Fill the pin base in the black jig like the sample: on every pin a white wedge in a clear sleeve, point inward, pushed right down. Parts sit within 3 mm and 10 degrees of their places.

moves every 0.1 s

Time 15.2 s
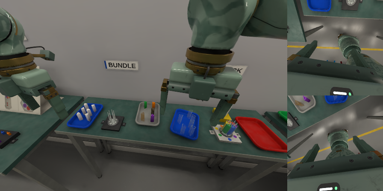C535 R527548297499600501595501468110e591505264 L431555307501600500595499469110e384490252

hold
R500496499e499494497 L500496499e503494497
R500488498e498483492 L500489498e507481493
R499479497501500500500e496473489 L499480497501500500500e509471491
R499474497e494469487 L499474497e508467492
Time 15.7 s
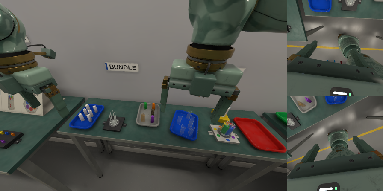C535 R527547299500600501595501468110e591504264 L431554309501600501595500469110e387488251

R500473499e494469488 L500472499e507469495
R501477501e495473490 L500476501e505472499
R501482502e496477493 L500481502e503474501
R500488501e497482496 L501488501e501477504
R500495501499500500500e498490498 L501495500500500500500
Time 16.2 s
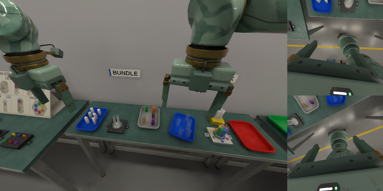C535 R529549304500600501595501468110e590502264 L433555314501600501595500469110e391485256

hold
L500500501
L500499501500500500500
R500498498
Le497503501
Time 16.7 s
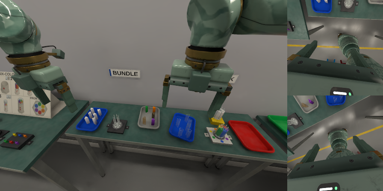C535 R529549304500600500595500468110e590501264 L433556314501600500595500469110e391484257

L500499499e487514506
Le477524512
Le475530516
L499500500e478531517
Le481531518
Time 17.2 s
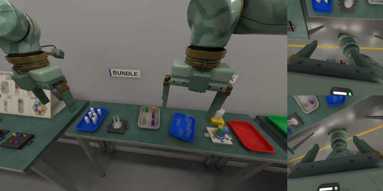C535 R529549304500600500595500468110e590501264 L433555314501600500595499469110e381496263

R502500498 L499503500500500500460e484530517
R509503492 L494513498500500500460e484529510
R517507485 L487525496500500500460e483533503
R525510478 L480539494500500501460
R529512475 L477551493499500501466
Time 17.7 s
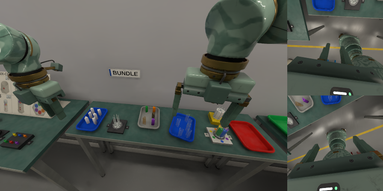C535 R537553297499600501595501468110e597502260 L427568313501600500595500469028e372514266

R530512474 L482558496
R530512474 L493558501500501501500
R530511475 L515548510e500547532
R530511476 L534535518500501501500e508581555
R529512477 L546520524500501500500e528597565
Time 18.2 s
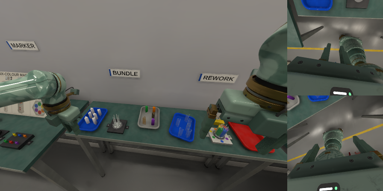C535 R553559285500600501595501468110e613508247 L433592317500600499595499468028e370540277

R529511476 L554507526501502500500e545574566
R529511475499500500500 L559500526e551537562
R528510477 L561497527501502501500e551509556
R521509482 L559497527e551496548
R514506487 L558497526501501500500e553495541
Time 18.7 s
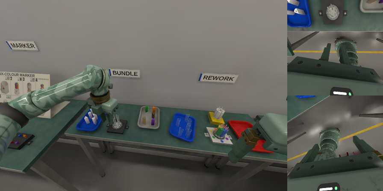C535 R566565274500600501595501468110e624514232 L463592331499600500594501465028e395559307

R507503493 L558497526501501499500e553493534
L559497526500502499500
L559497527
L558498526500501499500
L558498526501501499500
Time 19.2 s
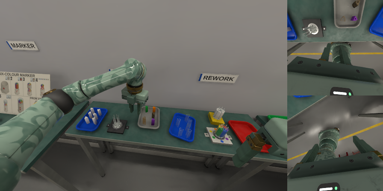C535 R567565273500600500595500467110e626515229 L494591345499600499593501462028e426556322

R500499499 L557498526501501499500e564501507
L551498523e560502502
L543498519500501499500
L532499514
L521500509501501499500
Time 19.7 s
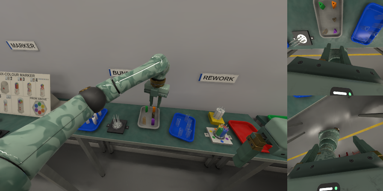C535 R567565273500600500595500467110e625515229 L517590355499600499592501461028e455554323

L510501505
hold
hold
hold
hold
hold
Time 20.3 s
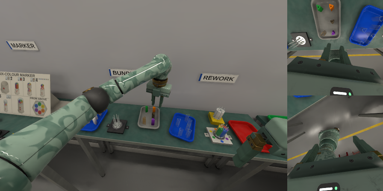C535 R567565273500600500595500467110e626515229 L519590356500600500592500460028e458554322

B501499499
B504497496
B508494490
B512491484
B516487479
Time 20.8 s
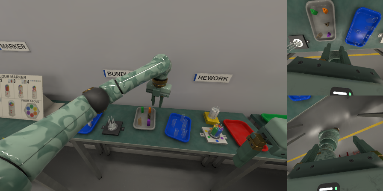C535 R567565273500600500595500467110e625515230 L519590356500600500592500460028e456555321

B519485476
B521483474
B522483473
B521483473
B519485475
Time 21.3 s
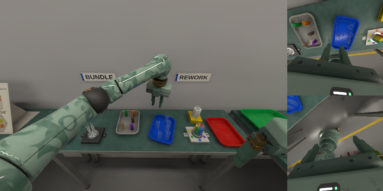C535 R567565273500600500595500467110e624515230 L519590355500600500592500461028e456554321

B517487479
B513490484
B509493489
hold
hold
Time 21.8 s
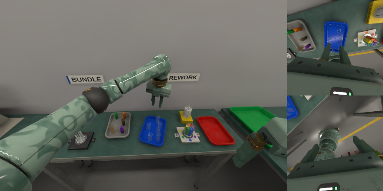C535 R567565273500600500595500467110e625515229 L519590355500600500592500461028e458554322

R498499499
hold
hold
L502511495500492500500
L504523489500484500500
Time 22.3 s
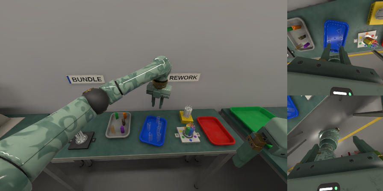C535 R567565273500600500595500467110e626515229 L520593354500600500595500468028e458555322

L506534484500477500500
L508539482501473500500
L507540482501472500500
L506536483501475499500e499522494
L505527487500481499500e500518494
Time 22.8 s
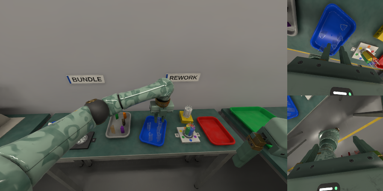C535 R567565273500600500595500467110e626515229 L523613346500600500599500513028e456566320

L504517491500488500500
L502508496500494500500
hold
hold
L499499499
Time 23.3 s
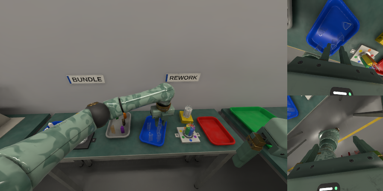C535 R567565273500600500595500467110e626515229 L524616344500600500598500521028e457569319

hold
hold
L498506500
L497513500
L497515500
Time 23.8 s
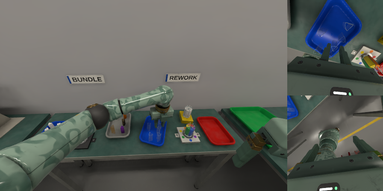C535 R567565273500600500595500467110e626515229 L523620344500600500598500521028e456570318

L498514499
L499511499
L500509499
L500505500
hold
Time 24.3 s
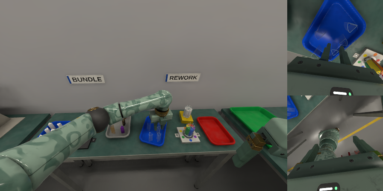C535 R567565273500600500595500467110e626515229 L523624344500600500598500521028e456573317

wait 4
L500499499
hold
hold
hold
L500499500500500500483
hold
hold
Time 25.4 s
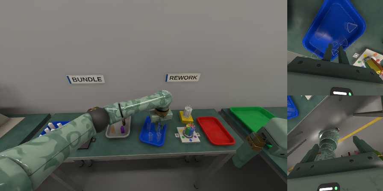C535 R567565273500600500595500467110e626515229 L523624344500600500598500521021e456573317

hold
L499492499
L500479499
L500464500
L499451500
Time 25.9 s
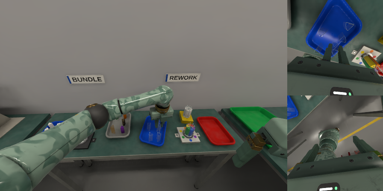C535 R567565273500600500595500467110e626515229 L523616344500600500598500521020e455569319

L493444500500501500500
L483444499e483466511
L467454499501502500500e468473509
L451469499501504500500e453483505
L440483499501505500500e442492500
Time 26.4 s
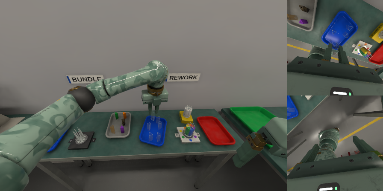C535 R567565273500600500595500467110e625515229 L510591344501600502599499517020e442554324

L434494499500505500500e439499494
L433499499500505501500e438503488
L433500498501505501500e440504483
L433501498501505501500e442503478
L432501498501505501500e444502473
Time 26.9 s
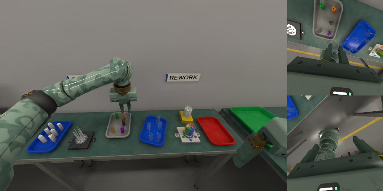C535 R567565273500600500595500467110e626515229 L480589344501600505600498509020e410555317

L432500498501505500500e446501468
L432500497501505500500e449500464
L432501498501505501500
L432501498501505501500
L432500498501505501500
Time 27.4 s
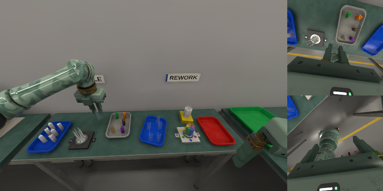C535 R567565273500600500595500467110e626515229 L441590344502600508600498498020e384554298

L433499497501505500500
L433500497501505500500
L434500498501505501500
L434499498502505501500
L434499498502506500500
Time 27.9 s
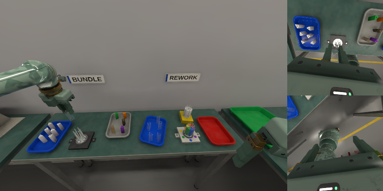C535 R567565273500600500595500467110e626515229 L406590343502599510599499489020e369540275

L435501498502506500500
L437506498502505501500
L447515498503504501500
L463527499504503500500
L480531500505502500500
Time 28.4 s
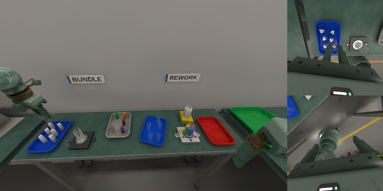C535 R567565273500600500595500467110e626515229 L377596344503599515598500481020e366531264

L493526500
L499515500502500500500e499505499
L501506500
hold
hold
hold
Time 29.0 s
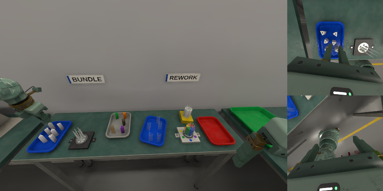C535 R567565273500600500595500467110e626515229 L375604344504598519598500481020e366533263

hold
hold
L501500500
hold
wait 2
L500500497500494500500
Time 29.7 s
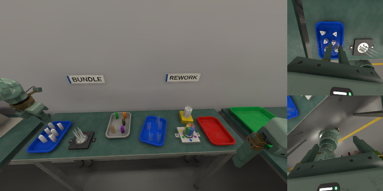C535 R567565273500600500595500467110e626515229 L376604344504598519598500481020e366533263

L501500496499486500500
L501500494499479501500
L501501493499474501500
L501502493499472501500
L501501493500472500500
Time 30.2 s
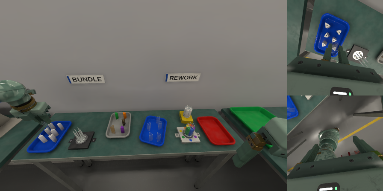C535 R567565273500600500595500467110e626515229 L376605341495599517597501524020e366531263

L500501493500472501500
L501501492501473501500
L501501493501475501500e500499499
L501501494502477501500
L501501495501483501500
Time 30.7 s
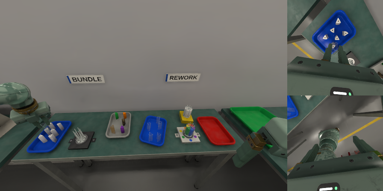C535 R567565273500600500595500467110e626515229 L377605337487598514577501564020e366529263

L500500497501489501500
L500500498500494500500
hold
hold
hold
L504505494501500500500
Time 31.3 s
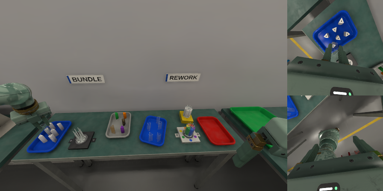C535 R567565273500600500595500467110e626515229 L377606337486598513572501569020e366528263

L508511489
L508512489501500500500
L505511493
L501507498
L499502501
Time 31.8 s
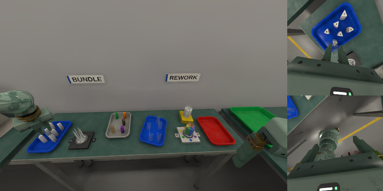C535 R567565273500600500595500467110e626515229 L379611333486598514572500569020e366528262

L497500502498500498500
L497500502496500496500
L498500503494501494500
L498500503493501493500
L498501502493500492500
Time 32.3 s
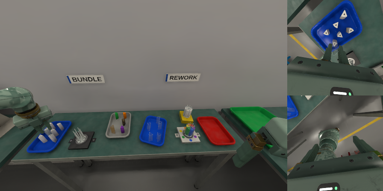C535 R567565273500600500595500467110e626515229 L378611334494600507572500569020e367530265

L498501501494500494500
L500502500496500497500
L501503499
L501505498
L501507498
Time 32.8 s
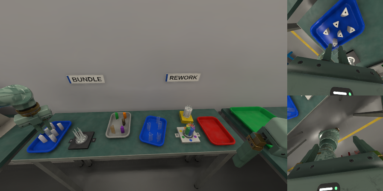C535 R567565273500600500595500467110e626515229 L378612334499600500572500569020e367533267

L502505497
L503504497
hold
hold
hold
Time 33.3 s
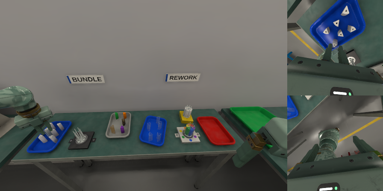C535 R567565273500600500595500467110e626515230 L378613334499600501572500569020e367532267

L500504499502500501500
L499505498503500503500
L498504498
L498503498
L498504498
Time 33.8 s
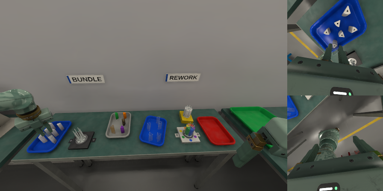C535 R567565273500600500595500467110e626515230 L378615333496600503572500569020e367531266

L498503498
hold
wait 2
L500500500
hold
L501502500501500500500
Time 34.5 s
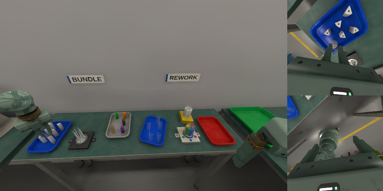C535 R567565273500600500595500467110e626515229 L378616333496600503572500569020e367531266

L502505501
L503508502
L503512503
L502513503
L501511501
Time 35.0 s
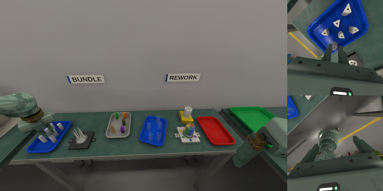C535 R567565273500600500595500467110e626515229 L379619333496600504572500569020e367533267

L499510499
L497509498
L496511497
L496514497
L497507498
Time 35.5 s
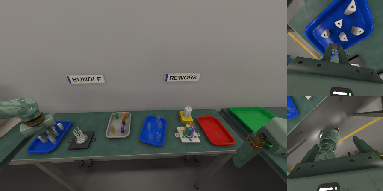C535 R567565273500600501595500467110e626515230 L378624333497600504572499569021e367534268

L498501499
hold
hold
hold
L499501499500500501510
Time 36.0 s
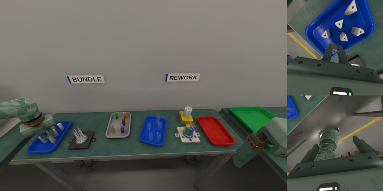C535 R567565273500600500595500467110e626515230 L378624333497600505572499569020e367534268

L499501499500500501503
L499499499499500500500
L501492499498500498500
L501487499497500496500
L501490500
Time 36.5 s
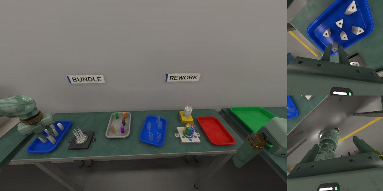C535 R567565273500600500595500467110e626515229 L378621332500600502572499569023e367534268

L500496500
L500499500
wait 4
L499500500
hold
hold
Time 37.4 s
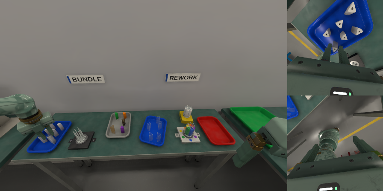C535 R567565273500600500595500467110e626515229 L377621332500600501572499569023e367533268

hold
L500499499500500500493
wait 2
L500500500
L500493500
L500481500
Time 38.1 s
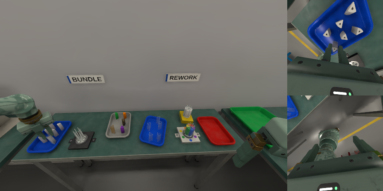C535 R567565273500600500595500467110e626515229 L377620332500600501572499569021e367533267

L500466500e499490490
L501454499e499488487
L506447500500503499500e499490488
L513445503499508499500e500492494
L527454507499515500500
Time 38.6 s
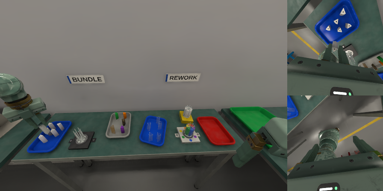C535 R567565273500600500595500467110e626515230 L380597333500600502576499565021e366528262

L542467511499523500500
L553481515499529500500
L558492516499532500500
L555501515499530500500
L547507512500526500500
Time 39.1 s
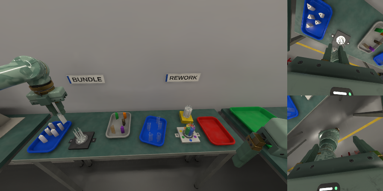C535 R567565273500600500595500467110e626515230 L406588339500600500598500522021e369541277

L533511509500518500500
L517514504500509500500
L505512501
L500506499
L500501499
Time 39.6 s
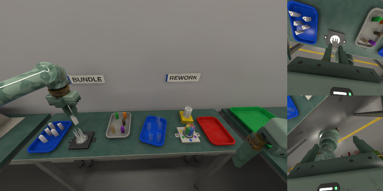C535 R567565273500600500595500467110e626515229 L415593342500600500600500505021e373549283

hold
hold
L501503496500498501509
L503507492500496502500
L503509493
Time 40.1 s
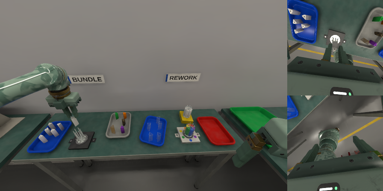C535 R567565273500600500595500467110e626515229 L415595340498600500600502508021e372548283

L502508496500498500509
L501507499
L500506500
L500505500
L500504499
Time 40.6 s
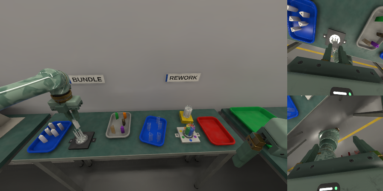C535 R567565273500600500595500467110e626515229 L416598339498600500599502510021e372548282

L500506499
L500508499
L500510499
L500511499
L500512500500500501500
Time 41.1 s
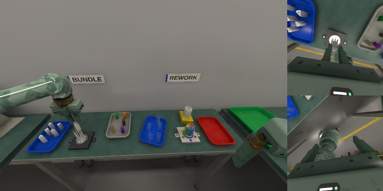C535 R567565273500600500595500467110e626515229 L416603339498600500599502510021e372549282

L500514500
L500521500
L500525500
L500522500
L500515500
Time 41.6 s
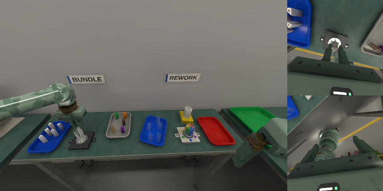C535 R567565273500600500595500467110e626515229 L416614339498600500599502510021e373552282

L500508499
hold
hold
L500499500500500500510
L500499500500500500507
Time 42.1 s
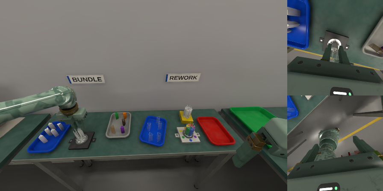C535 R567565273500600500595500467110e626515230 L416616339498600500599502510023e373553282

L501497500
L501486500
L503473499500502500500
L517464499500510500500
L533463498499519499500
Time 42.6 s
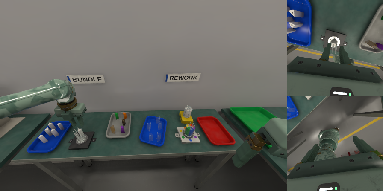C535 R567565273500600500595500467110e626515230 L419606339498600501600502504028e373552284

L550476498499528499500
L561491498499535500500
L567499497499538500500
L568500497499539500500
L567499496499539499500
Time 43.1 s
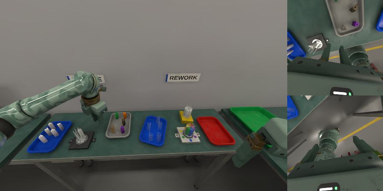C535 R567565273500600500595500467110e626515229 L446600337498600500588502452028e390564302

L566499496499538499500e546505535
L565500496499538499500e548498532
L566500496500538499500e551498528
L566499496500537499500e554499524
L565501495500537499500e557503519
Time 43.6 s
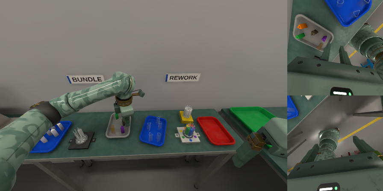C535 R567565273500600500595500467110e626515230 L484600334499600500530500405028e417565318

L562508496499535499500e555507512
L555517496499532499500e551514504
L540528497500523499500e538526495
L524536498500514499500
L510532499500506499500
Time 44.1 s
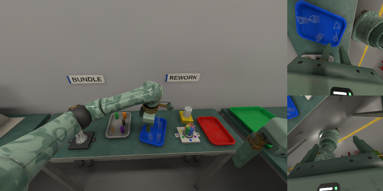C535 R567565273500600500595500467110e625515230 L508610333499600500481500402028e440574319

L502523500
L499512500
hold
hold
L499500499500500500500
L500501499
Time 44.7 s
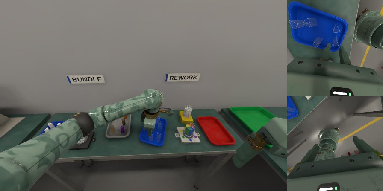C535 R567565273500600500595500467110e626515229 L509616333500600500480500402028e441579316

L500506499
L499511499
L499513499
L499512499
L500510499
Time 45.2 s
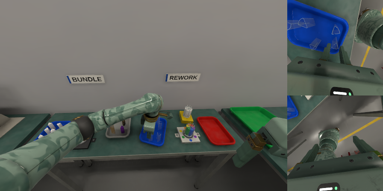C535 R567565273500600500595500467110e626515229 L509621332500600500480500402028e441582314

L500508500e502509495
L500505500
hold
hold
hold
L499499499500500500483
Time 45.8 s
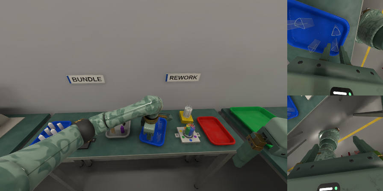C535 R567565273500600500595500467110e626515229 L509624332500600500480500402028e441585313

hold
hold
L500500500
L500493500
L500480500
L500463500
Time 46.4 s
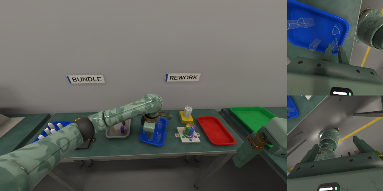C535 R567565273500600500595500467110e626515229 L509620332500600500480500402020e441582315

L500450500
L494444501500501500500e494457517
L482444502500503500500e482451515
L467454503500507500500e467457509
L451469504500510501500e453469500
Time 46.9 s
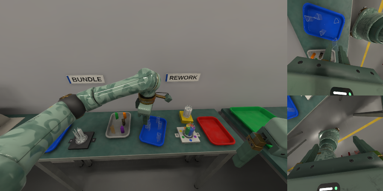C535 R567565273500600500595500467110e625515229 L502594333500600501475501403020e433560323

L440484505501512502500e444483491
L434494506501512502500
L433499506500513502500
L433500506500513502500
L433500506501513502500
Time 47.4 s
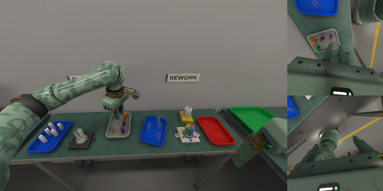C535 R567565273500600500595500467110e626515229 L469590337499600504454503411020e404556314

L433500506501513502500e452504466
L432500506501513502500e457502464
L432500506501513503500e460498462
L432500505501513503500
L433500505501513502500
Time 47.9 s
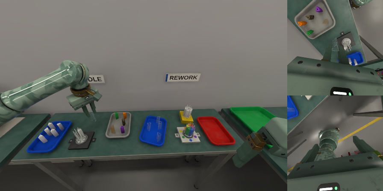C535 R567565273500600500595500467110e626515229 L434590341497600507434503425020e381556295

L433500505501513502500
L433499505501513502500
L434499505501513503500
L435499506501513503500
L438505506501513502500
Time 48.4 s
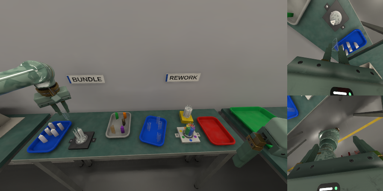C535 R567565273500600500595500467110e626515229 L400591345495599510419501442020e369538275

L442513505502512502500
L454524504503509503500
L470534503504506504500
L485535501504504503500
L495527500
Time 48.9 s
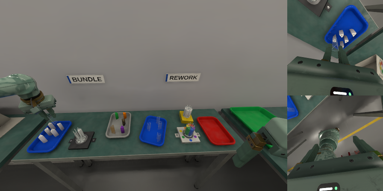C535 R567565273500600500595500467110e626515229 L379603347492598516411500454020e368532270

L500516500
L501507500501500500500
hold
L501500499
hold
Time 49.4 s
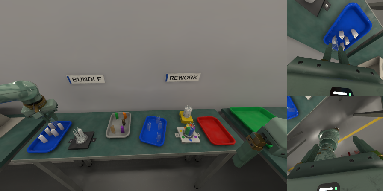C535 R567565273500600500595500467110e626515229 L379608348492598518411501455020e368533270

hold
hold
L501500500
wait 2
L500499499
hold
L500500500
L497503505500501501500
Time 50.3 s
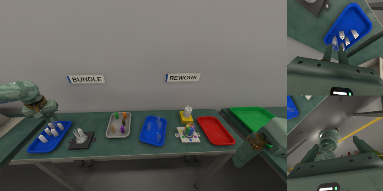C535 R567565273500600500595500467110e626515229 L379608348492598518411500455020e368533270

L494505510501503502500
L495507509
L497507506501502501500
L498504503
L499501502500500500500
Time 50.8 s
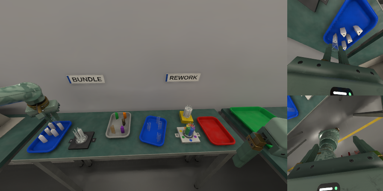C535 R567565273500600500595500467110e626515229 L377611352490598519409499458020e368537273

L499500503498500498500
L498500504495500497500
L498500504492500496500
L499500503491500496500
L499500502491500496500
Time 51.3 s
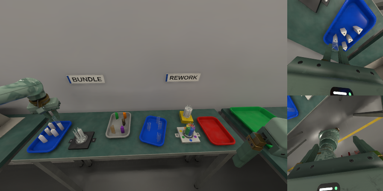C535 R567565273500600500595500467110e626515229 L376611354496600507409500458020e370544278

L500501501492500496500
L500503500
L500503500
L501505498
L501507497
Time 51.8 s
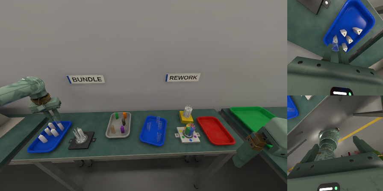C535 R567565273500600501595500467110e626515230 L376612354499600502409500458020e371548281

L501507496
L501506496
L501504497
hold
hold
hold
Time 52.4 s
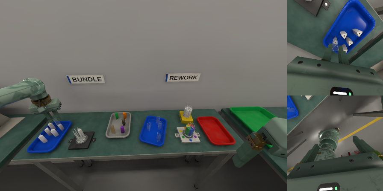C535 R567565273500600500595500467110e626515230 L377613353499600502409500458020e371547280

L500500499
L500498499
L499496500
L499495500
L500495499
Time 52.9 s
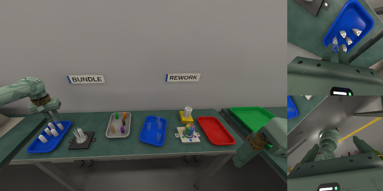C535 R567565273500600500595500467110e626515229 L376612353499600502409500458020e371547280

L500494499
L501493498501500500500
L502491497503500501500
L503492492507500504500
L505494488510500506500
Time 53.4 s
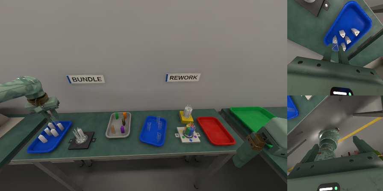C535 R567565273500600500595500467110e626515229 L378608350495599509409499458020e369542276

L505496487510500506500
L505496490508500504500
L503498495
hold
hold
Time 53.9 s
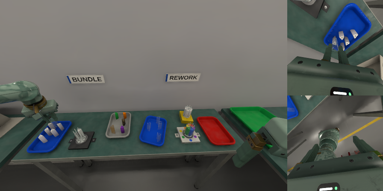C535 R567565273500600500595500467110e626515229 L379607347491598518409499458020e368532270

hold
L500499499501500500500
hold
L498501503
L495505509500499500500
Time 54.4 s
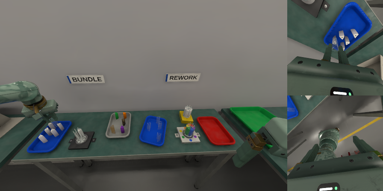C535 R567565273500600500595500467110e626515230 L379608348491598519409499458020e368532270

L494508511
L495509509500499499500
L497506505
L498502503
L499500503499500500500
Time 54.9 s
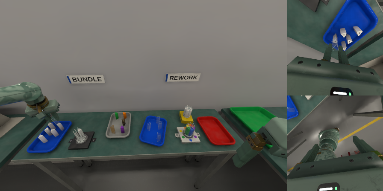C535 R567565273500600500595500467110e626515229 L377611352491598518410500457020e368537273

L499500503496500498500
L498500503493500497500
L498500503492500496500
L498500503491500495500
L499501502491500495500
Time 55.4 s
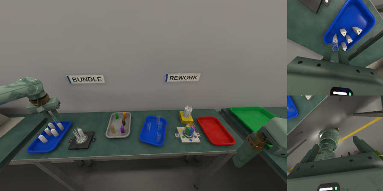C535 R567565273500600500595500467110e626515229 L376611353498600505410500457020e370545279

L500502501494500497500
L500503499
L501504498
L501505498
L502506497
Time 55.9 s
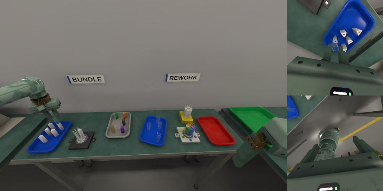C535 R567565273500600501595500467110e626515230 L376612353499600502410500456020e371548281

L502507496
L501505496
hold
hold
hold
L499503499
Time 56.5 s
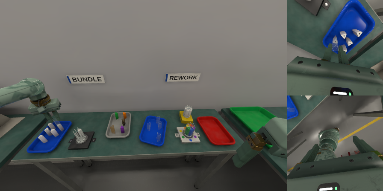C535 R567565273500600500595500467110e626515230 L376613352500600502410500457020e371547280

L497505499
L496507498
L496510498
L496513498
L497517498
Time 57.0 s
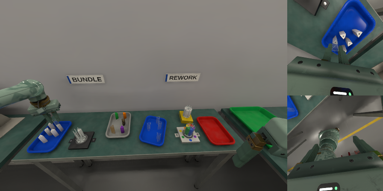C535 R567565273500600501595500467110e625515230 L375616352500600502410501456020e371548280

L499520500
L502521501
L504521502
L504519502
L503511501
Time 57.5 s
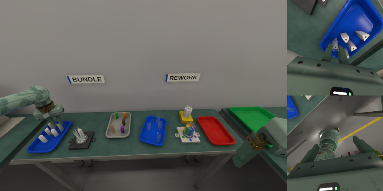C535 R567565273500600501595500467110e626515230 L376624353499600501410500456021e372552282

L501502500
hold
hold
hold
L501502500500500500510
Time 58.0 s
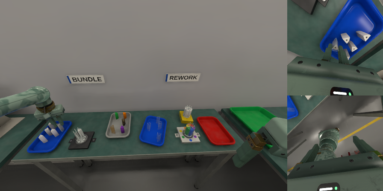C535 R567565273500600500595500467110e626515230 L376624353499600501410500456020e372552282

L501502500500500500503
L501500500
L500493499
L500487499500500499500
L500490499
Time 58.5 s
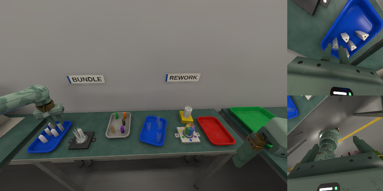C535 R567565273500600500595500467110e626515229 L377621353500600501410501456023e372551282

hold
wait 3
L499499500
hold
hold
hold
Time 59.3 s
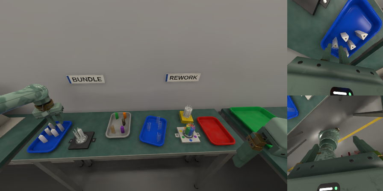C535 R567565273500600500595500467110e626515229 L376621353500600501410501456023e372550282

L500500499500500500493
hold
hold
hold
L500493500
L500481500
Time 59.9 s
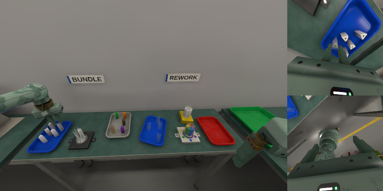C535 R567565273500600500595500467110e626515229 L376620353500600501410501456021e372550281

L500466500
L501454499
L505448497500498500500
L511446494500495500500
L523453489499491500500
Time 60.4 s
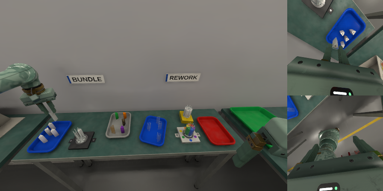C535 R567565273500600500595500467110e626515229 L380594351500600502412501452021e370543279

L537465483499485500500
L548479478500480500500
L555491475500478499500
L557498474499477499500
L557501474499477499500
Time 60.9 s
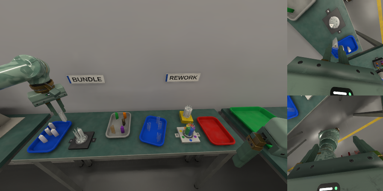C535 R567565273500600500595500467110e626515230 L405587339499600501435500424021e369539276

L551505477499479499500
L542512481500483499500
L528517487500488499500
L514517493
L504512498499498500500
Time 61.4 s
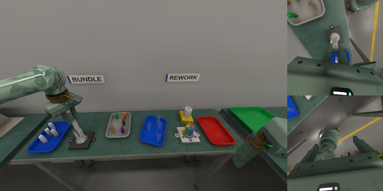C535 R567565273500600500595500467110e626515229 L421593331500600500454500411021e370543279

L501506500
hold
hold
hold
L489500503500500499509
L478502507
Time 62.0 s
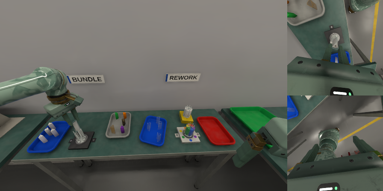C535 R567565273500600500595500467110e626515229 L421594332500600500454500411021e370543279

L476504508501499499500
L481506507501499500509
L489507504
L496506501
L500505499
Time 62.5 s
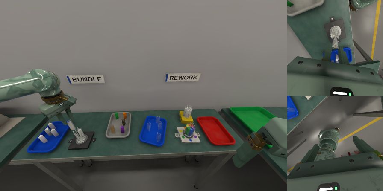C535 R567565273500600500595500467110e626515229 L411597335501600501455501411021e369539276

L500504499
L499504500
L497503501
L498504500
L499504499
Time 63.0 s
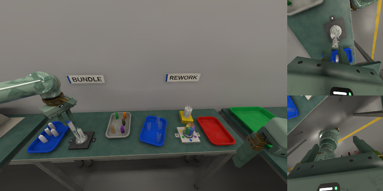C535 R567565273500600500595500467110e626515229 L411600335501600501455501411021e369539276

L500505499
L500506500
L501507500
L502507499
L502509499
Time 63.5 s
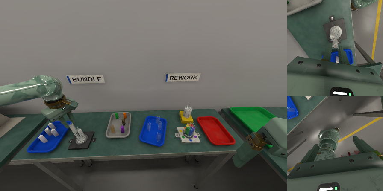C535 R567565273500600500595500467110e626515229 L411603335501600501455501411021e369540276

L502512499
L501517499
L500520499
L500518500
L500512500
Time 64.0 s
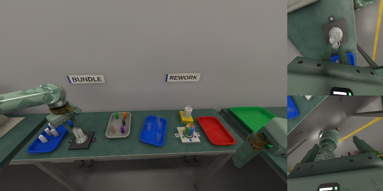C535 R567565273500600500595500467110e626515229 L412612335501600501455501411021e370543277

L500506499
hold
hold
hold
L500500500500500500510
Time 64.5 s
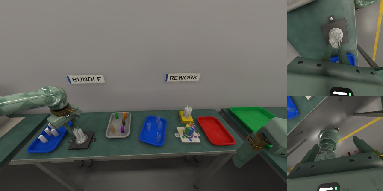C535 R567565273500600500595500467110e626515229 L412613335501600501455501411021e370543277

L500500500500500500507
hold
hold
L500493499
L500481499
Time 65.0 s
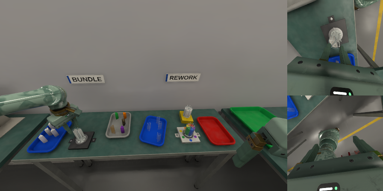C535 R567565273500600500595500467110e626515229 L412612335501600501455501411028e370543277

L508471500500501500500
L523466500500503500500
L539473499500505500500
L552486499500506500500e518535531
L560497499500507500500e527535540
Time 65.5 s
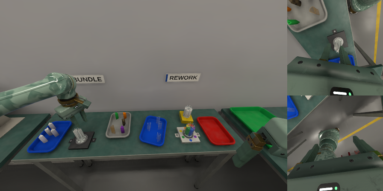C535 R567565273500600500595500467110e626515230 L429600334501600501449501414028e373551284

L563500500500507500500e534532543
L563500499500507500500
L562499498500507500500
L562499498500507500500
L562500498500507500500
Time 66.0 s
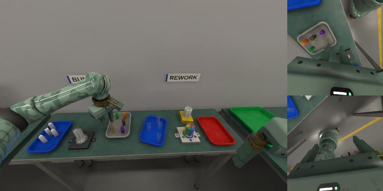C535 R567565273500600500595500467110e626515229 L462599333500600500438500422028e394563306

L561500498501506500500
L561500498501506500500e553507527
L561499498500507500500e556506523
L561499498500507499500e557504518
L561500498500507499500e557502513
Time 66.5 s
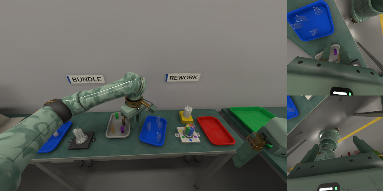C535 R567565273500600500595500467110e626515229 L494599332500600500429500430028e423565319

L561501498500507499500e558503508
L558505498500506499500e557507503
L553514498500505500500e552514496
L541524498500505500500
L526531499
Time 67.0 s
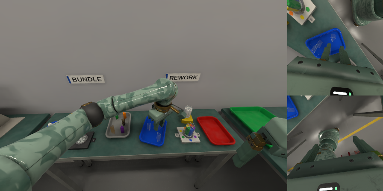C535 R567565273500600500595500467110e625515229 L521606331499600500422499437028e451569320

L512532499
L503525500
L500515500500501499500
L499507499
hold
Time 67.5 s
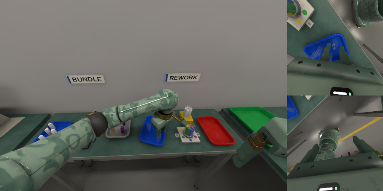C535 R567565273500600500595500467110e626515229 L523615331500600500421500438028e455578316

L499500500
hold
L499503500
L499509499
L499514499
L499515499
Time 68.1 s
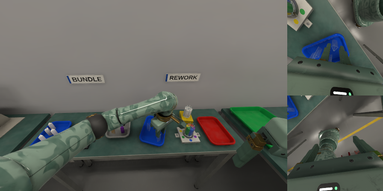C535 R567565273500600500595500467110e626515229 L523619331500600500421500438028e454580314

L499513499
L500510500
L500507500
Le501505497
hold
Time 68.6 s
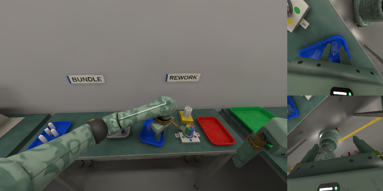C535 R567565273500600500595500467110e626515229 L523624331500600500422500438028e454584312

hold
hold
L500499500500499500483
hold
hold
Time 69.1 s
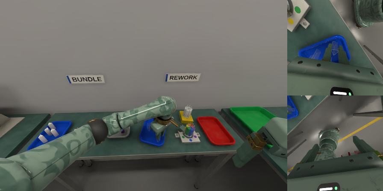C535 R567565273500600500595500467110e626515229 L523623331500600500422500437020e455584312

hold
L500492499
L500480499
L499464500
L499451500500500500500
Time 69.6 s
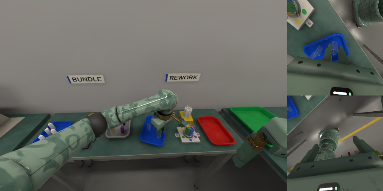C535 R567565273500600500595500467110e626515229 L522613331500600500422500437020e454578315

L493444501
L483444502500499500500
L467454504499498499500
L451469506498497499500
L440484507498497499500
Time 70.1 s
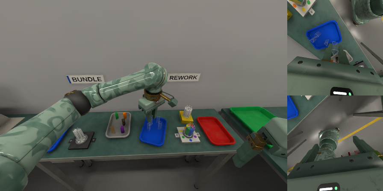C535 R567565273500600500595500467110e626515229 L507591333501600500424501435020e441558323

L435493507498497499500
L434498507498497499500
L434500507498497499500
L434501507498497500500e444503477
L433500507498497500500e447502473
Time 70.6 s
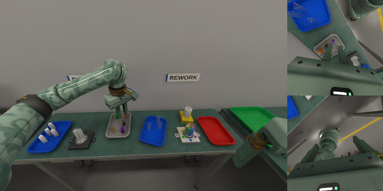C535 R567565273500600500595500467110e626515229 L473590337504600498427501431020e409558316

L433500507499496499500e450500470
L433500507499496499500
L433500507498497500500
L434500507498497499500
L434500507499497499500
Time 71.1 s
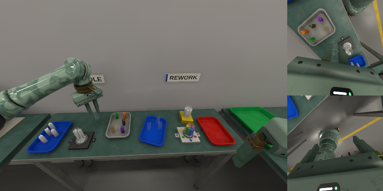C535 R567565273500600500595500467110e626515229 L439590342507600496432501427020e385555299

L434500506499497499500
L435499506499496500500
L435499507499496500500
L435499507499497499500
L435500507499497499500
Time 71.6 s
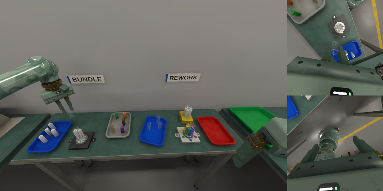C535 R567565273500600500595500467110e626515229 L404590346509599494436501423020e373548284

L436500507499497499500
L436500507499497500500
L438503506498497500500
L441510506498497499500
L453520505498498498500
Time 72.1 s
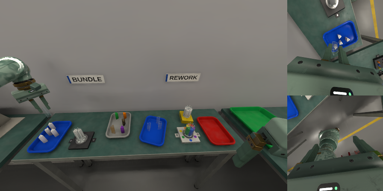C535 R567565273500600501595500467110e626515229 L372593351512599492441501419020e372547283

L469531503498498497500
L484534501498499498500
L495527501498500499500
L500516500
L501506500
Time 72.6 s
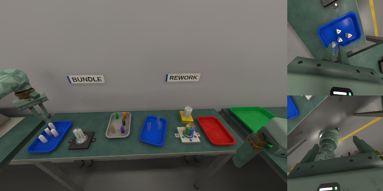C535 R567565273500600500595500467110e626515229 L365605351515598489442500419020e375552287

hold
L501500500
hold
hold
L494505504
L489510507501500501500
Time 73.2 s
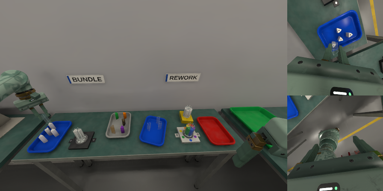C535 R567565273500600501595500467110e626515230 L364607353515598489442500419020e376553289

L489512508
L493510505
L498506501
L501502499
L502500498502500503500
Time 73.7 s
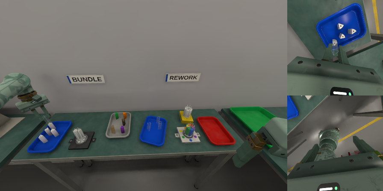C535 R567565273500600500595500467110e626515229 L362611354514599490442500419020e379556292

L502500498504500505500
L503500497505499507500
L503499497506499508500
L503500498506500508500
L502501499505500507500
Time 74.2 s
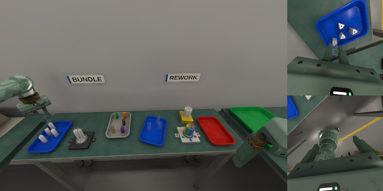C535 R567565273500600500595500467110e626515230 L363611353500600500442500419020e372550282

L501502499
L500502500
L499504501
L498506501
L497505501
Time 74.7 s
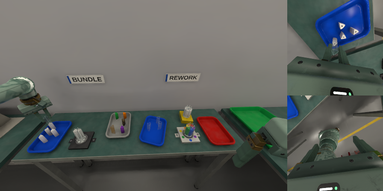C535 R567565273500600501595500467110e625515230 L363613354498600501442500419020e371549281

L496505502
L497503502
hold
hold
L499504499500500500500
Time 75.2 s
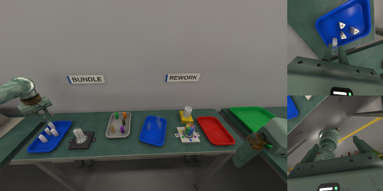C535 R567565273500600500595500467110e626515230 L362613354498600501442500418020e372550282

L499505497
L498507497
L497509496
L497511496
L498514497
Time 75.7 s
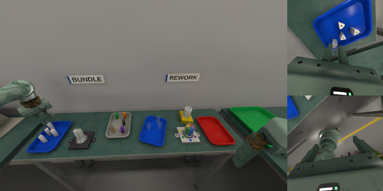C535 R567565273500600500595500467110e626515230 L362616353499600502442501418020e371549281

L500518499
L502521502
L503520504
L503517504
L502509502
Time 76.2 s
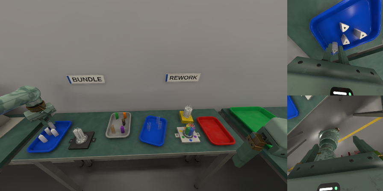C535 R567565273500600501595500467110e625515230 L362624354498600501442500418020e373554283

L501502501
L501501501
hold
hold
hold
L500501500500500500510
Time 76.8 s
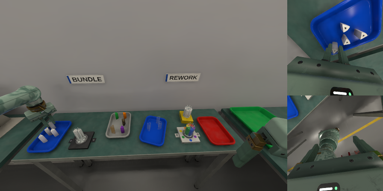C535 R567565273500600500595500467110e626515230 L363624354498600501442500418020e373554283

L500501500500500500503
L500500500
L500494499500500498500
L500488499
L500490500500500498500
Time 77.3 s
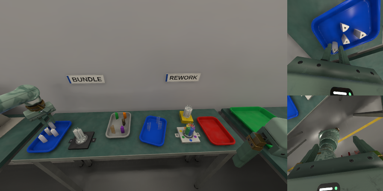C535 R567565273500600500595500467110e626515229 L363622354500600501442501418023e373553283

hold
hold
hold
L500499499500500500493
hold
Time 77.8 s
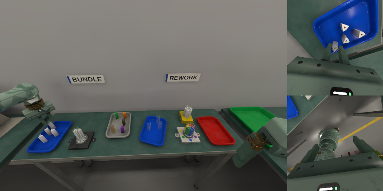C535 R567565273500600500595500467110e626515229 L363621354501600501442501418021e373553283

hold
hold
L500498500
L500488499
L500475499
L500459500
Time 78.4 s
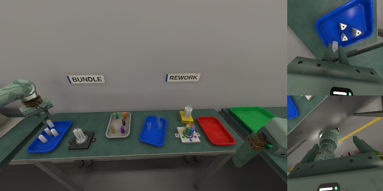C535 R567565273500600500595500467110e626515229 L363616354501600501442501418021e372551282

L502449499500499500500
L509446497500495500500
L518449495500490500500
L533460492499481500500
L546472488499473500500
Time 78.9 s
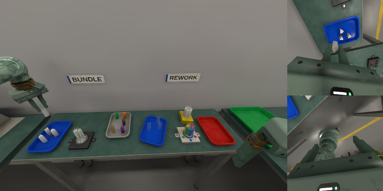C535 R567565273500600500595500467110e626515230 L373590351500600501460501408021e370543279

L555486486499468500500
L559495485500466499500
L561500485500465499500
L562501484500465499500
L562502484499465499500
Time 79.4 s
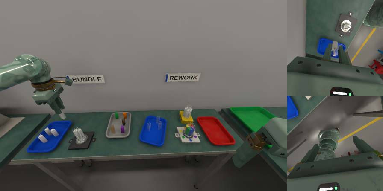C535 R567565273500600500595500467110e626515229 L404587343499600501520501402021e370542278

L559502486499467499500
L550508488500472500500
L538514490500479500500
L522517494500487499500
L509515498
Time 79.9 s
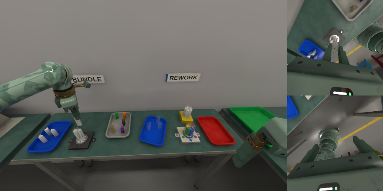C535 R567565273500600500595500467110e626515229 L423593338500600500556500417021e374551286

L502510499
hold
hold
hold
L495501497501500500509
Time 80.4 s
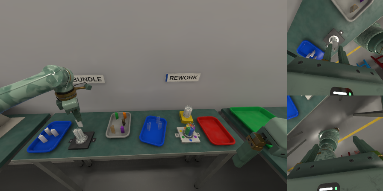C535 R567565273500600500595500467110e626515229 L423594338500600501556500417021e374551285

L491502495
L493504495501500500500
L496506497
L499506499
L499506500
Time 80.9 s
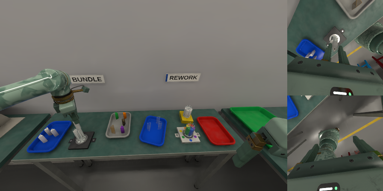C535 R567565273500600500595500467110e626515229 L421597336500600502556501417021e372548282

L500505500501500500509
L500504500
L502503500
L503504500
L502504500
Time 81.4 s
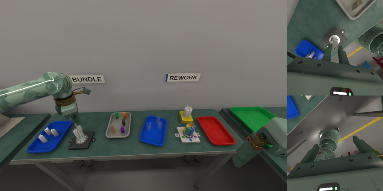C535 R567565273500600500595500467110e626515229 L421600336500600503556502417021e372549282

L500504500
L500505500
L500506500
L499506499
L498507499
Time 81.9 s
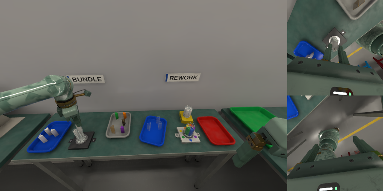C535 R567565273500600500595500467110e626515229 L421603336500600503556502417021e372549282

L499509498
L499512498
L499517499
L499520500
L500518500
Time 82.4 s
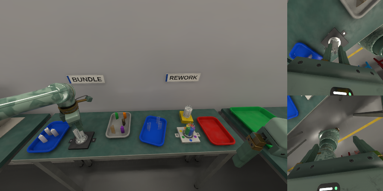C535 R567565273500600500595500467110e626515229 L421611336500600503556502417021e372550281

L501512499
L500506499
hold
hold
hold
L500499500500500500510
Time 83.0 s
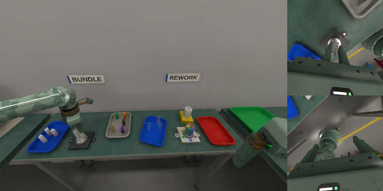C535 R567565273500600500595500467110e626515229 L421614336500600503556502417021e372551281

L500499500500500500504
L501492500
L501480499
L510470501
L527467505500499500500
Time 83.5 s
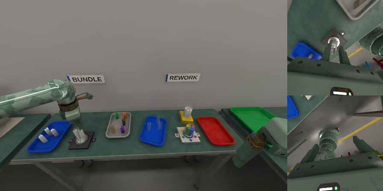C535 R567565273500600501595500467110e626515230 L424605337500600503556502417025e372550282

L545475508499497500500
L557488510499496500500
L564496511500496500500
L566499511501496500500
L566499511500496500500
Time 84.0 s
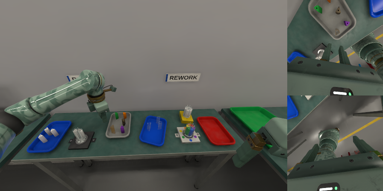C535 R567565273500600500595500467110e626515229 L454600341500600502562501421025e392564303

L565499510500496500500
L565500510500496500500e555505531
L564500510500496499500e557505526
L564500510500496499500e559503521
L564500510501496499500e560500516
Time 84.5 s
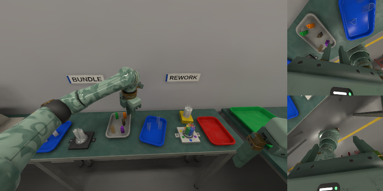C535 R567565273500600500595500467110e626515229 L488600346499600500567501426025e421565319

L565500509501496499500e562499511
L565500509500496499500e564498506
L562505509500496499500e566500501
L558512509500496499500e563504493
L547522507500497499500e552510488
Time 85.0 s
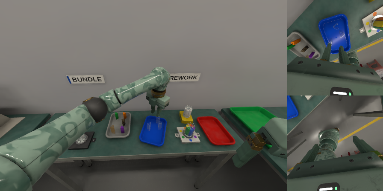C535 R567565273500600500595500467110e625515229 L520603351499600499572500431025e455564321

L531533504500498499500
L516535502
L505528501501499499500
L500517500
L499508500
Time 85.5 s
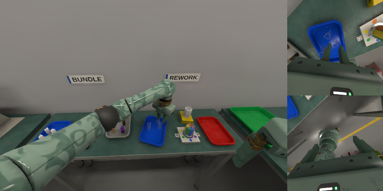C535 R567565273500600500595500467110e626515229 L527615352500600500574500432025e465570316

hold
hold
hold
L501506500
L502512501
L502515501
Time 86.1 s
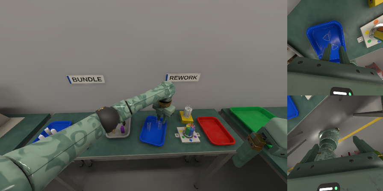C535 R567565273500600500595500467110e626515229 L527618353500600500574500432025e466572315

L501514500
L500511500
L499508500
L499505500
hold
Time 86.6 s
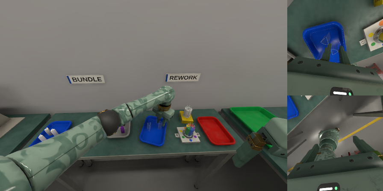C535 R567565273500600500595500467110e626515229 L528624353500600500574500432025e467574314

hold
L500499499
L500499499500500500486
hold
hold
hold
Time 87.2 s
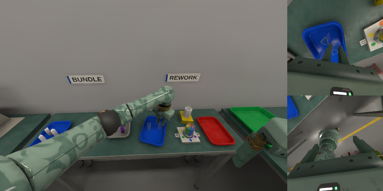C535 R567565273500600500595500467110e626515229 L528624353500600500574500432020e467574314

L500497500
L500486500
L500472500
L499456500
L497446499500501500500
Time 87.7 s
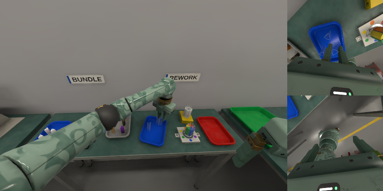C535 R567565273500600500595500467110e626515229 L527610353500600500574500432020e466569316

L488443498500504500500
L475447497499507500500
L458462494498512500500e453476515
L444478492498516499500e438485512
L436491490498518499500e431492505
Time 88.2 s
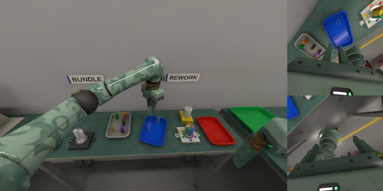C535 R567565273500600500595500467110e626515229 L508590350502600500559499419020e447557323

L434497490497519499500
L434500489497520500500
L433501489498520500500e437500486
L433500489498519499500e438499480
L433500489498519499500
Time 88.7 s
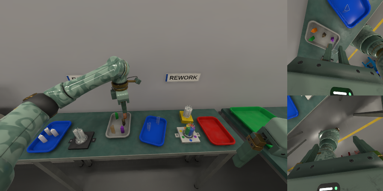C535 R567565273500600500595500467110e626515229 L474590345504600497527496404020e413558318

L433500489498520499500
L433501489498520499500
L433501490499520498500
L433501489499520498500e455498460
L433500489499519498500e460494459
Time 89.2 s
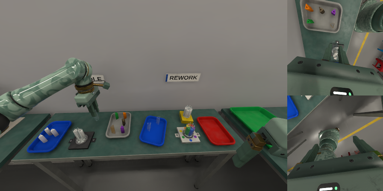C535 R567565273500600500595500467110e626515229 L439590341506600495492496400020e386557300

L433500489499519499500
L433500488499519499500
L433500488499519498500
L434499489500520498500
L435498489500520497500e487448463
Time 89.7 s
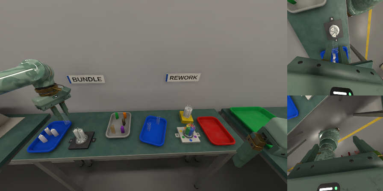C535 R567565273500600500595500467110e626515229 L405590336507599492458496410020e370540277

L434498489500520497500
L435499489501519497500
L438506490500519497500
L444513490500517497500
L459525492498513497500
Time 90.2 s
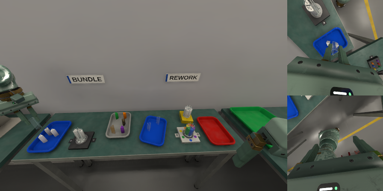C535 R567565273500600500595500467110e626515229 L373594331511599490432500427020e367528265

L475533495498509497500
L489531498498505498500
L498522499499502499500
L501511499
L501503499499500500500
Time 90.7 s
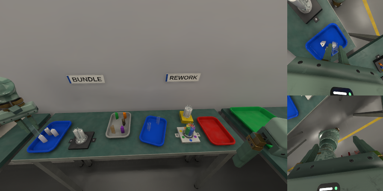C535 R567565273500600500595500467110e626515229 L368606331513598487427500432020e367533268

hold
hold
L497503502500496500500
L493506505500492501500
L491509507500490502500
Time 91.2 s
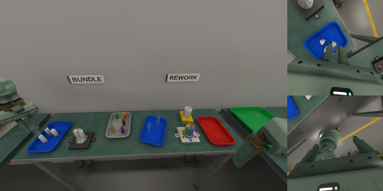C535 R567565273500600500595500467110e626515229 L366607332513598487433499426020e367534269

L492510507500490502500
L494509505500493502500
L497507503500496501500
L500504500
L501501498
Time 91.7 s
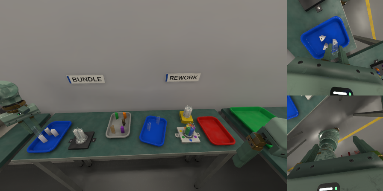C535 R567565273500600500595500467110e626515229 L365611334513598488440498420020e368537272

L502499497502500502500
L503500497504500504500
L504500497506500506500
L503500497508500507500
L502500498508500507500
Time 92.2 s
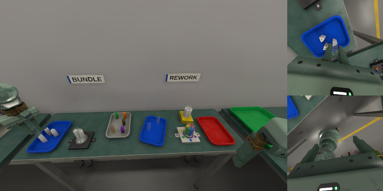C535 R567565273500600500595500467110e626515229 L366612333503600498440500420020e367532267

L501501498506500507500
L501502499
L500503500
L499505501
L498506501
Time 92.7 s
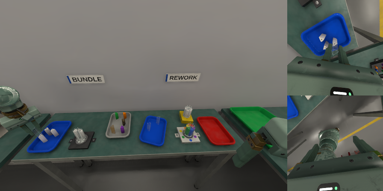C535 R567565273500600501595500467110e626515230 L366612333499600501440500420020e367529265

L498506502
L497507503
hold
L498506501
hold
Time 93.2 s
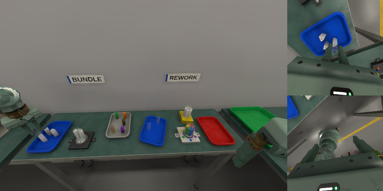C535 R567565273500600500595500467110e626515229 L365614333499600501440500420020e367530266

hold
L501503501
L502505501501500500500
L503508502
L503510502
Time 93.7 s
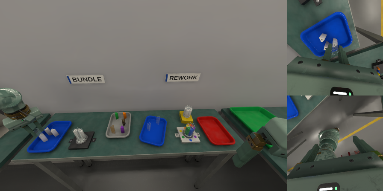C535 R567565273500600501595500467110e626515230 L366615334498600502440501420020e367531266

L503512503
L502514502500500499500
L500517500
L498519498
L497519497
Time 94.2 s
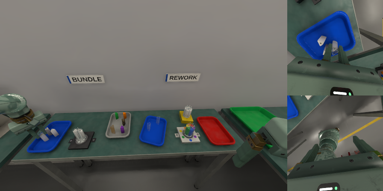C535 R567565273500600500595500467110e626515230 L366622334499600503440502420020e367534268

L497516496
L498509497
L498502497
hold
hold
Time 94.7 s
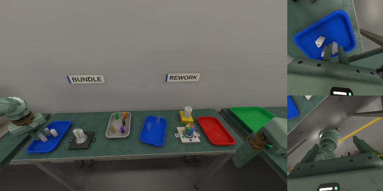C535 R567565273500600500595500467110e626515229 L366624333499600503440502420020e367534268

hold
L500501499499500500510
L500501499499500500504
hold
hold
L500499500
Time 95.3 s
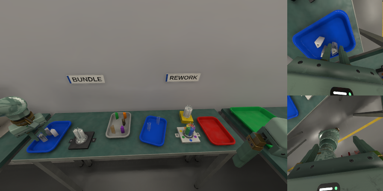C535 R567565273500600500595500467110e626515229 L366625333499600502440501420024e367534269

L500494500499500499500
L500488500499500498500
L500490499
L500496499
hold
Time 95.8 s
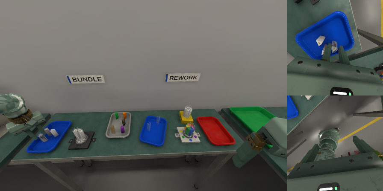C535 R567565273500600500595500467110e626515229 L366621333501600501440501420024e367533268

hold
hold
L500499500500500500492
hold
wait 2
L500498499
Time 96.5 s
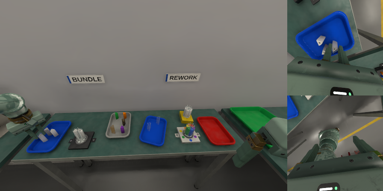C535 R567565273500600500595500467110e626515229 L366621333501600501440501420020e367533268

L500488499
L500476499
L500461500
L501451500e499488487
L508448499e500487488
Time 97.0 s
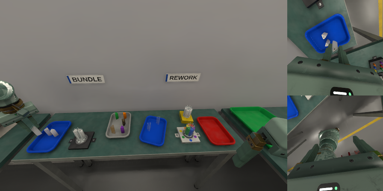C535 R567565273500600500595500467110e626515229 L366604333500600501440501420020e367528264

L516450498499499500500
L530459498499497500500
L544470498500495500500
L554484498500495500500
L559494498499495500500
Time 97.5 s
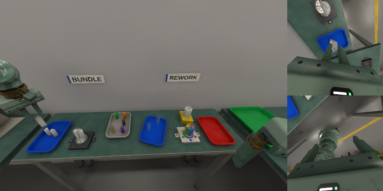C535 R567565273500600500595500467110e626515230 L386587332499600501445501416020e368521261

L561500498499495499500
L561501497500494499500
L562501497500494499500e502523527
L560502498500495500500e503542535
Re500499500 L548509498500496499500e504564533
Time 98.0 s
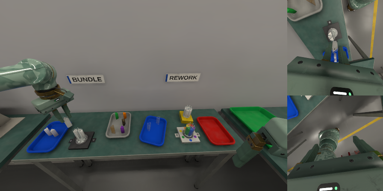C535 R567565273500600500595500467110e625515230 L417588330499600500454500411020e369531274

Re500500500 L534517498500497499500e508574527
L521517500e509551518
L507516499e504523505
L502508500
hold
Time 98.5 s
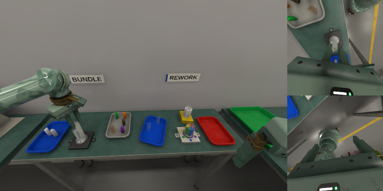C535 R567565273500600501595500467110e626515229 L424594330500600500455500410020e372552281

hold
hold
L495501500500494500509
L492502501501488499500
L492504501501488499500
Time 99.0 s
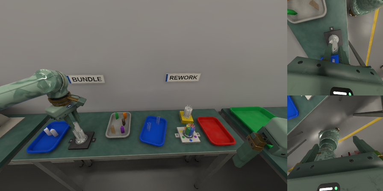C535 R567565273500600500595500467110e626515229 L422595330501600501465501406021e371548279

L493505501501491499509
L496506501501495500500
L499505501500498500500
L501505500
L500504499
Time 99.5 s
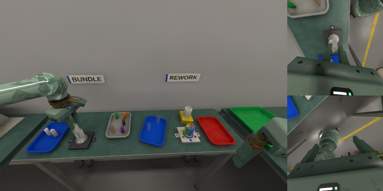C535 R567565273500600500595500467110e626515229 L421598330501600501471501404021e370540278

L501503498
L502503498
L502505499
L501505500
L500505499
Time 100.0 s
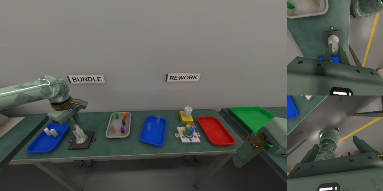C535 R567565273500600500595500467110e626515229 L422601330501600501471501404021e370542278

L500505499
L499506500
L499508501
L498510501
L498512500
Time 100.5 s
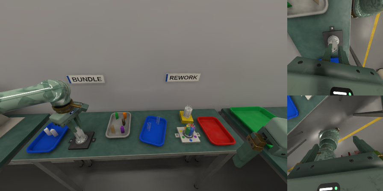C535 R567565273500600500595500467110e626515229 L421605330501600501471501404021e370543278

L499516500
L500520500
L500518500
L500512500
L500505499
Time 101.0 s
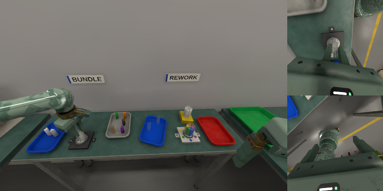C535 R567565273500600500595500467110e626515229 L421613331501600501471501404021e370549279

hold
hold
L500500500
hold
hold
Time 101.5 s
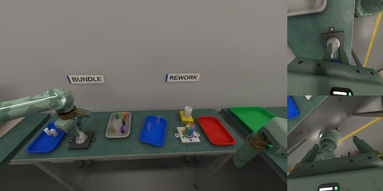C535 R567565273500600500595500467110e626515229 L421614331501600501471501404021e370549279

L500499499500500500510
L500499499500500500507
hold
L500500500
L500498500
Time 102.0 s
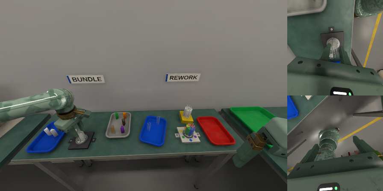C535 R567565273500600500595500467110e626515229 L421613331501600501471501404028e370549279

L500487500
L503475500500499500500
L515470502500495500500e506522508
L528470506500492500500
L543479511500489500500
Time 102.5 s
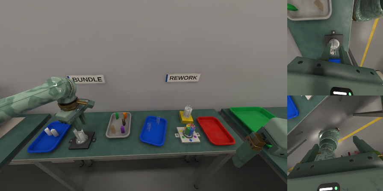C535 R567565273500600500595500467110e626515230 L429601332501600501480501402028e373556283

L555491514501485500500
L563497515501482501500
L564499514500482500500
L563499513500482500500
L562499513501482500500
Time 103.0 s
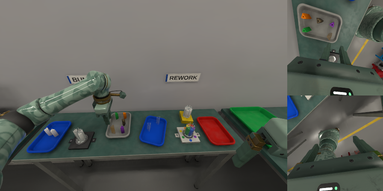C535 R567565273500600500595500467110e626515229 L461600339500600500511500401028e396566306

L563499513501481500500
L563500513501481499500e555501528
L563500513500481499500e557501523
L562501512500482499500e558499518
L559506511501483499500e556501512
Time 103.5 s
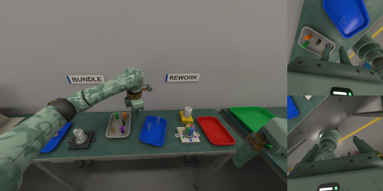C535 R567565273500600500595500467110e626515229 L493600345499600500543500410028e426565320

L554515510501484499500e552508505
L540526508500487499500e541517498
L525535505500492499500
L511533502
L504525500
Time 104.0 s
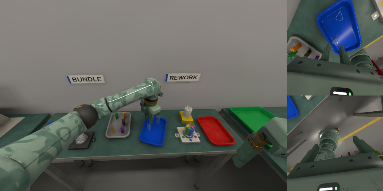C535 R567565273500600500595500467110e626515229 L509613349499600500556500417028e445572319

L500515499
hold
hold
hold
L499506500
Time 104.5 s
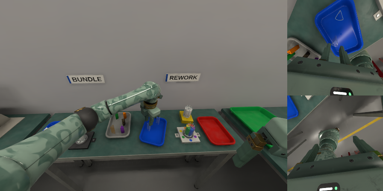C535 R567565273500600500595500467110e626515229 L509616349500600500556500417028e445574318

L499511500
L499514500
L499512500
L500511499
L500508499
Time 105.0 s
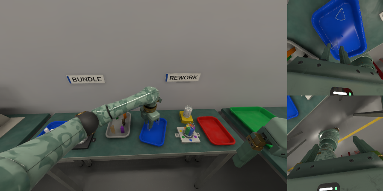C535 R567565273500600500595500467110e626515229 L509623349500600500556500417028e445578317

L500504500
hold
hold
L499500499500500500483
hold
hold
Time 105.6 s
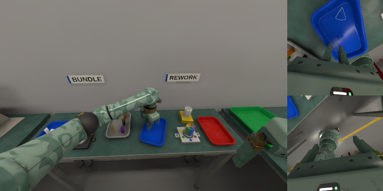C535 R567565273500600500595500467110e626515229 L509624349500600500556500417020e445579316

hold
L500497500
L500486500
L500473500
L500457500
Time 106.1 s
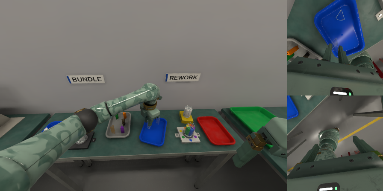C535 R567565273500600500595500467110e626515229 L509616349500600500556500417020e444575318

L498447500e497468512
L489444500e490464512
L477448499e479463510
L461460498499502501500e464470505
L446475497499503502500e451476499
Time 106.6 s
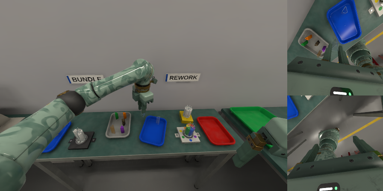C535 R567565273500600500595500467110e625515229 L496591348499600500555501416020e435558323

L437488497498503502500e444483492
L434496497498503502500
L434500497498504502500
L434501497498504502500
L434500497498503502500
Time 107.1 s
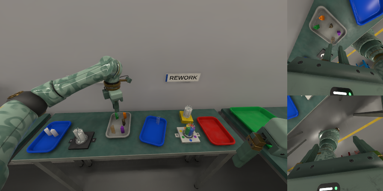C535 R567565273500600500595500467110e626515229 L463590348496600499549501413020e406554316

L433500496499503503500e455499472
L433500496499504503500e459500470
L433500496498504502500
L433500497498503502500
L433500496499503502500
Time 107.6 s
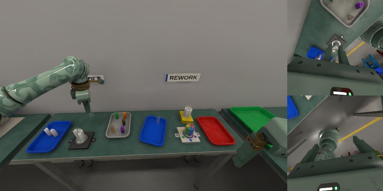C535 R567565273500600500595500467110e626515229 L428590347493600497544500410020e385552299

L434500496499503502500
L435500496499503503500
L435500496498503503500
L436502496498504502500
L440510496499503502500
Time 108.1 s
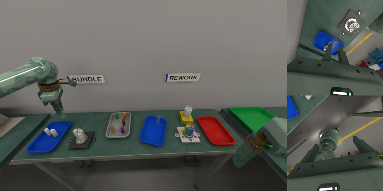C535 R567565273500600500595500467110e626515229 L394591345489599495538500408020e372546283

L448519497499503504500
L463529497498502505500
L479535498498501504500
L491531499499501503500
L497521500
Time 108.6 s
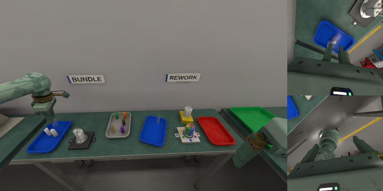C535 R567565273500600500595500467110e626515229 L380606345483598493536500407020e370544279

L500509500500500501500
hold
L501500499
hold
hold
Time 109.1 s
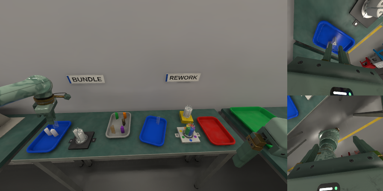C535 R567565273500600500595500467110e626515229 L380608345482598493536500407020e370545279

L493502497
L487506494500500501500
L487508493
L492508495
L495504497
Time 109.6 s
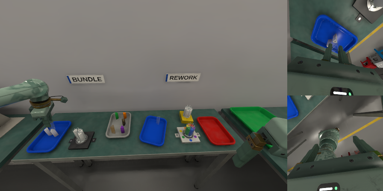C535 R567565273500600500595500467110e626515229 L375611343482598493536500407020e370543277

L497501498501500499500
L497500498501500497500
L497501498502500494500
L496500498504500492500
L496500498504500491500
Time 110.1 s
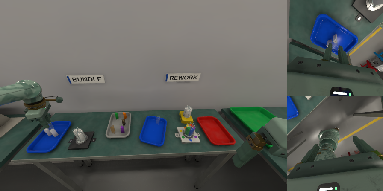C535 R567565273500600500595500467110e626515229 L374611342490600497536501407020e368540274

L497501498504500490500
L498501498503500491500
L499501499
L501503500
L502505501
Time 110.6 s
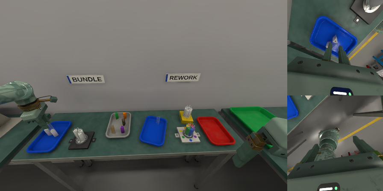C535 R567565273500600500595500467110e626515229 L373612342500600500536500407020e368538272

L502507500500500501500
L503507501
L504507501
hold
L502505501
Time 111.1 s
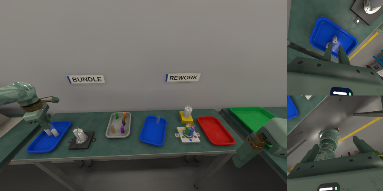C535 R567565273500600500595500467110e626515229 L374613342499600500536501407020e368539272

hold
hold
L499504501500500499500
L497505503501500499500
L497507503
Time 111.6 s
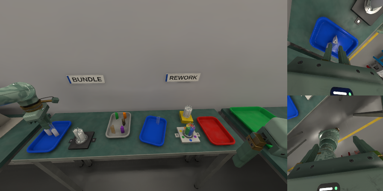C535 R567565273500600501595500467110e625515230 L373614343500600501536501407020e368539273

L498510504
L498514504
L498519503
L499524501
L501527499
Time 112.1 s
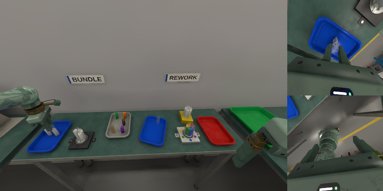C535 R567565273500600500595500467110e626515229 L373620344500600501536501407021e368541274

L501522496
L502517495
L501510496
L501502498
hold
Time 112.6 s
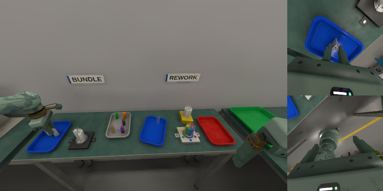C535 R567565273500600500595500467110e626515229 L374624342500600502536502407020e368542274

hold
hold
L500502499499500500510
L500501499499500500503
L500498499
L501490499500500499500
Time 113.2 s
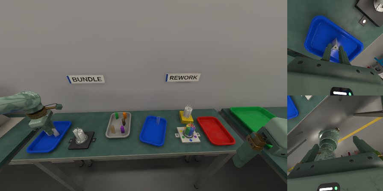C535 R567565273500600500595500467110e626515229 L374624342500600501536501407023e369542274

L501488499
hold
hold
hold
hold
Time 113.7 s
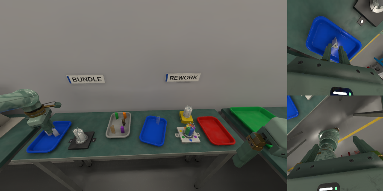C535 R567565273500600500595500467110e626515229 L374621342500600501536501407023e368541274

L500499500500500500493
hold
hold
hold
L500498499
L500488499
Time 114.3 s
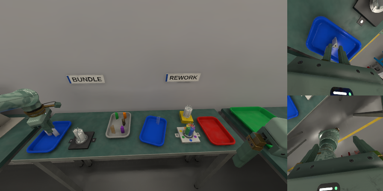C535 R567565273500600500595500467110e626515229 L374621342500600501536501407021e368541274

L500475500
L500461500
L501451499500499499500
L508447498
L517449498500498500500
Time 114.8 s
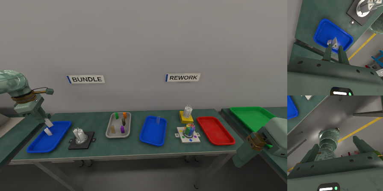C535 R567565273500600500595500467110e626515229 L376598342501600502537501407021e367535270

L532459496500495500500
L545471495499493500500
L555485494499492500500
L560495493499491500500
L561500493499490500500
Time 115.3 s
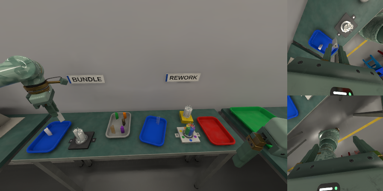C535 R567565273500600500595500467110e626515229 L398587339500600501548501412021e368535272

L558502493500491500500
L549508495500493499500
L536515496500495499500
L520517497499497500500
L508515498
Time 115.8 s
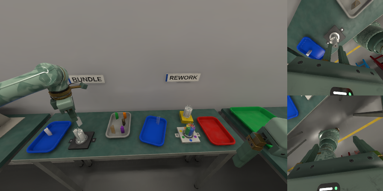C535 R567565273500600500595500467110e626515229 L420593336500600500558500418021e372548282

L502509499500499500500
hold
hold
hold
L489500494499503499509
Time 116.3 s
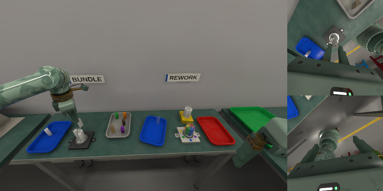C535 R567565273500600500595500467110e626515229 L420595335500600500558500419021e372548282

L479501488499505498500
L477503486499505497500
L482506488499504498500e494476481
L490507493499503499509
L497506498
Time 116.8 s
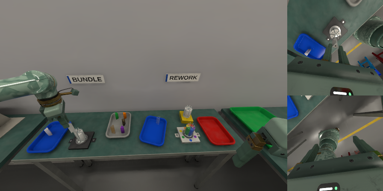C535 R567565273500600500595500467110e626515229 L412598330503600498552497414021e368536273

L500505499500500500500
L500504499
L499503499
L498503498
L498504498
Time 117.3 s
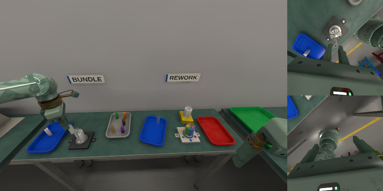C535 R567565273500600500595500467110e626515229 L411600330503600498552497415021e368535272

L499504499
L500505500
L500506500
L501507500
L501507501
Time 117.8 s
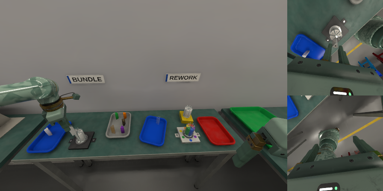C535 R567565273500600500595500467110e626515229 L411603330503600498552497414021e368536273

L502509501
L502512501
L501516500
L500519500
L500517500
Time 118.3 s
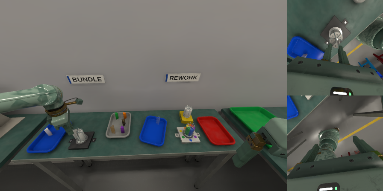C535 R567565273500600500595500467110e626515229 L412611331503600498552497415021e369539274

L500511500
L500505499
L500501499
hold
hold
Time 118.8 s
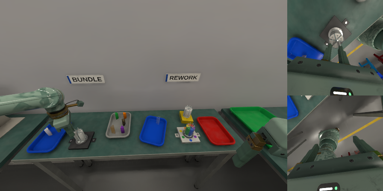C535 R567565273500600500595500467110e626515229 L412613331503600498552497415021e369540275

L500499500500500500510
L500499500500500500507
hold
hold
L500493499
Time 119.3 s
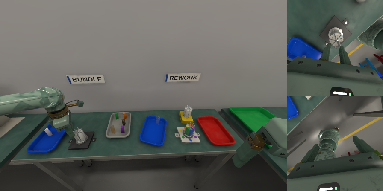C535 R567565273500600500595500467110e626515229 L412613331503600498552497415028e369540275

L500481499
L509471502
L526468507500499500500
L542476512500498500500
L553488516500498501500
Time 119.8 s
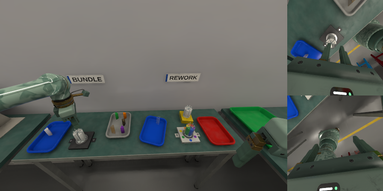C535 R567565273500600500595500467110e626515230 L424600334503600498554497416028e371546280

L560497518501498501500
L563500519501497501500
L563500518
L562499517501498500500
L561499517501497500500
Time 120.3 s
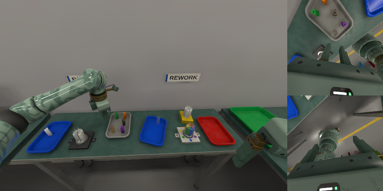C535 R567565273500600500595500467110e626515229 L453600342502600499557498418028e393564305

L561500517501497500500
L561500517501497500500
L561500517501497500500
L561500517501497500500
L561500516501497500500e561501515
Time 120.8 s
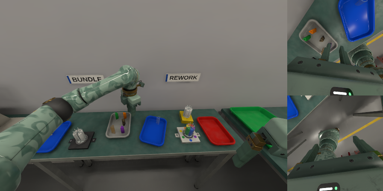C535 R567565273500600500595500467110e626515229 L488600352500600499562499421028e423564320

L561500516501497500500e564501510
L561501516e566499504
L558505516501498500500e565498498
L554513514501497499500
L542523511
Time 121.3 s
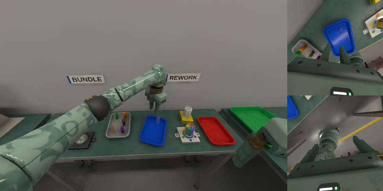C535 R567565273500600500595500467110e625515229 L519603359500600499565500424028e457562321

L527533507501499499500
L513534504501499500500
L504527502
L500516501
L499507500
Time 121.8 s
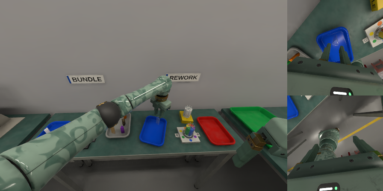C535 R567565273500600500595500467110e626515229 L524615361500600500566500425028e468566317

hold
hold
hold
L500507500
L500513500
L500515499
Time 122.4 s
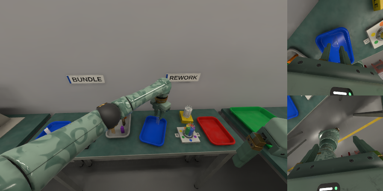C535 R567565273500600500595500467110e626515229 L524618361500600500566500425028e468568316

L500513499
L500511499
L500509500
L500505500
hold
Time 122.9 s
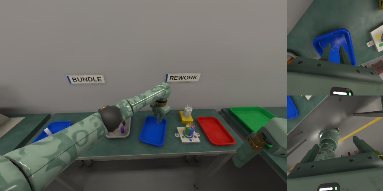C535 R567565273500600500595500467110e626515229 L524624361500600500566500425028e468570315

hold
L500499499500500500483
hold
hold
hold
L500497500
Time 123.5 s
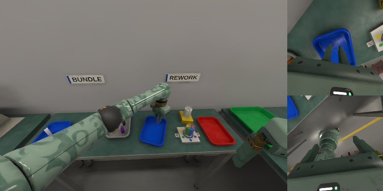C535 R567565273500600500595500467110e626515229 L524624361500600500566500425020e468570315

L500487500
L500474500
L499459500
L498449499
L490445499499498500500
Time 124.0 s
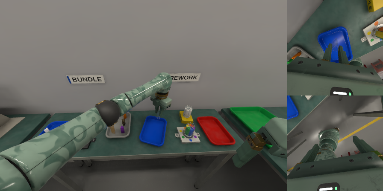C535 R567565273500600500595500467110e626515229 L524608361500600501566500425020e467564318

L480448498499495499500
L464460498499492499500
L450473497499490500500
L440487496498488500500
L437495494497487500500
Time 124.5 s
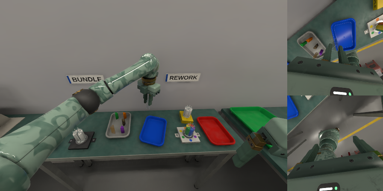C535 R567565273500600500595500467110e626515229 L504590360501600500576499435020e445557323

L436500494497486500500
L436501494497486500500
L436501494497486500500e444500487
L436500494497486500500e447500483
L436501494498487501500e449498480
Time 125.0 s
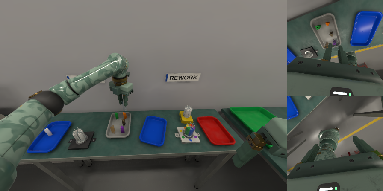C535 R567565273500600500595500467110e626515229 L471590358502600496590496456020e414556319

L436500494498487501500e452496477
L436500494497486500500
L435500494497486500500
L436501494498487501500
L436500494498487501500
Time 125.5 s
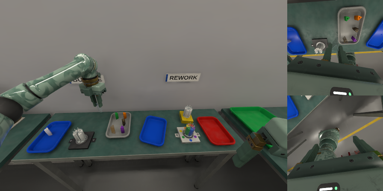C535 R567565273500600500595500467110e626515229 L438590355503600493598496479020e391553305

L437500494498487501500
L437500494498487501500
L437499494498487501500
L437499494498487501500
L437499494498487501500
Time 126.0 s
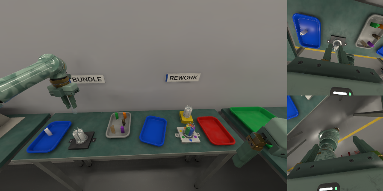C535 R567565273500600500595500467110e626515229 L405590353504599490600496503020e378548292

L438500494498487501500
L438501494498487502500
L440503494498487502500
L445511495498488501500
L453521495497490501500
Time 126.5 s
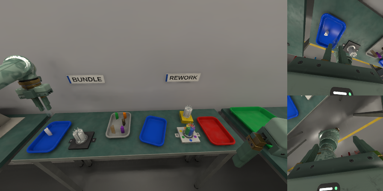C535 R567565273500600501595500467110e626515229 L373592351505599487597498526020e374546286

L467530496496493501500
L482534498496496500500
L493529499
L499520500499500500500
L501510499
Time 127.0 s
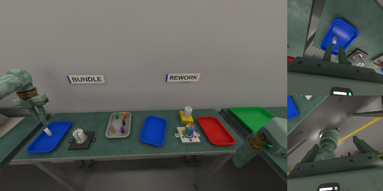C535 R567565273500600500595500467110e626515229 L363607350507598483594500533020e376550289

L501503500
hold
hold
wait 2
L502503493499500500500
L504506487
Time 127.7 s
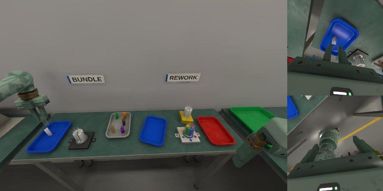C535 R567565273500600500595500467110e626515229 L363608349506598482595500533020e376551288

L503507487
L502507492
L501505496
L501502497
L501500496502500501500
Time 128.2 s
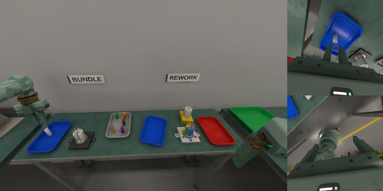C535 R567565273500600500595500467110e626515229 L364611345506598481595500533020e373549284

L501499496506500502500
L501499496508500503500
L502500496510500503500
L502501497510500503500
L501501497508500502500
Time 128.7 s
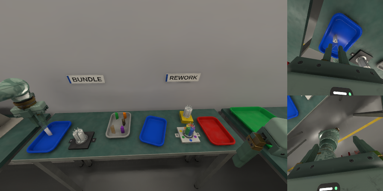C535 R567565273500600500595500467110e626515229 L365612343501600496595500532020e369542275

L500502498504499501500
L500503500
L500505502500500500500
L500506502
L499507503
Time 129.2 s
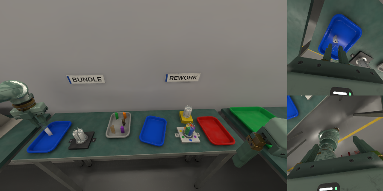C535 R567565273500600501595500467110e625515230 L365612344500600499594500533020e368540274

L498506504
hold
hold
hold
L502504500501500500500
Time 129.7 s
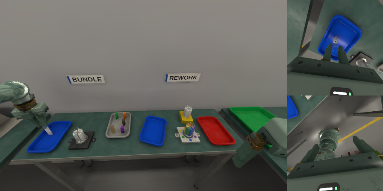C535 R567565273500600500595500467110e626515230 L365613344500600499594500533020e368541275

L504505499
L504508499
L504510500
L505514501500500499500
L503515501
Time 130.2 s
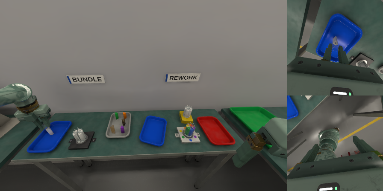C535 R567565273500600500595500467110e626515230 L367617344500600500594500533020e368541274

L500518500
L497521499
L496522499
L496518498
L497510498
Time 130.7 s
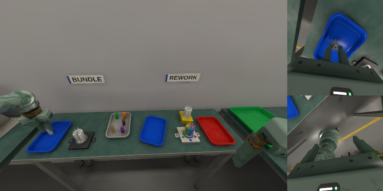C535 R567565273500600501595500467110e625515230 L366624344501600501594499533020e369544276

L497503498
L497502498
hold
L499502499
hold
L499502499499500500510
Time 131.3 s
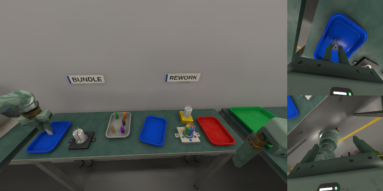C535 R567565273500600500595500467110e626515229 L365624344501600501594499533020e369543276

L499502499499500500503
L500500500500500500500
L500493500501500500500
L500488500
L500490499501500500500
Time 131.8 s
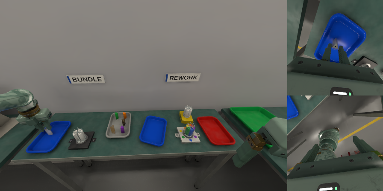C535 R567565273500600500595500467110e626515229 L365622344501600501594499533023e369543275

hold
hold
hold
L500500500500500500493
hold
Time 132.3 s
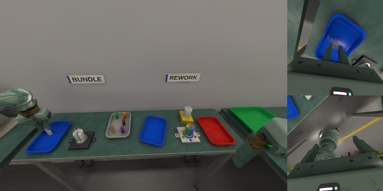C535 R567565273500600500595500467110e626515229 L365621344501600502594499533021e369542275

hold
hold
L500493500
L500481500
L500465499
L500452499
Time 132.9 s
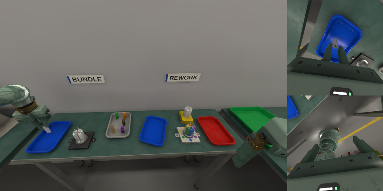C535 R567565273500600500595500467110e626515229 L365614344500600502594499533021e368539273

L506446499500501499500
L514446498500502499500
L529454497499505500500
L544466496499508500500
L556481495499510500500
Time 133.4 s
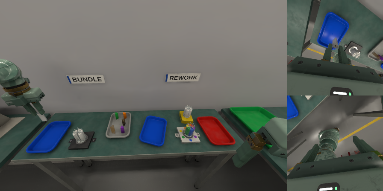C535 R567565273500600500595500467110e626515230 L376589343500600502596499526021e367534270

L562492495499511500500
L564499495499511500500
L564501495499511500500
L558505495499510500500
L548511495499508499500
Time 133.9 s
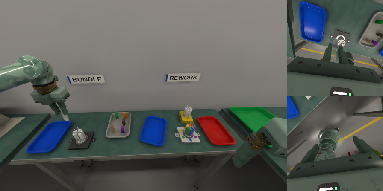C535 R567565273500600500595500467110e626515229 L408588339499600500600501508021e370542278

L532515496500506499500
L516516498
L505513499
hold
L500501500
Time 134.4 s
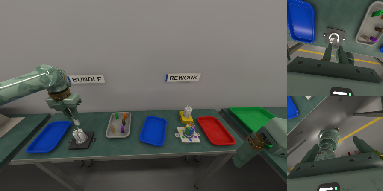C535 R567565273500600500595500467110e626515229 L417594338500600500600500502021e372546281

hold
hold
L500501488500499499509
L499502476501498499500
L499505474501498499500
L500507479501498498509
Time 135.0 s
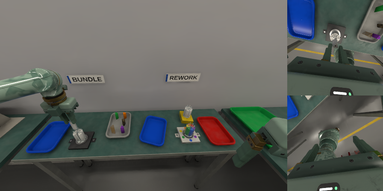C535 R567565273500600500595500467110e626515230 L417596331501600502600499504021e369539275

L500508489
L500506496
L500505499
L500504499
L500503498
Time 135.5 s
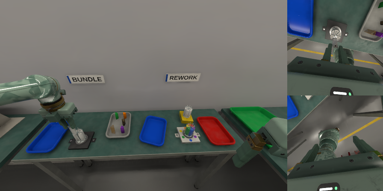C535 R567565273500600500595500467110e626515229 L417599328503600502600497505021e368536272

L500503497
L500504498
L500505499
L500505500
L500506500
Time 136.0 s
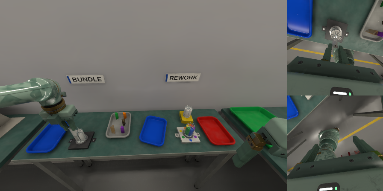C535 R567565273500600500595500467110e626515229 L417601327503600502600497505021e368536272

L500507500
L500507501
L500509502
L500512501
L500517501
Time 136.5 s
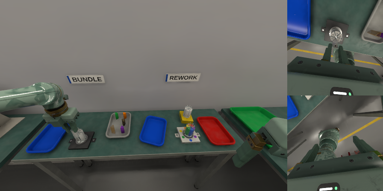C535 R567565273500600500595500467110e626515229 L417606328503600502600497505021e368537273

L500519500
L500517500500500501500
L500512500
L500506500500500500500
L500501499
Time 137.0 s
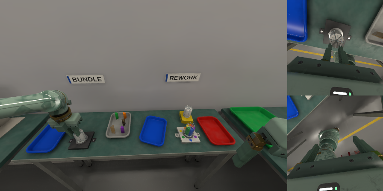C535 R567565273500600500595500467110e626515229 L417614328502600502600498505021e369540275

hold
hold
L500500500500500500515
hold
L500499500
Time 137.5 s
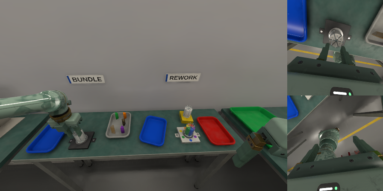C535 R567565273500600500595500467110e626515229 L417614328502600502600498505036e369540275

L500492500500503500500
L500483501500507500500
L500485503500516500500
L500493504500527501500
L500499506499534501500
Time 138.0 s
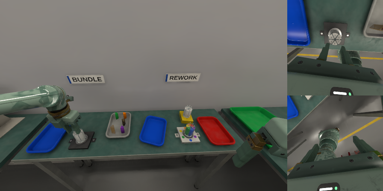C535 R567565273500600500595500467110e626515230 L417609329502600501598498482036e369540275

L500500507499536501500
L500500506499536501500
L499499505500536501500
L499499505500533500500
L500500505499527500500
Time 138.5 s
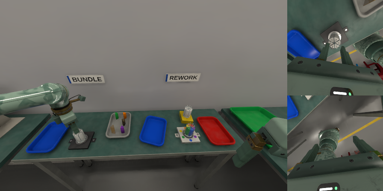C535 R567565273500600500595500467110e626515229 L416609333501600500568500427036e370543278

L500505503499518500500
L500510501500509501500
L500513500
L500512500
L500508499500500500500
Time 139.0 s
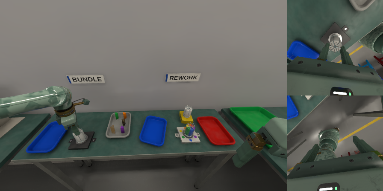C535 R567565273500600500595500467110e626515229 L417614334500600500555500416036e371546279

L500503499500501500500
L499500499500505500500
L499497499500510500500
L500496499500520500500
L500497500500528500500
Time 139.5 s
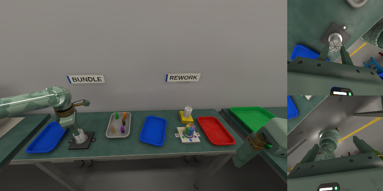C535 R567565273500600500595500467110e626515229 L417613333500600500540500409036e370546279

L500498500499532500500
L500499500499533500500
L500500500500534499500
L500500499500534499500
L500499499500531500500
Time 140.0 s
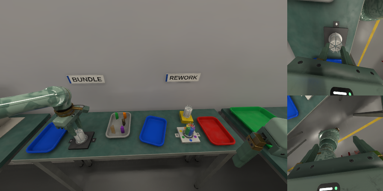C535 R567565273500600500595500467110e626515229 L417613334500600500481500402036e370546279

L500499500500527500500
L500502500500518500500
L500506500500508500500
L500505499500503500500
hold
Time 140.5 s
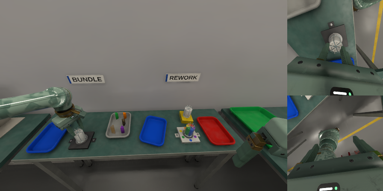C535 R567565273500600500595500467110e626515230 L417614334500600500454500411036e370546279

L500494499
L500484499
L501472499
L504465498
L508465497
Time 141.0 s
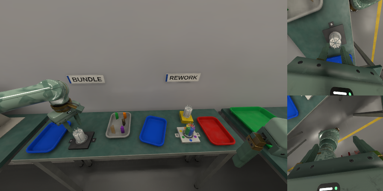C535 R567565273500600500595500467110e626515229 L417606333500600500454500411036e370543278

L510469496
L509477496
L506484496
L503491497
hold
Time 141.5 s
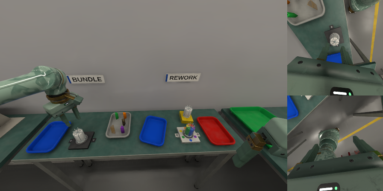C535 R567565273500600500595500467110e626515229 L421593331500600500454500411036e370544279

hold
hold
L500500500
hold
hold
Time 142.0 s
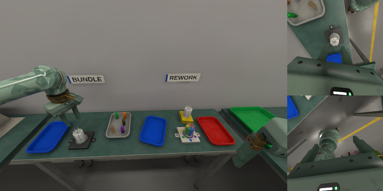C535 R567565273500600500595500467110e626515229 L421593331500600500454500411036e371544280

hold
hold
hold
hold
hold
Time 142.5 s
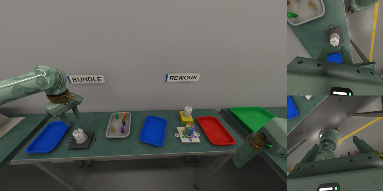C535 R567565273500600500595500467110e626515229 L421593331500600500454500411036e371544280

done
